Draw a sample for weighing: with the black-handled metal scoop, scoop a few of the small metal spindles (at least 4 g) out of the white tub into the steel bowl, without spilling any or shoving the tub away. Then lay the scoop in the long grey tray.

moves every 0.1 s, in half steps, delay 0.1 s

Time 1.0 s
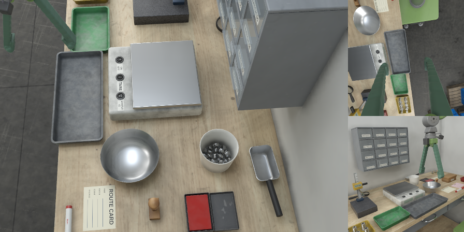C560 R410723430500600500400500490140e385600346

hold
R507502497500502500500
R518504491500504500500
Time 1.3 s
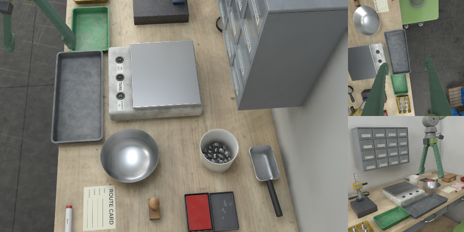C560 R410724430500600500400500491140e385600346

R538510483502506500500
R560516473504512501500
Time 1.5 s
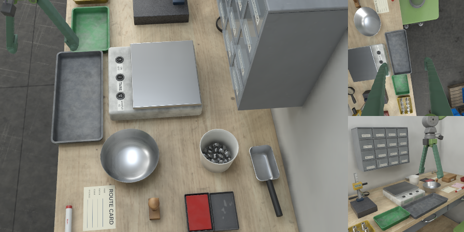C560 R412724429500600500400500492140e386600346

R578520467504516501500
R587524462502516498500
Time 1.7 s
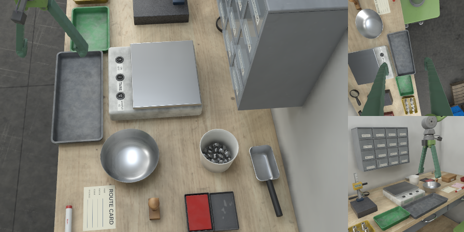C560 R420726426499600502400500498140e389600344

R591526463502516498500
R591524461502518498500
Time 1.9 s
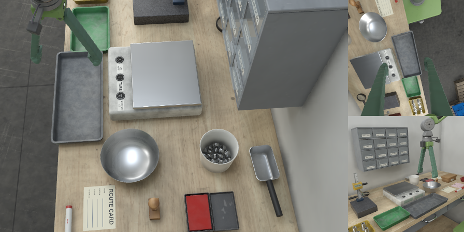C560 R430729422500600503400500504140e393600343

R592524459504518499500
R589524461505518497500
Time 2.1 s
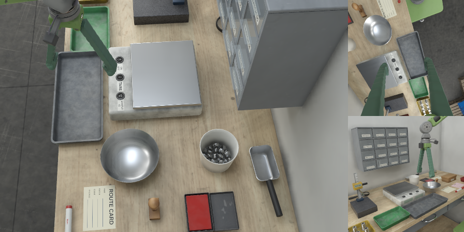C560 R440732417500600504401499511140e398601341

R589524461503518496500
R591524461502518498500
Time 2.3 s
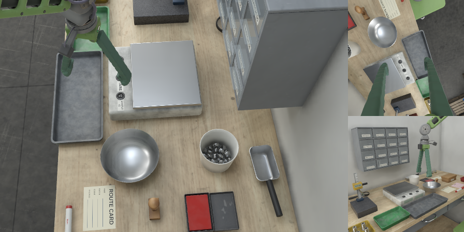C560 R450734413500600506402499518140e403601339

R591524461502518498500
R591524461503518496500
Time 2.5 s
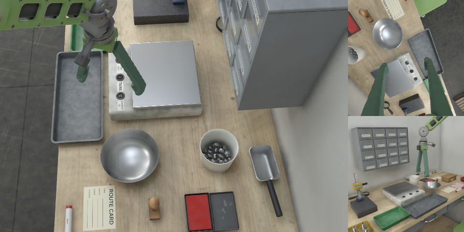C560 R460737408500600507403499524140e408603338

R589524463503518496500
R591524461503518496500
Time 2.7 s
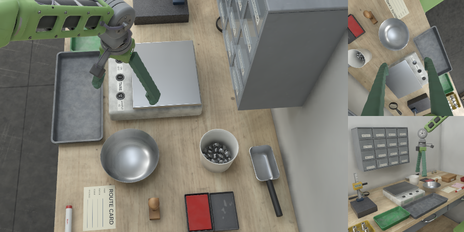C560 R470740404501600508405499531140e413605337

R593526461503518496500
R591524461503518496500
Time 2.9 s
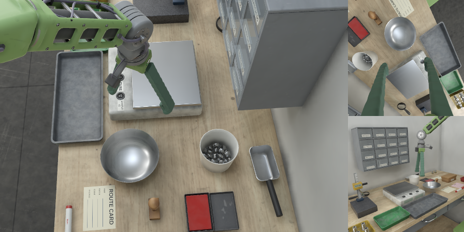C560 R481743400503600509407499538140e419608336

R589524461503518495500
R589524461503518495500
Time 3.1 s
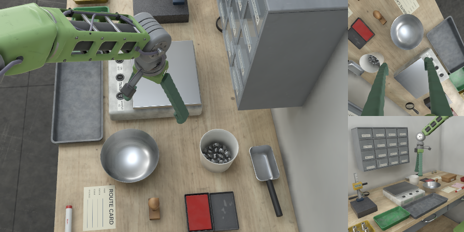C560 R491745396504599510410499544140e424611334

R591524461503518496500
R593524461503516496500
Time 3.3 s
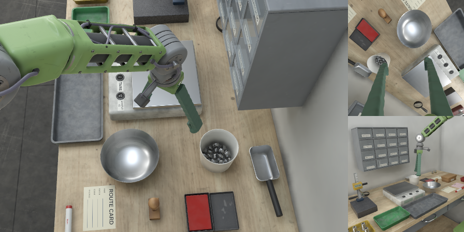C560 R501748391506599511413499550140e429614333

R591526461503516495500
R589524461503518495500
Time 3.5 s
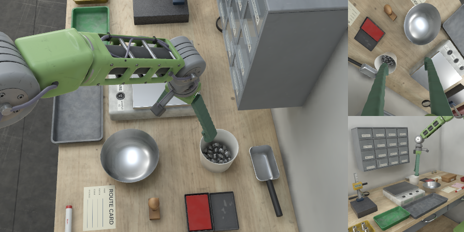C560 R511751387507599512417499555140e435618331

R587522462503518496500
R580522465503516496500
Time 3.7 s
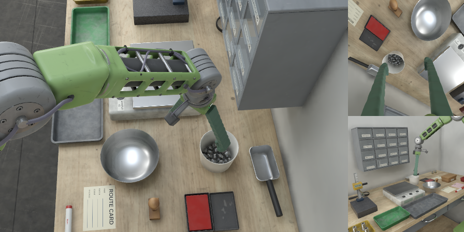C560 R521753383509599512421499561140e441623329

R562518474503512496500
R540510482501508496500
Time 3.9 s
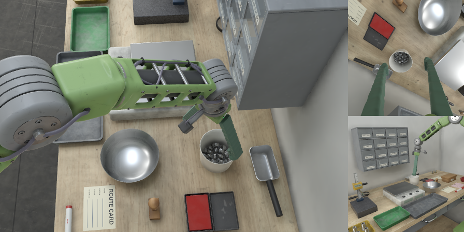C560 R529756379509599513424499565140e445628328

R522504492
R509502498501502496500
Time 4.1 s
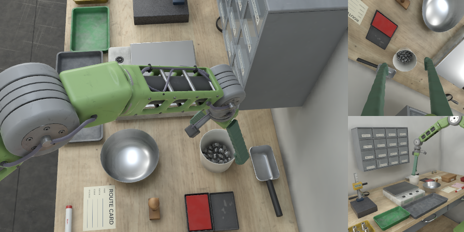C560 R533757377511599513426499567140e448631327

hold
hold
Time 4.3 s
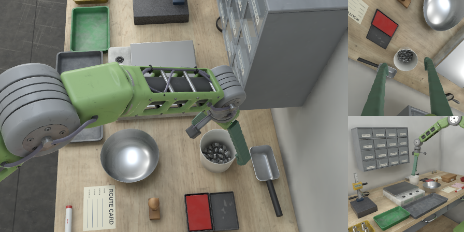C560 R534757377512598513426500567140e448631327

R500502500500500500497
R500516500
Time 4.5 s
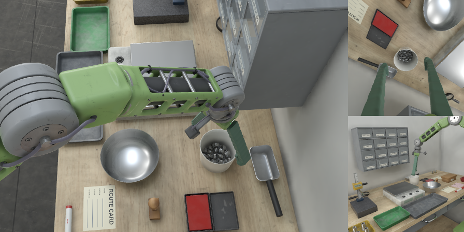C560 R534757377512598513426500567140e448631326

R502530500500500500493
R502548502
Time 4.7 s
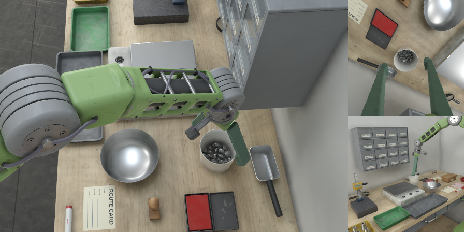C560 R534759377512598513426500567137e448631327

R502558502500500500496
R502552502
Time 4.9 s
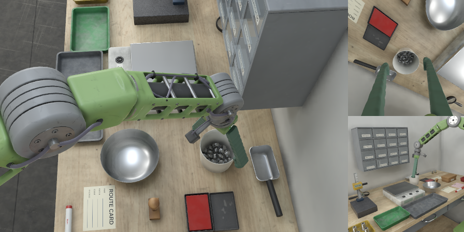C560 R534765377512598513426500567132e450634327

R502538502
R502520502
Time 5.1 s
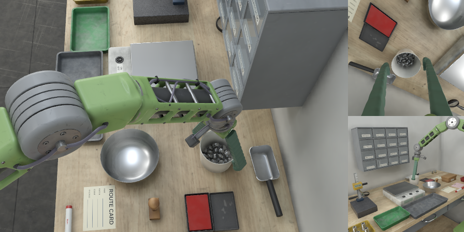C560 R534770377511599513426500567130e451638328

hold
hold
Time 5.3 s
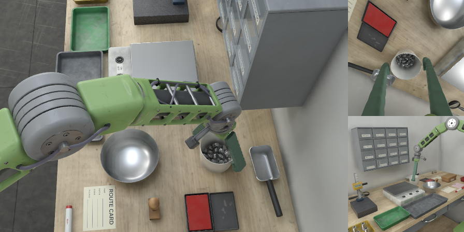C560 R534772378512598513426500567130e452640329

R500500498500500500473
hold
R500500500
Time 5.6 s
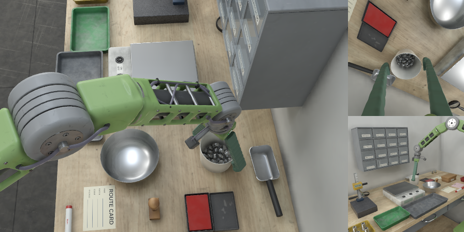C560 R534772378512598513426500567130e452640329

hold
hold
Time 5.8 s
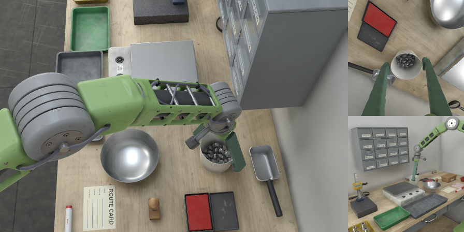C560 R534772378512598513426500567123e452640329

hold
hold
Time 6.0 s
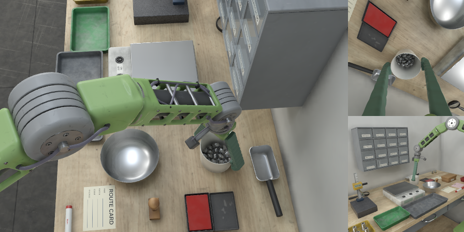C560 R534772378512598513426500567116e452640329

hold
hold
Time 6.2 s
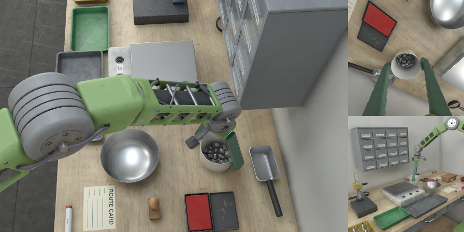C560 R534772378512598513426500567114e452640329

hold
hold
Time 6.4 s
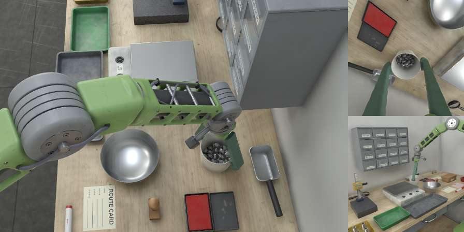C560 R534772378512598513426500567111e452640329

hold
R500494500498500498500
R500486500495500495500
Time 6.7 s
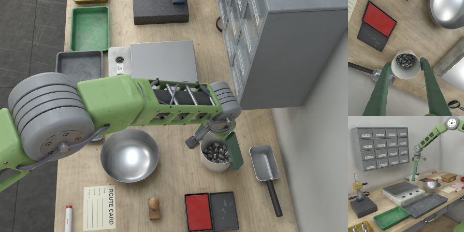C560 R534772378512598513426500567111e452640329

R498472502485500485500
R495464503476500475500
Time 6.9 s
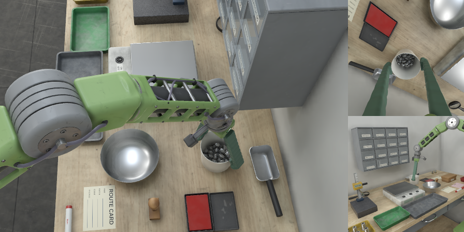C560 R534770377515598510426504567111e451638329

R493466507470500467500
R493472507465500462500
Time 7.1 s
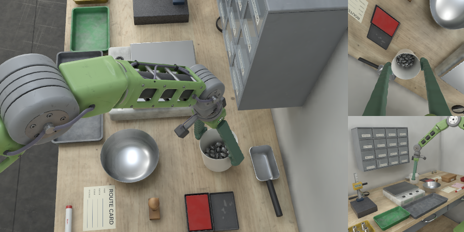C560 R534766378526597500428519566111e446634333

R492476509463500460500
R492478509460500457500
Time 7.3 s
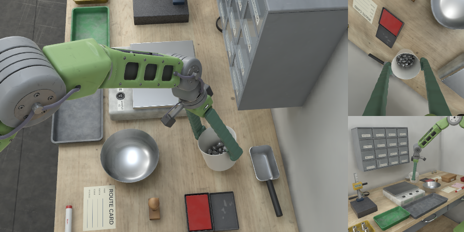C560 R533764378540591487432539562111e440631339

R495482507458500455500
R496486507456500453500
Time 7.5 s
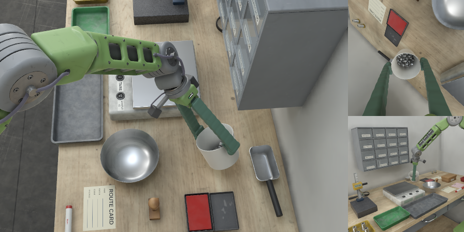C560 R532762379554580473440559554111e435633347

R495490507453500450500
R496492507460498455500
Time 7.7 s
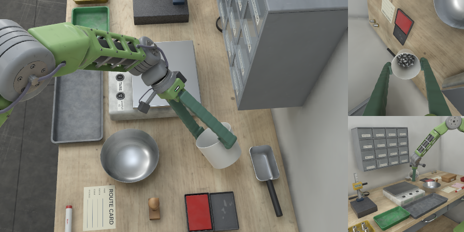C560 R532761379567563461452577543111e431640356

R496494507472498466500
R483494515485500481500
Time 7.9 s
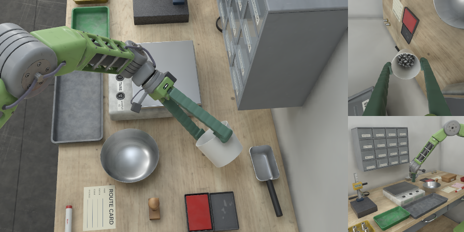C560 R531760380576546454465588531111e429651363

R463496531
R495498503
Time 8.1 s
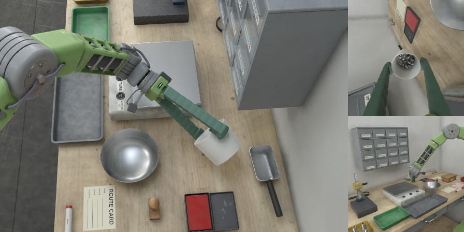C560 R529760383578540452470591528111e427657367

R557498448
R538500465
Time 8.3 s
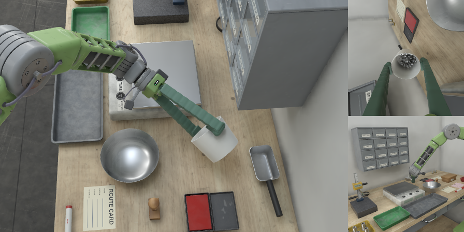C560 R530760382578540452470591528111e426657368

R460500535
R460494535
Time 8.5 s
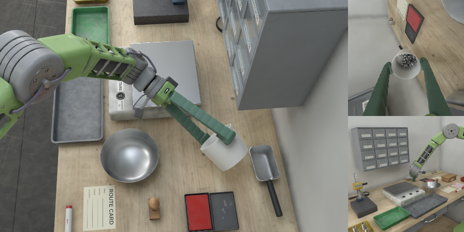C560 R533760379578541452469591528111e429656365

R537498467
R538504463
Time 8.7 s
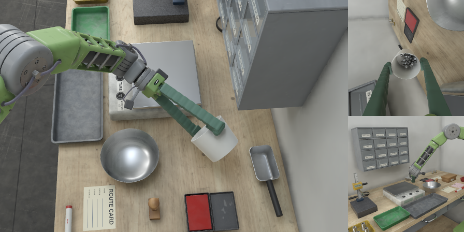C560 R530759382578539452471592527111e426657368

R461500533
R458494538
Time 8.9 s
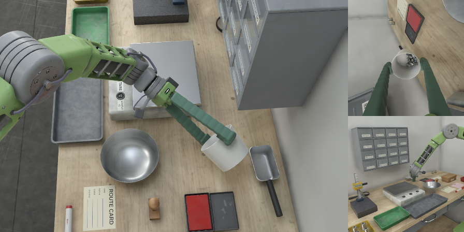C560 R533760379578541452469591528111e429656365

R539498467
R558504446
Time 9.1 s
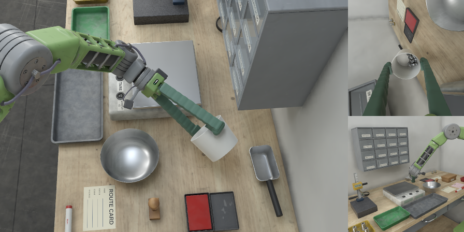C560 R529759382578539451471592527111e426657368

R496498501
R460494535503498505500
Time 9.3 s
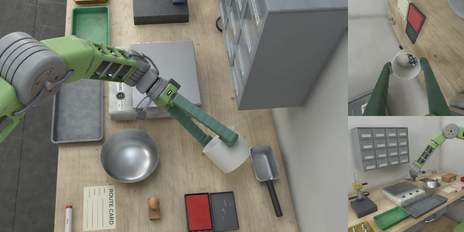C560 R535760376578541452470591528111e430656364

R482500517512500513500
R506504491525500527500
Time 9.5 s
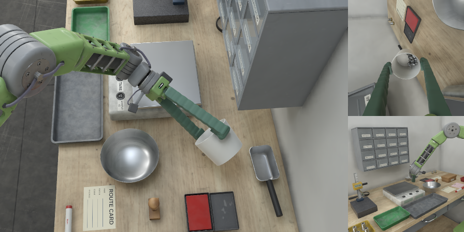C560 R531760381577544453467590530111e428655366

R504502493537500542500
R500502498540500545500
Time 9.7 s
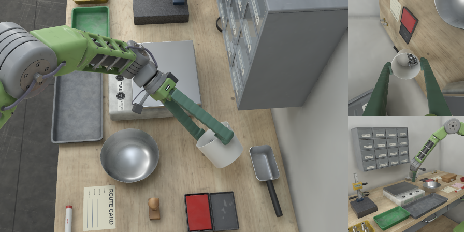C560 R532761380571558459456581539110e429648362

R507506493540502545500
R507514493537500540500
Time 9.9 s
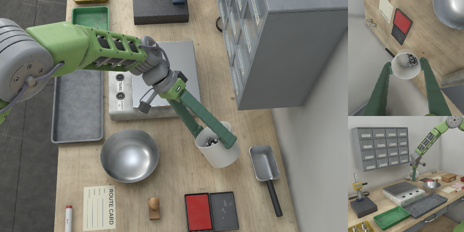C560 R532761379559575470444565551110e432638354

R507516497536500536500
R505518495532500535500
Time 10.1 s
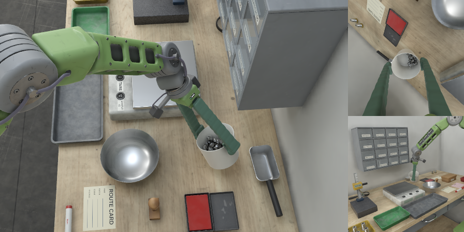C560 R532763379546587481435548559110e436633346

R507520495532500535500
R507522497530500533500
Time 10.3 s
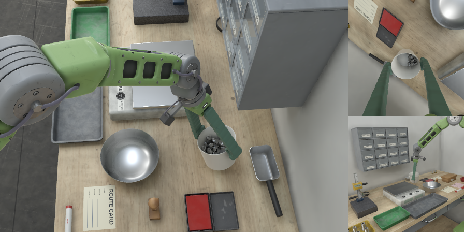C560 R533765378534594492430531564110e440631340

R507522497527500528500
R505522497520500520500
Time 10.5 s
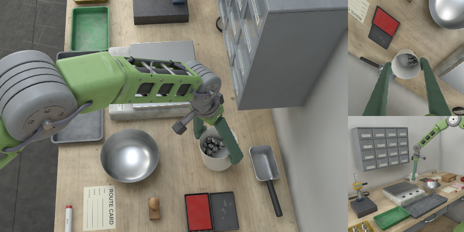C560 R534767378522598503427515567110e445633334

R502522498514500513500
R500516500509500508500
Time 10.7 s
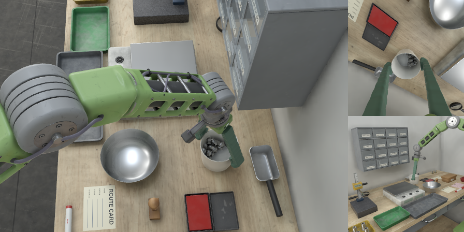C560 R534770378515598509426505567110e449637331

R498512500505500505500
hold
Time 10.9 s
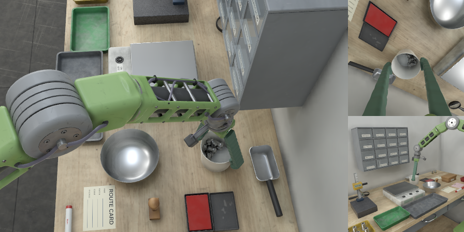C560 R534771378513598512426501567110e451639329

hold
hold
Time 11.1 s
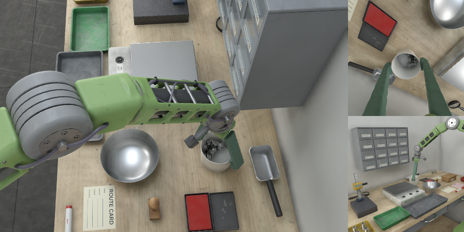C560 R534771378513598512426501567110e452639329

R498504498502500502500
hold
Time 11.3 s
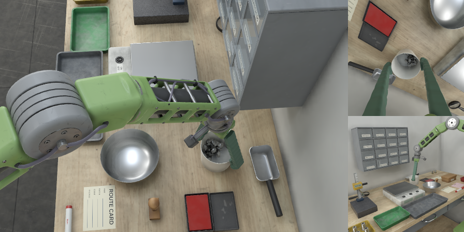C560 R534771378513598512426501567110e451639329

hold
R500504500
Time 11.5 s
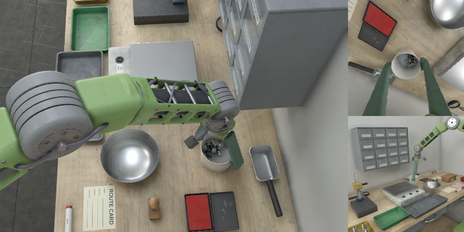C560 R534771378513598513426501567110e452639329

hold
R498506500502500502520
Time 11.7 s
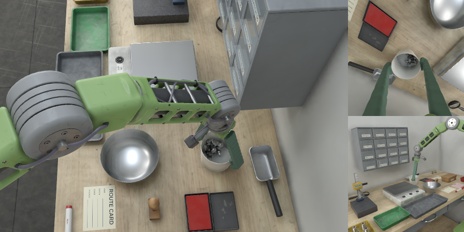C560 R534771378513598512426501567110e452639329

hold
hold
hold
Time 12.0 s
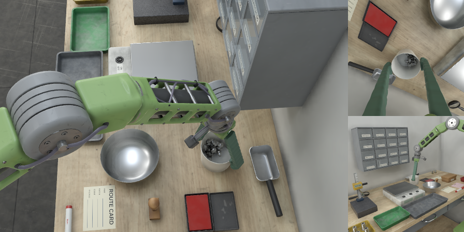C560 R534771378513598513426501567110e452639329

R500504500
hold
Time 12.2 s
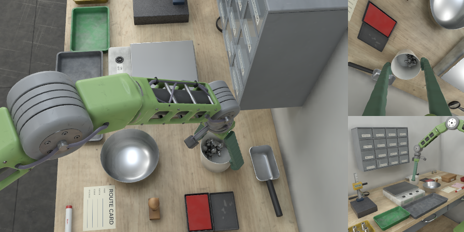C560 R534772378512598513426501567118e452639329

hold
hold
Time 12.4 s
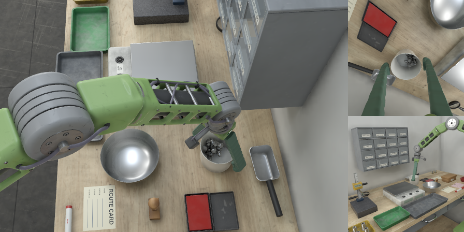C560 R534772378512598513426500567130e452640329

hold
R500492500
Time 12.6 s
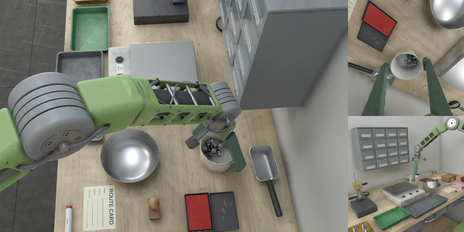C560 R534772378512598513426500567130e452640329

R500480500500500500497
R502464498
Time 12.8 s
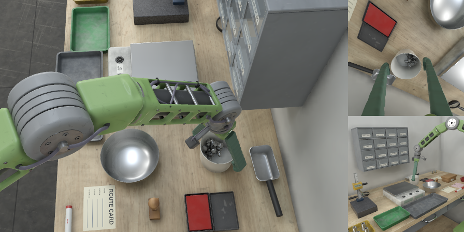C560 R534771378512598513426500567130e452639329

R505452495498496500475
R518454483496486497500
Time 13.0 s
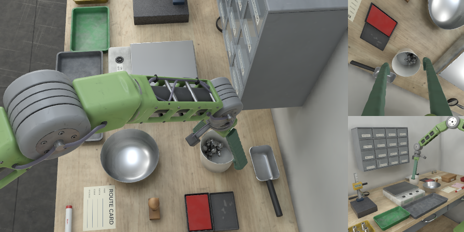C560 R535766377512598513426500567130e451637328

R534462470497474495460
R549474457497464493460
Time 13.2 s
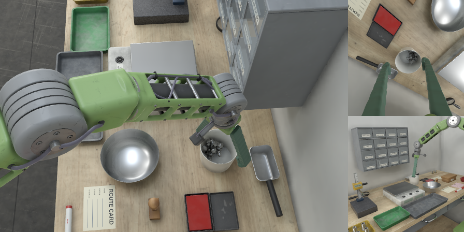C560 R537761375513598513421502562119e450635327

R559484449496456491460
R562494447496452489460
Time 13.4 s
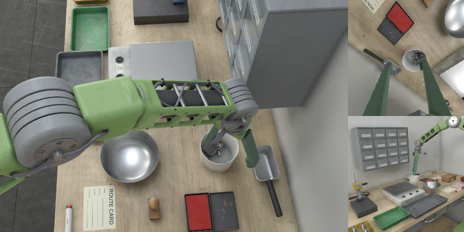C560 R543759370513598513413505549101e452635324

R564502445496452489460
R564514443498452489460
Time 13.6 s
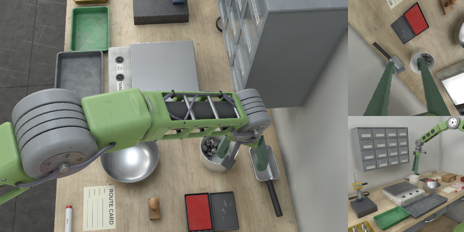C560 R550758364514598515406509531083e455638320

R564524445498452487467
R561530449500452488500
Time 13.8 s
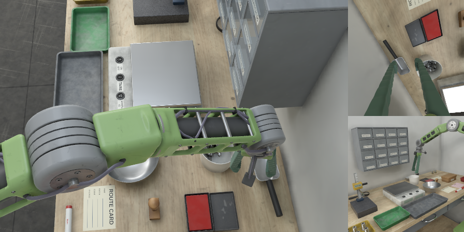C560 R557760358515597517402513513065e459642316

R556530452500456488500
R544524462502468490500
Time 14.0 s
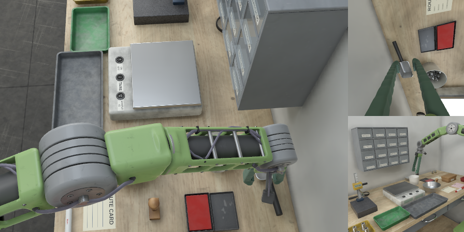C560 R564764352515597519401517495047e463649312

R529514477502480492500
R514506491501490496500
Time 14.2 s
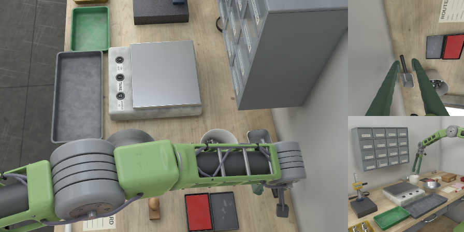C560 R568766348516596522403519485045e465655309

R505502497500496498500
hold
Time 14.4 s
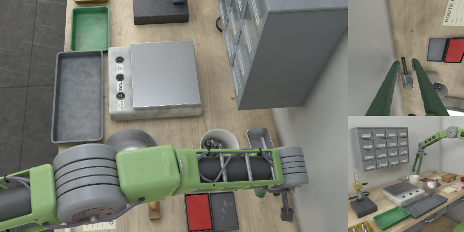C560 R569766347516596523404520482045e466657308

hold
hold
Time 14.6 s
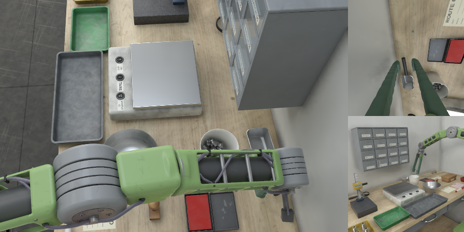C560 R569766347516596523404521482045e466657308

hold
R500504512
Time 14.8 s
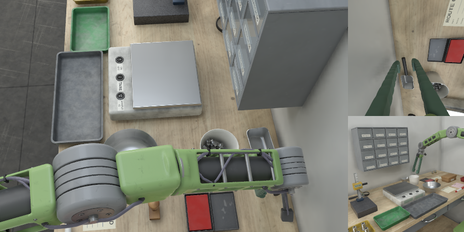C560 R569766347517596523404521482045e466656308

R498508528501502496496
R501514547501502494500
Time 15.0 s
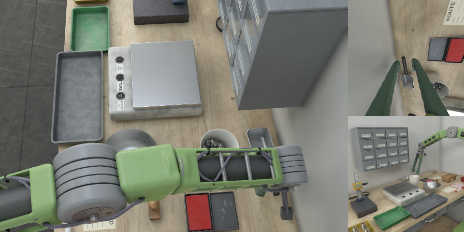C560 R569767349517596523404521482045e466657308

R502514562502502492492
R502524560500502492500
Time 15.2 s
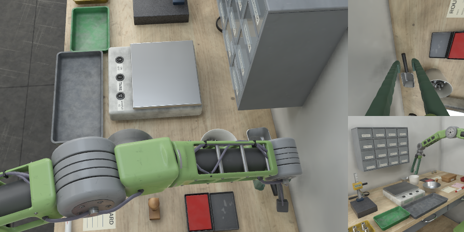C560 R569768355519595523404524483044e466657311

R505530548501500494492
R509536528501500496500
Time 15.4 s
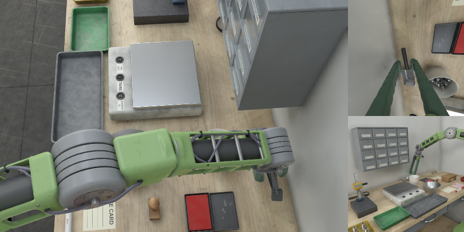C560 R569771361522595523405526483036e465658314

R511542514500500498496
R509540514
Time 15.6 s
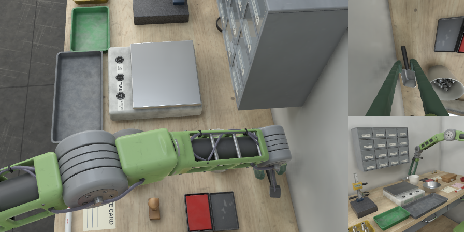C560 R571775364523595523405527483032e465662316

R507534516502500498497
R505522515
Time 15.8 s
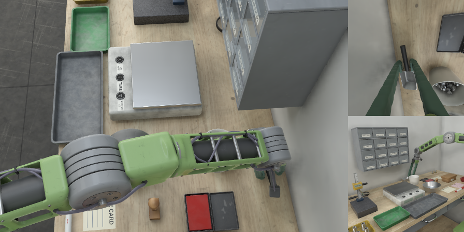C560 R571780366523595523405527483028e466668317

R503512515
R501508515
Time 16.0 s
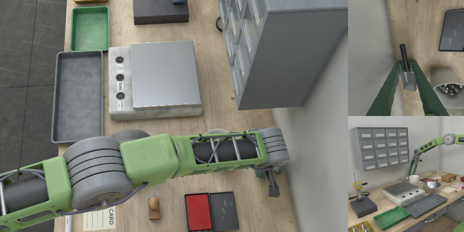C560 R572782367523594524405528484027e466672318

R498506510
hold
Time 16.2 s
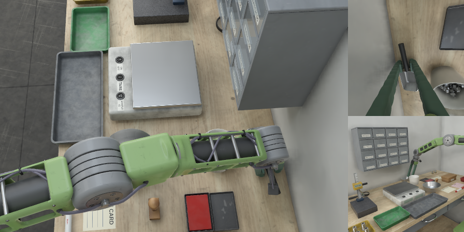C560 R572783369523594524405528484027e466674319

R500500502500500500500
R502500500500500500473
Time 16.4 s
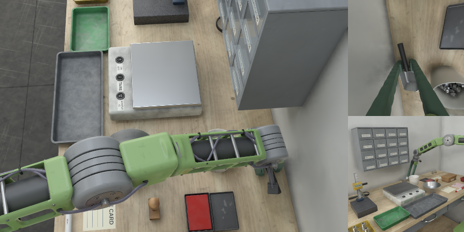C560 R572783369524594524405528484027e466673319

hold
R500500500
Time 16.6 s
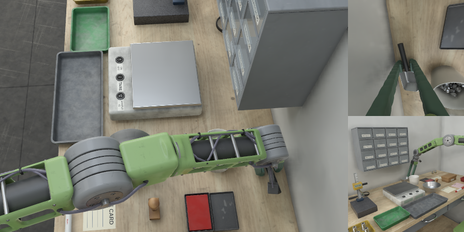C560 R572783369524594524405528484027e466674319

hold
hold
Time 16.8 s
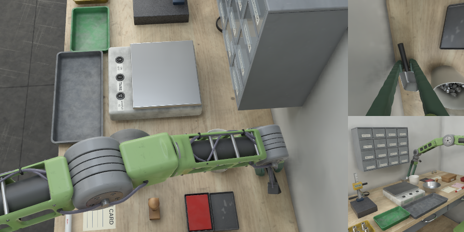C560 R572783369524594524405528484025e466674319

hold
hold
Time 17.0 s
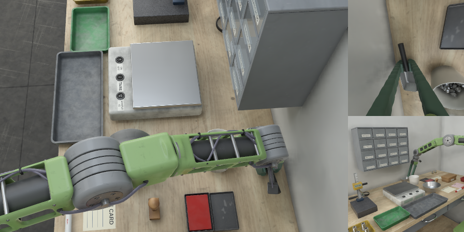C560 R572783369524594524405528484014e466674319

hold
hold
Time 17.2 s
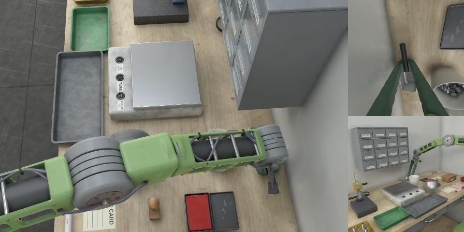C560 R572783369524594524405528484013e466674319

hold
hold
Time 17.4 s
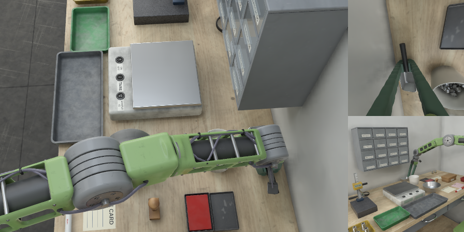C560 R572783369524594524405528484013e466674319

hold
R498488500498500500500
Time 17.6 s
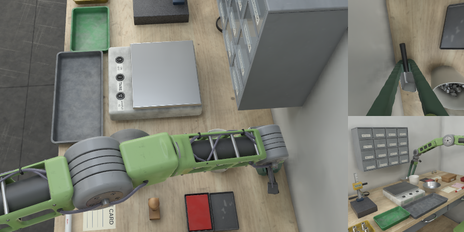C560 R572783369524594524405528484013e466674319

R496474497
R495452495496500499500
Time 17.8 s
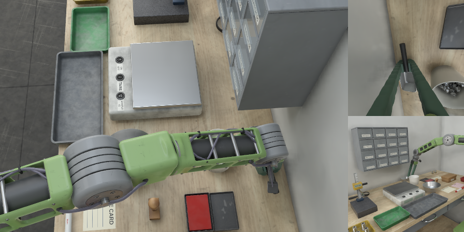C560 R572781369524594523405528483013e466673319

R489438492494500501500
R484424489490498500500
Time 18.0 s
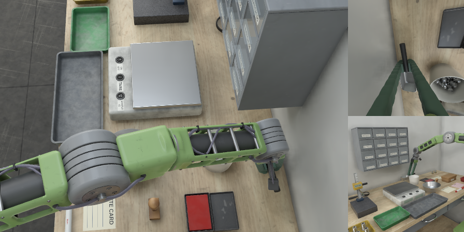C560 R571776368524595521406528483013e465668319

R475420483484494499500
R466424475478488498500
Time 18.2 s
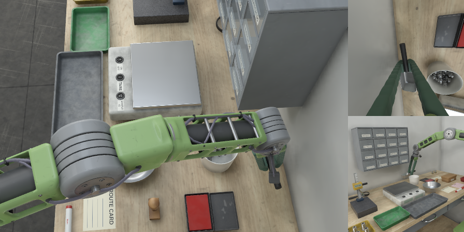C560 R569767367525595518406528480013e463660320

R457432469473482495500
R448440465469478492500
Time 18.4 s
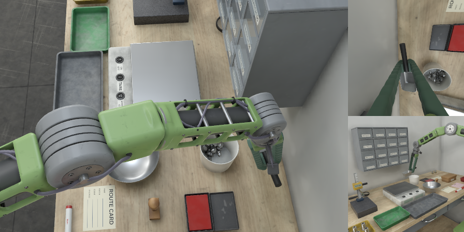C560 R565759364526596510408528473013e460650321

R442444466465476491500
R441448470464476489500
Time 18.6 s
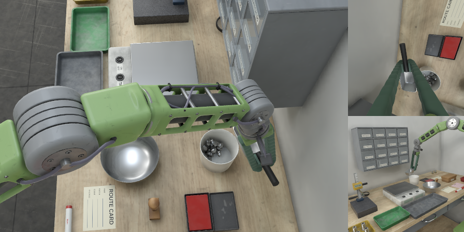C560 R559752360530596502412528461013e455639322

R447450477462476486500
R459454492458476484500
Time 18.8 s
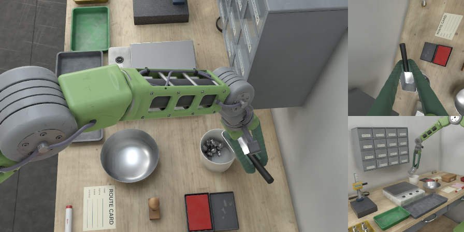C560 R553747357535593492418527450013e448629324

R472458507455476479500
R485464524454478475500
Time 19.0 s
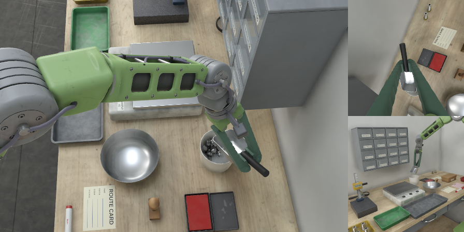C560 R549742356543588481425523438013e442623327

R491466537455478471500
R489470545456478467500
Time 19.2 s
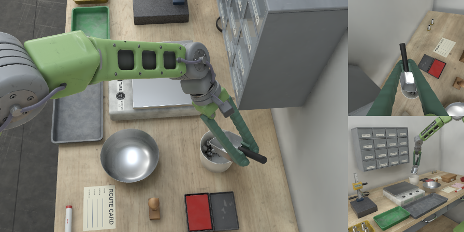C560 R547738359553579471433519428013e437622333

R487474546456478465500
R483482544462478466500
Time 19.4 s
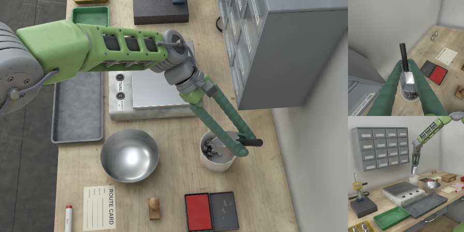C560 R546734364566566464441514420013e433623340

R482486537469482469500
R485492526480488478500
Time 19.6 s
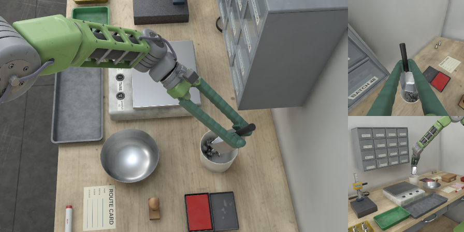C560 R544733369576552461450510414013e430627347

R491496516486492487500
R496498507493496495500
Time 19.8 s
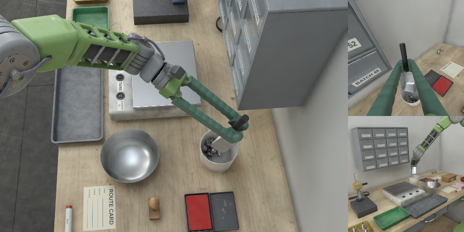C560 R542732372581543461454508412013e428629351

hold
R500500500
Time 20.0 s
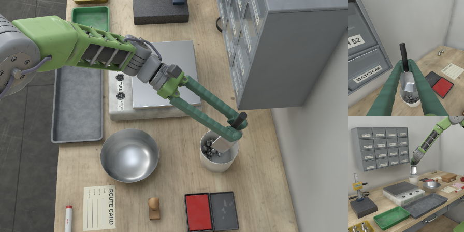C560 R542732372583541461455507411013e428631352

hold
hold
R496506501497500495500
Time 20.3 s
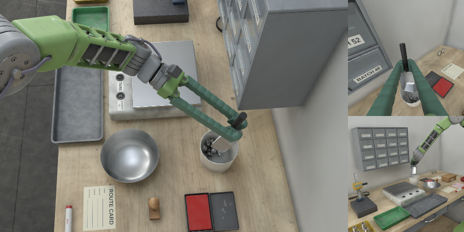C560 R542732372582541461455507411013e428631352

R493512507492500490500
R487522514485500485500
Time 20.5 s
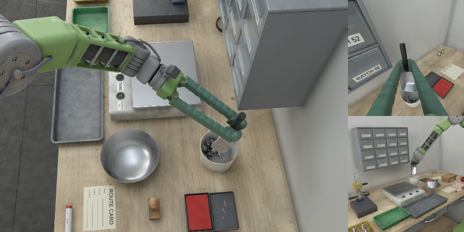C560 R542733372583539461455506411013e428632353

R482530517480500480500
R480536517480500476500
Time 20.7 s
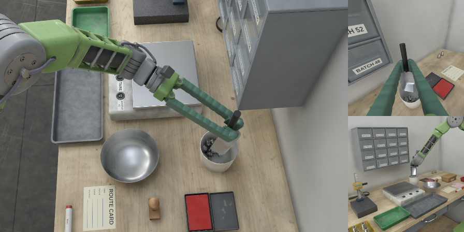C560 R540735374585531458455503411013e428637357

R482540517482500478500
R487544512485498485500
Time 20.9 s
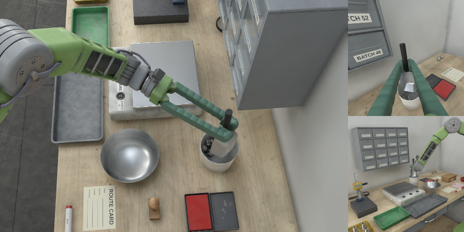C560 R538740376588520456455500411013e428647362

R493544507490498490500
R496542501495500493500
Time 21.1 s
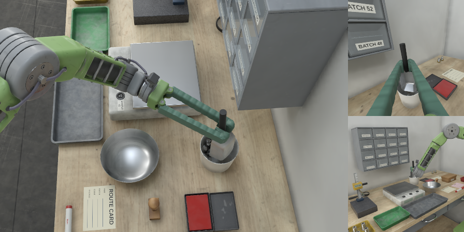C560 R537745377589513455455498411013e428656366

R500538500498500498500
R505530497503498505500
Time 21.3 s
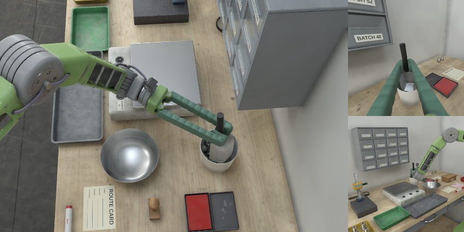C560 R536749377589510455455498411013e428663367

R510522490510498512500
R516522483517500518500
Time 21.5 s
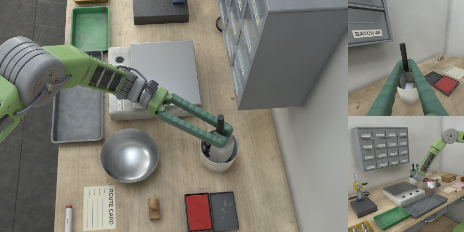C560 R537751377589513456456498410013e429664367

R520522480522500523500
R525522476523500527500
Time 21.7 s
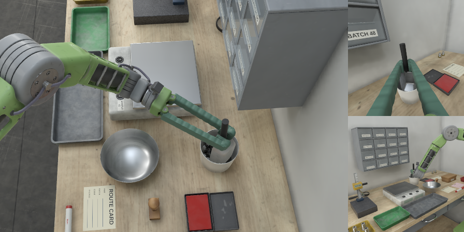C560 R539752375588522457456501410013e430660365

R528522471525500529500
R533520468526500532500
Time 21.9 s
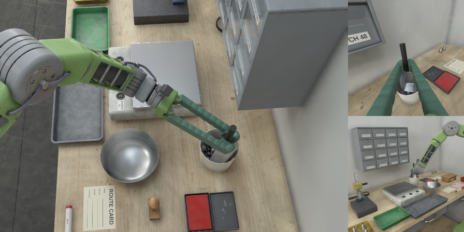C560 R542753373585534460456505410013e432652361

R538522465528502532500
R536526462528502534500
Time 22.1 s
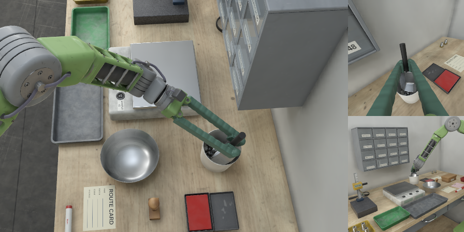C560 R546753369580548464455509411013e434643355

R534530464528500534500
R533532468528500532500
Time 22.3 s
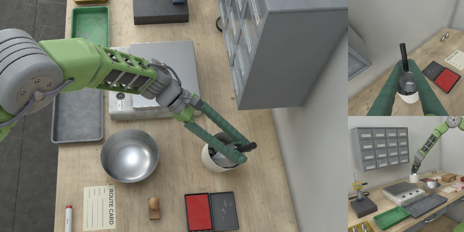C560 R549754365573561469453512413013e437637348

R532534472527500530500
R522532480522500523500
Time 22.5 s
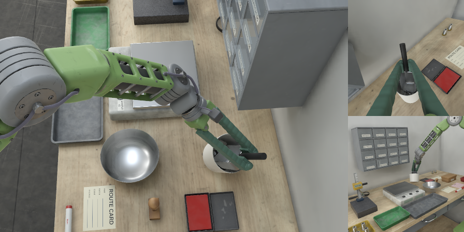C560 R553756362565573477451516414013e441633340

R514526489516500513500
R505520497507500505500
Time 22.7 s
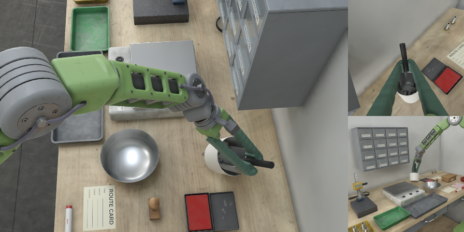C560 R556757359559579483450519416013e444631334

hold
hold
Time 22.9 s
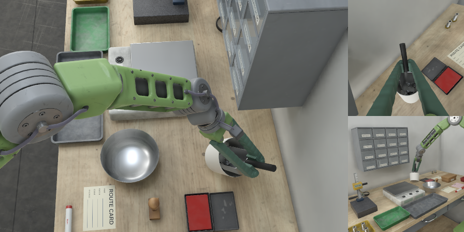C560 R556758359557580484450520416013e445631332

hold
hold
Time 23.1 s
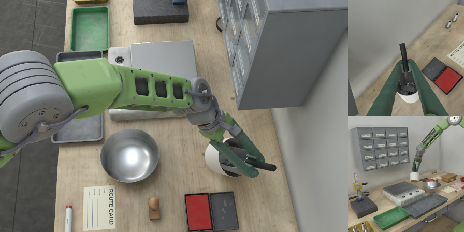C560 R556758359558580484450520416013e445631332

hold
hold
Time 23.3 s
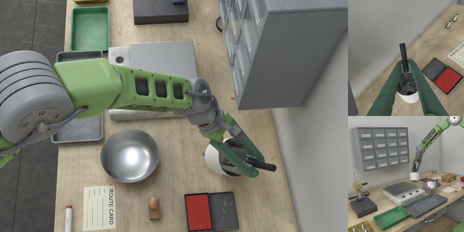C560 R556758359558580484450520416013e445631332

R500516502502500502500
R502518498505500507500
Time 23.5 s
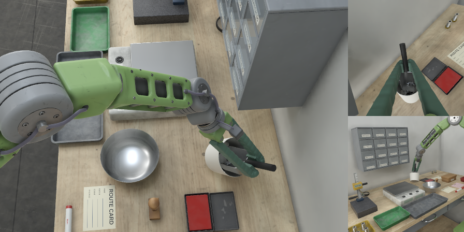C560 R556758359557580485450520416013e445631332

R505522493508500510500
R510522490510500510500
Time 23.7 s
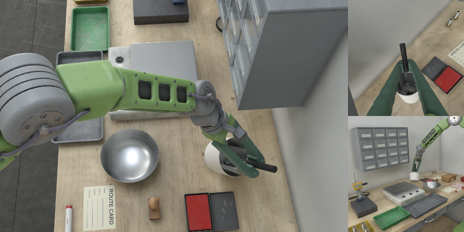C560 R557759359554583487449520416013e446631331

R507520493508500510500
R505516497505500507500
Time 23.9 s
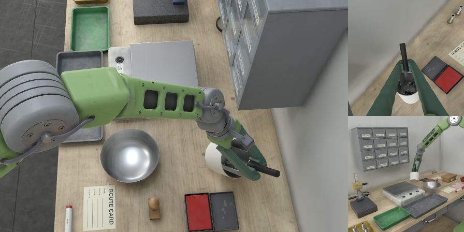C560 R558760357551586491448522417013e447632329

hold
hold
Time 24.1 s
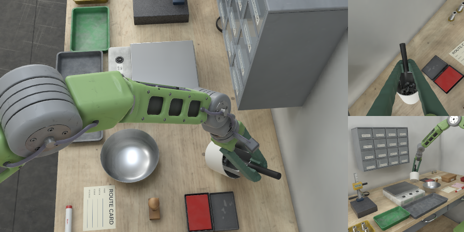C560 R558761357548587492448522418013e449633327

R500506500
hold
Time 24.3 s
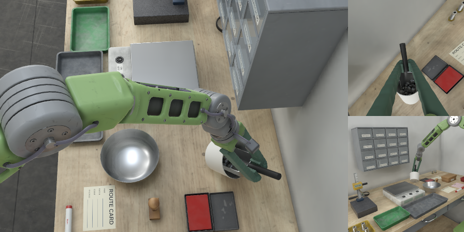C560 R558761357548587493448522418013e449633327

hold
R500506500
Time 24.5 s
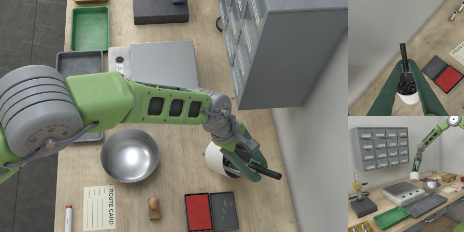C560 R558761357548587492448522418013e449633327

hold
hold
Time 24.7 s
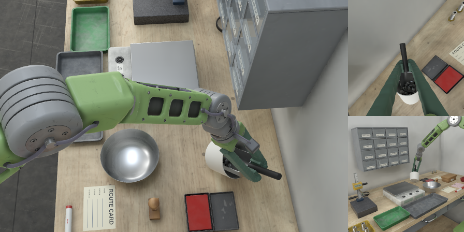C560 R558761357548587493448522418013e449633327

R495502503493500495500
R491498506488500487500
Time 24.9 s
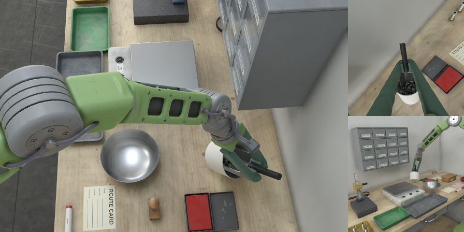C560 R558761357549587492448522418013e449633327

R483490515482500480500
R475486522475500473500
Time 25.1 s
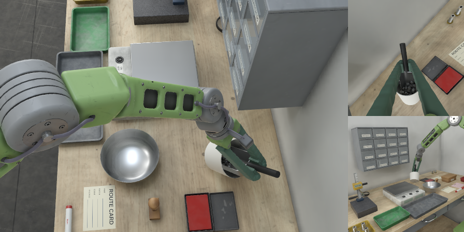C560 R557760358554584488449521417013e447632329

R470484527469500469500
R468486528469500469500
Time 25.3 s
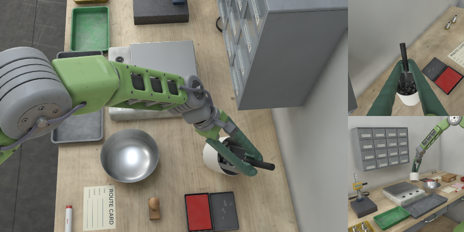C560 R554757361563575480451519415013e444631334

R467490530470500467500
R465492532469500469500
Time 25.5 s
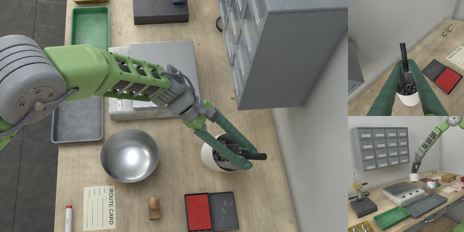C560 R551755364571565473453515413013e440633341

R467492530474500475500
R475492524482500480500
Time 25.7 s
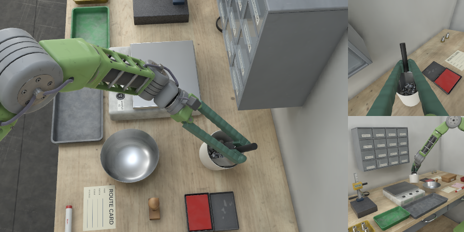C560 R547753367578553466454511412013e437637349

R483486513
R493480505500500502500
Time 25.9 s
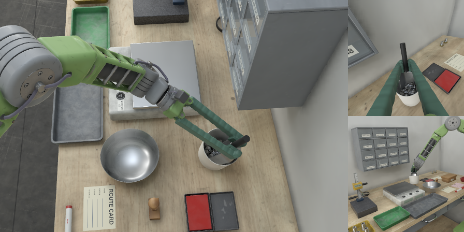C560 R545752370581545463455509411013e434642354

R502472498510500512500
R510468490517502518500
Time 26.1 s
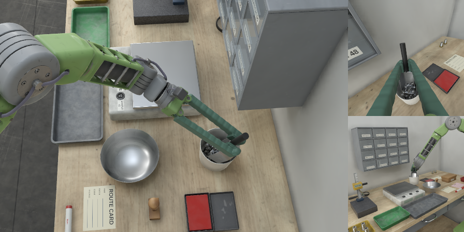C560 R544750370580547464455509411013e433640354

R518468481520502522500
R523470476523500527500
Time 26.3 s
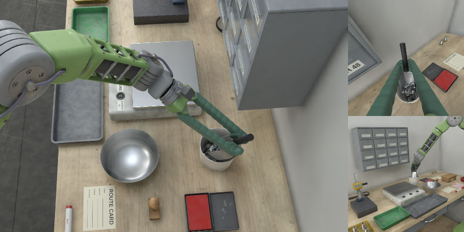C560 R546747369576556467453512412013e433634350

R525476476527500528500
R525480476527500528500
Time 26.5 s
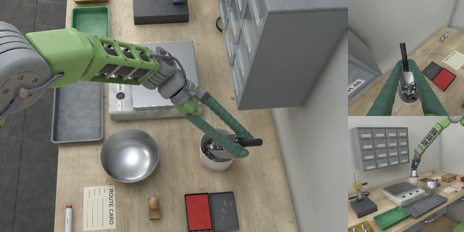C560 R549744366570566473452515414013e434628343

R525488478525500527500
R522492482524500525500
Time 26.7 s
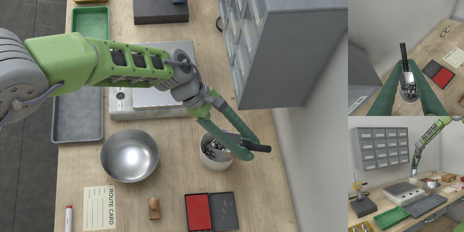C560 R551742363562576480450518415013e436623336

R515494487519500518500
R509496494512500511500
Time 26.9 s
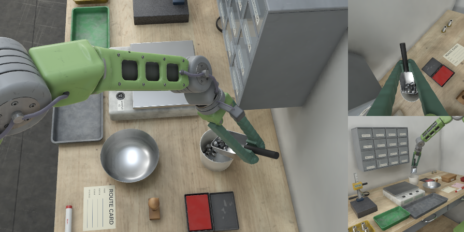C560 R554741361554583486448521417013e439622330

R504498499505500505500
hold
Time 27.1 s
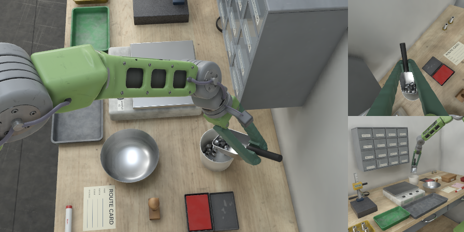C560 R554741361552585489447522418013e440621328

hold
hold
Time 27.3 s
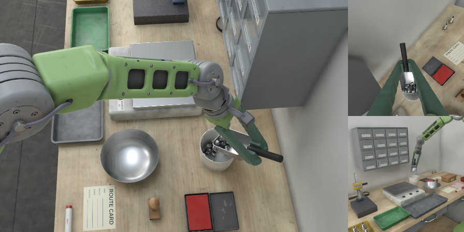C560 R555741361552585489447522418013e440621327

hold
hold
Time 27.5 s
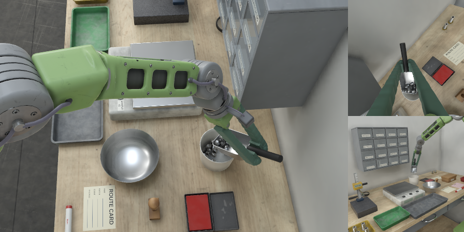C560 R555741361552585489447522418013e440621327

R490498500500496500500
R480498500500494500500
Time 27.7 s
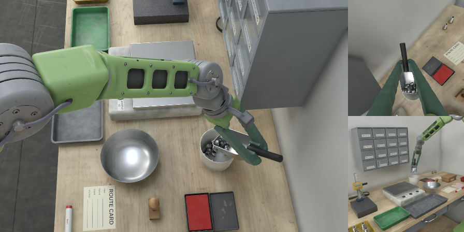C560 R554741361552585489448522418013e440621327

R465496501500492500500
R451496502500488500500
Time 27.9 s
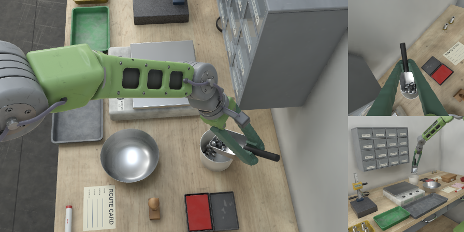C560 R552741361553585491450522416013e439619327

R436496504500484502500
R426496504500480502500
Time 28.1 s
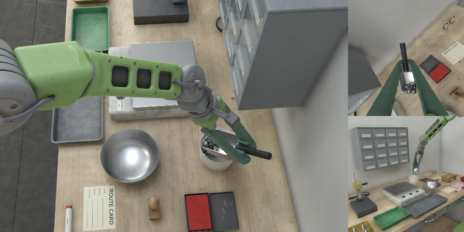C560 R546741361554584494455522413013e436615326

R422496505498480500500
R417496506498480498500
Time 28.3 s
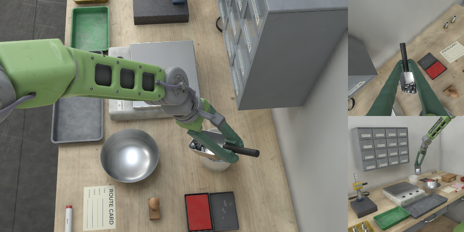C560 R537740362554584498462522410013e431610324

R415498508497478495500
R413500507495478493500
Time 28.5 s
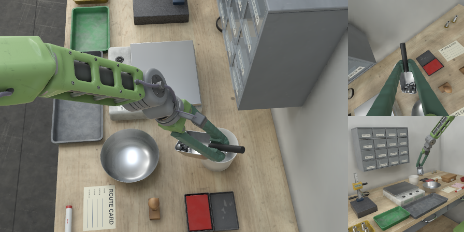C560 R528739363556583502470522407013e426605323

R415502506495482493500
R419502506496482491500
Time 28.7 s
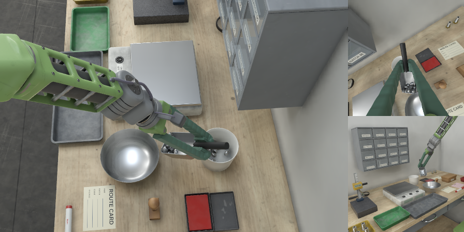C560 R518739364559580505479521405013e420601322

R427502506496482491500
R433502507496484491500
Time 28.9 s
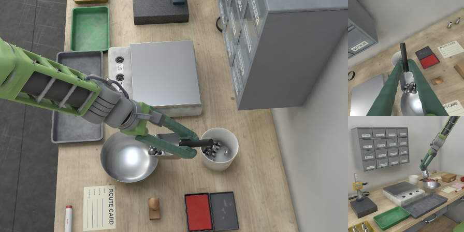C560 R510739365562578508487521403013e415598322

R448502506497488495500
R467502504498494498500
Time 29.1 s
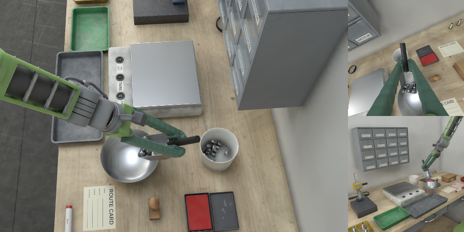C560 R503740365565575510493519402013e411596322

R484502499500498500500
hold
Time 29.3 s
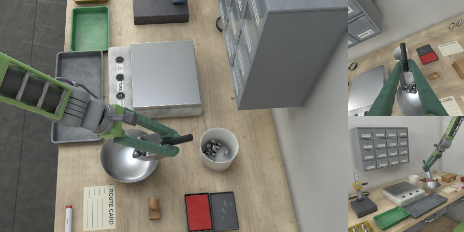C560 R500740366565575511495519402013e409595323

hold
hold
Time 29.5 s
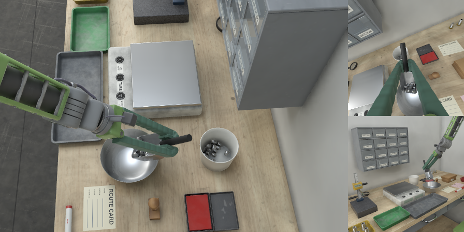C560 R500740366565575511495519402013e409595323

hold
R494498501497500493500
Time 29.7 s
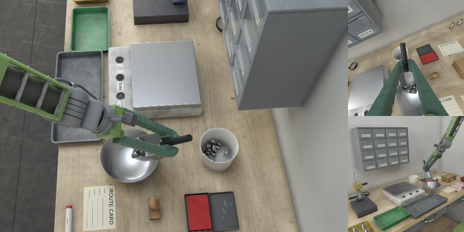C560 R500740366565575511495519402013e409595323

R487498502495500485500
R476500507493500472500
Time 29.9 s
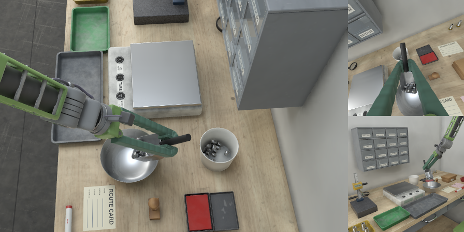C560 R499740366568573510496518402013e409595323

R467500510491500464500
R463502513488500459500
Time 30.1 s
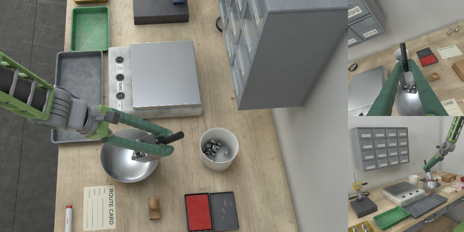C560 R496740366577564508498516401013e408597328

R458504514488500459500
R456508514488500459500
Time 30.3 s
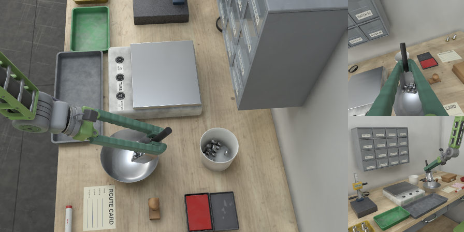C560 R492740368586551506500511401013e407603339

R457510512488500459500
R456512514490500459500
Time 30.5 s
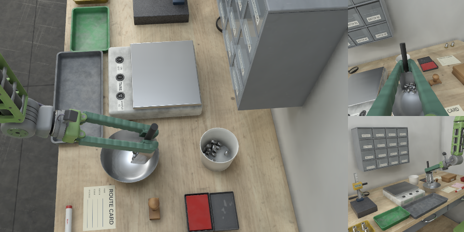C560 R487741369593537504501507400013e405612352

R456514514489500461500
R457516510491500464500
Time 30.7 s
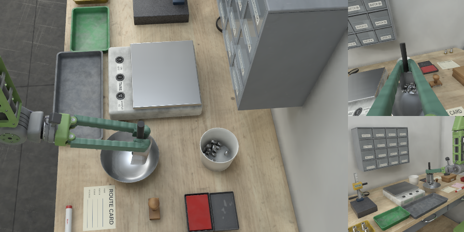C560 R482743371598522503502502400013e401625364

R460516508492500466500
R464516509492498470500
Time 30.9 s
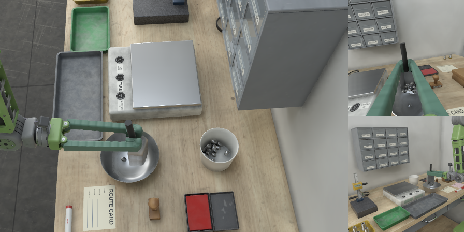C560 R477745372600508502502499400013e397638374

R468512508491498472500
R470508506493500474500
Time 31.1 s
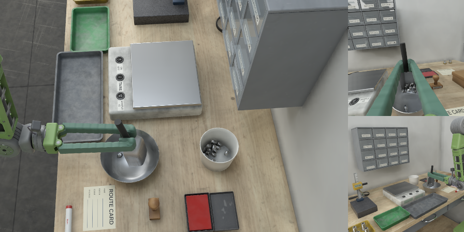C560 R473746373600496502502495400013e394651380

R472506507494500476500
R476506507494500480500
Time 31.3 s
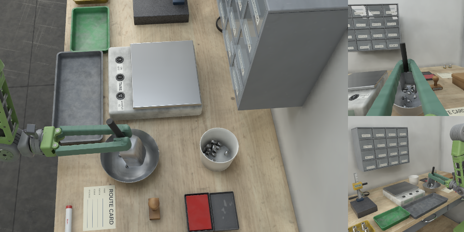C560 R470747374599487502501492400013e391661384

R482504507495498483500
R489502502498498489500
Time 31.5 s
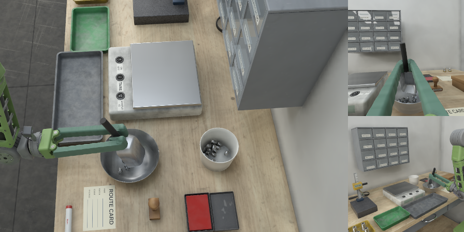C560 R467748375598479503501490401013e389668386

R496502501499500496500
hold
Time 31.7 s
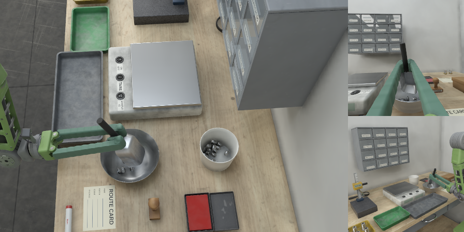C560 R466748375597476504501489401013e389672386

R500500500
hold
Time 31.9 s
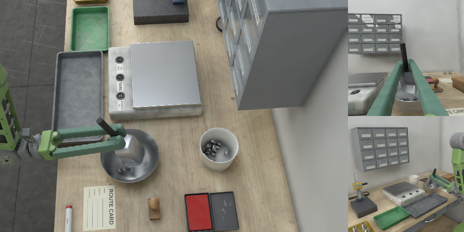C560 R466748375597476503500489401013e389673386

hold
hold
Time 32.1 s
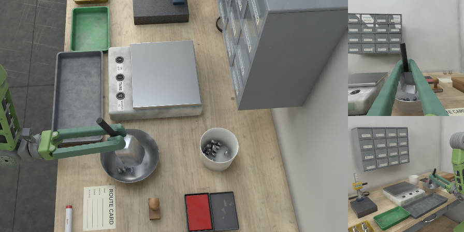C560 R466748375597476503501489401013e389673386

R509488498501500506500
R517474495503500515500
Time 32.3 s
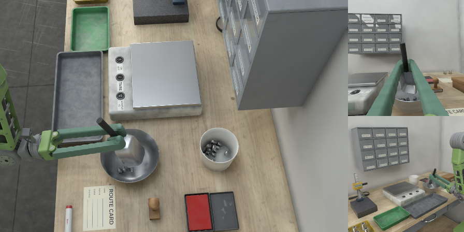C560 R466748375597476503501489401013e389673386

R530458492507500526500
R539446489510502533500
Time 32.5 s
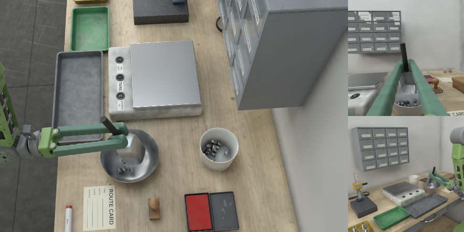C560 R469744374599484503502491400013e390665385

R543444488511502537500
R541448490511504537500
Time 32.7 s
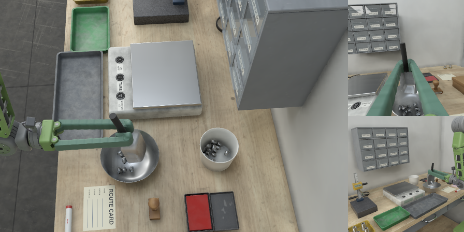C560 R473738373600498502502495400013e392649380

R538452495511506539500
R529460508512512541500
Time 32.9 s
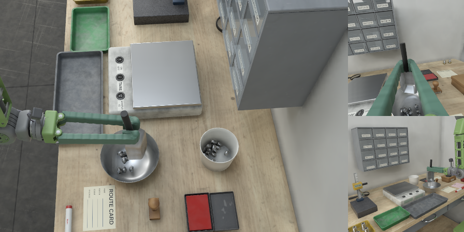C560 R478733372599512501501500400013e394630371

R516470524516520544500
R498486540518530544500
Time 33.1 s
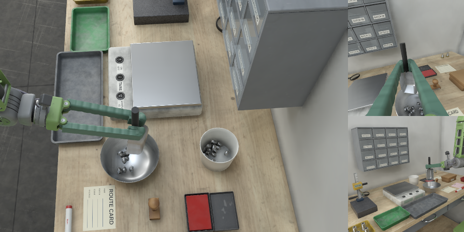C560 R481729373596528496495505400013e394614359

R482500551520538545500
R469508553524540544500
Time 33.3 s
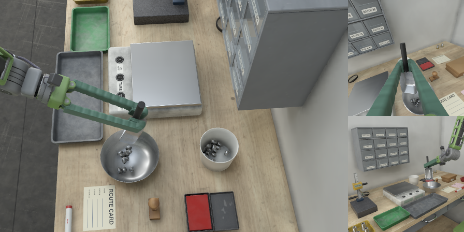C560 R480728378588545487481509402013e392605350

R460512549529538540500
R453518544533538537500
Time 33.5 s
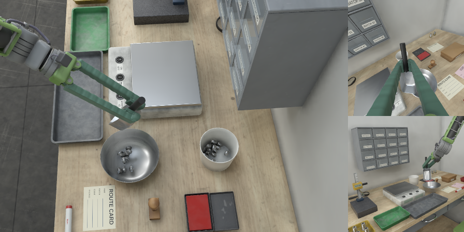C560 R476729384577560479464514408013e391603347

R444528544535540538500
R436546544536542534500
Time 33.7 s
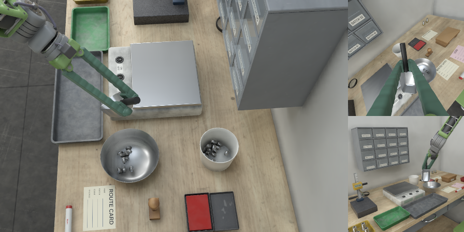C560 R470731389564573477448519417013e392602346

R428562547537542530500
R417578549540540526500
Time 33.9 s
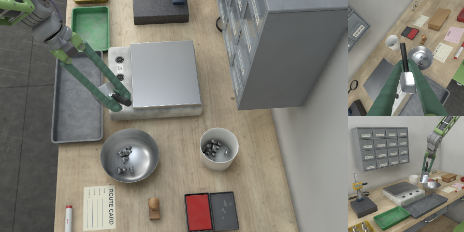C560 R463736395551583479433523429013e393602346

R410588552542540525500
R405594557542542523500
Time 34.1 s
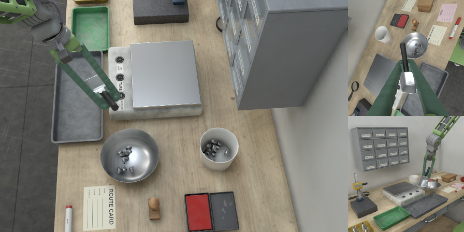C560 R454745401541590485422526444013e394604348

R404596564543542519500
R403594566542538514500
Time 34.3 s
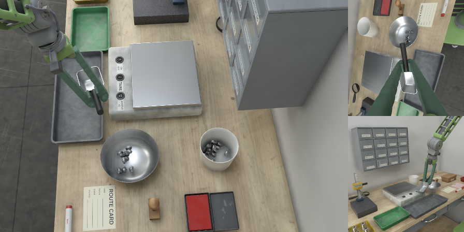C560 R444755409533594494412528462013e393606350

R413588560538532512500
R437578540529524508500
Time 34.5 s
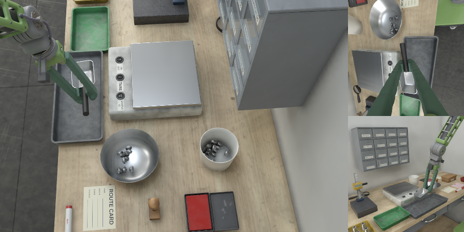C560 R434765417529596505407529479013e392609354

R463568523519514506500
R480556506511506504500
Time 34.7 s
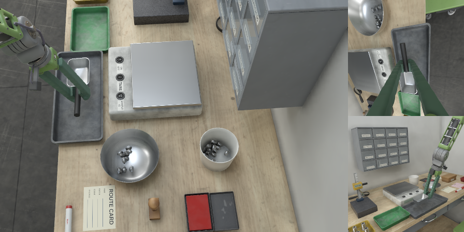C560 R428772422528595512405529489013e390613359

R493546496
R497532495502500500500
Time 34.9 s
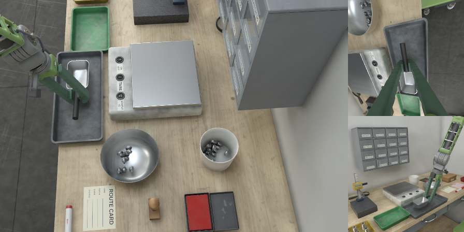C560 R426778422526595515404528491013e390616361

R500520498502500500500
hold
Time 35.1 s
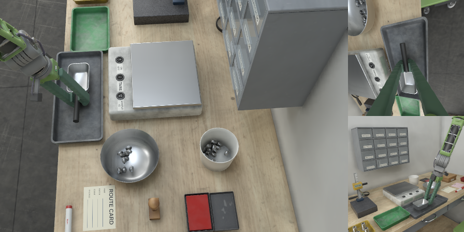C560 R426781422526595516404528491013e391618363

hold
hold
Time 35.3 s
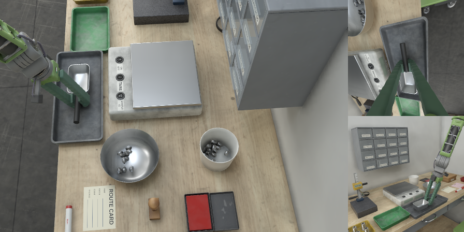C560 R426782422526595516404528491013e391619364

hold
R500500500500500500523
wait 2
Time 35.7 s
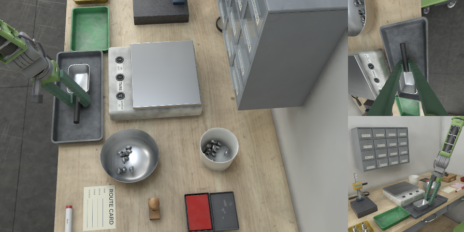C560 R426782422526595516404528491013e391619364

hold
hold
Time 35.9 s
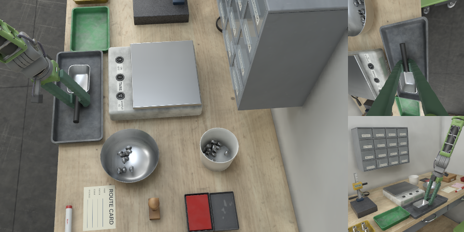C560 R426782422526595516404528491018e391619364

hold
hold
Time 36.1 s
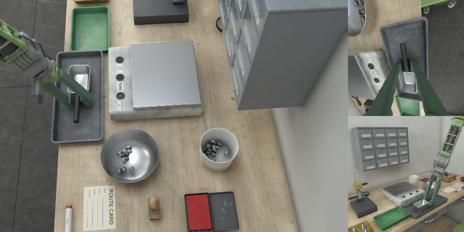C560 R426782422526595516404528491035e391619363

hold
R498498498500500500503
R496488497
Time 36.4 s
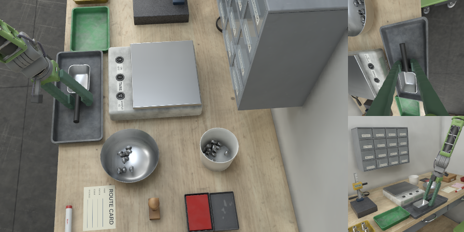C560 R426782422526595516404528491036e391619363

R493472496500500500512
R489454494
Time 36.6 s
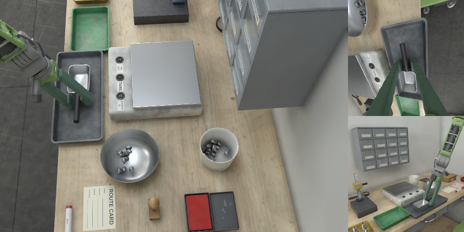C560 R426780422526595516404528491036e391618363

R489438492500500500525
R493424495
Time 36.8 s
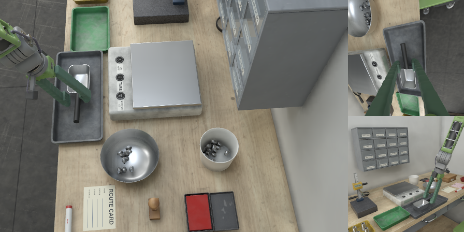C560 R425774421526595516404528491049e389614360

R498416498500500500526
R502412500
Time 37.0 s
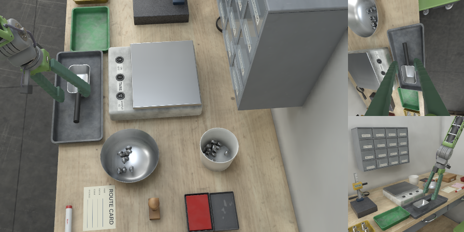C560 R424765421526595517404528492066e388608355

R502416500498500502515
R502434502
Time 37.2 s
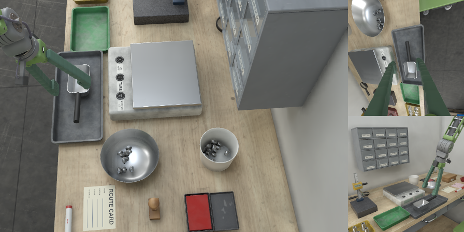C560 R424755420526595517404528491081e386603349

R502456502
R500478500
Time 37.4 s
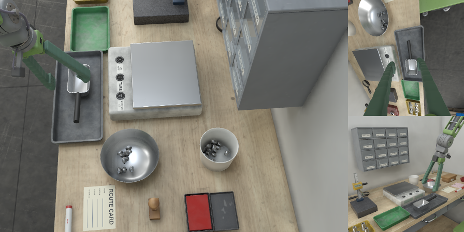C560 R424748421526595516404527491086e385599345

R500494500
hold
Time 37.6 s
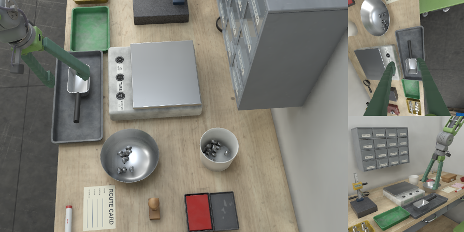C560 R424746421526595516404527491086e385598343

hold
hold
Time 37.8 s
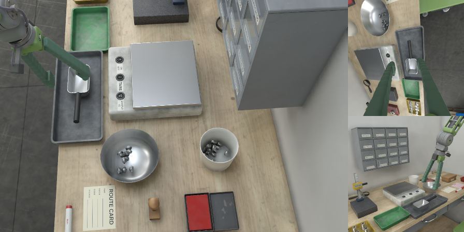C560 R424747421526595516404527491086e385598343

hold
hold
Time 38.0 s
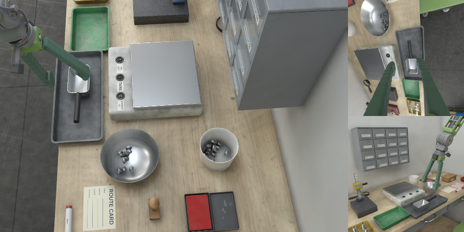C560 R424747421526595516404527491086e385598343

hold
hold
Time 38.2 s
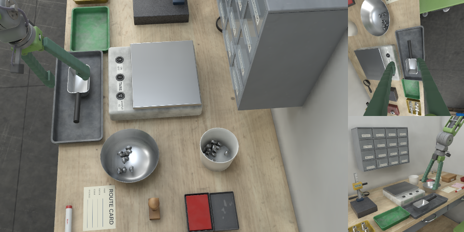C560 R424747421526595516404527491086e385598343

hold
hold
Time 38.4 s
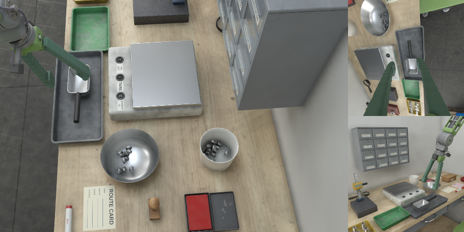C560 R424747421526595516404527491086e385598343

hold
hold
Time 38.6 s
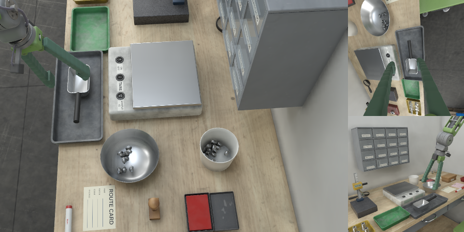C560 R424747421526595516404527491086e385598343

done
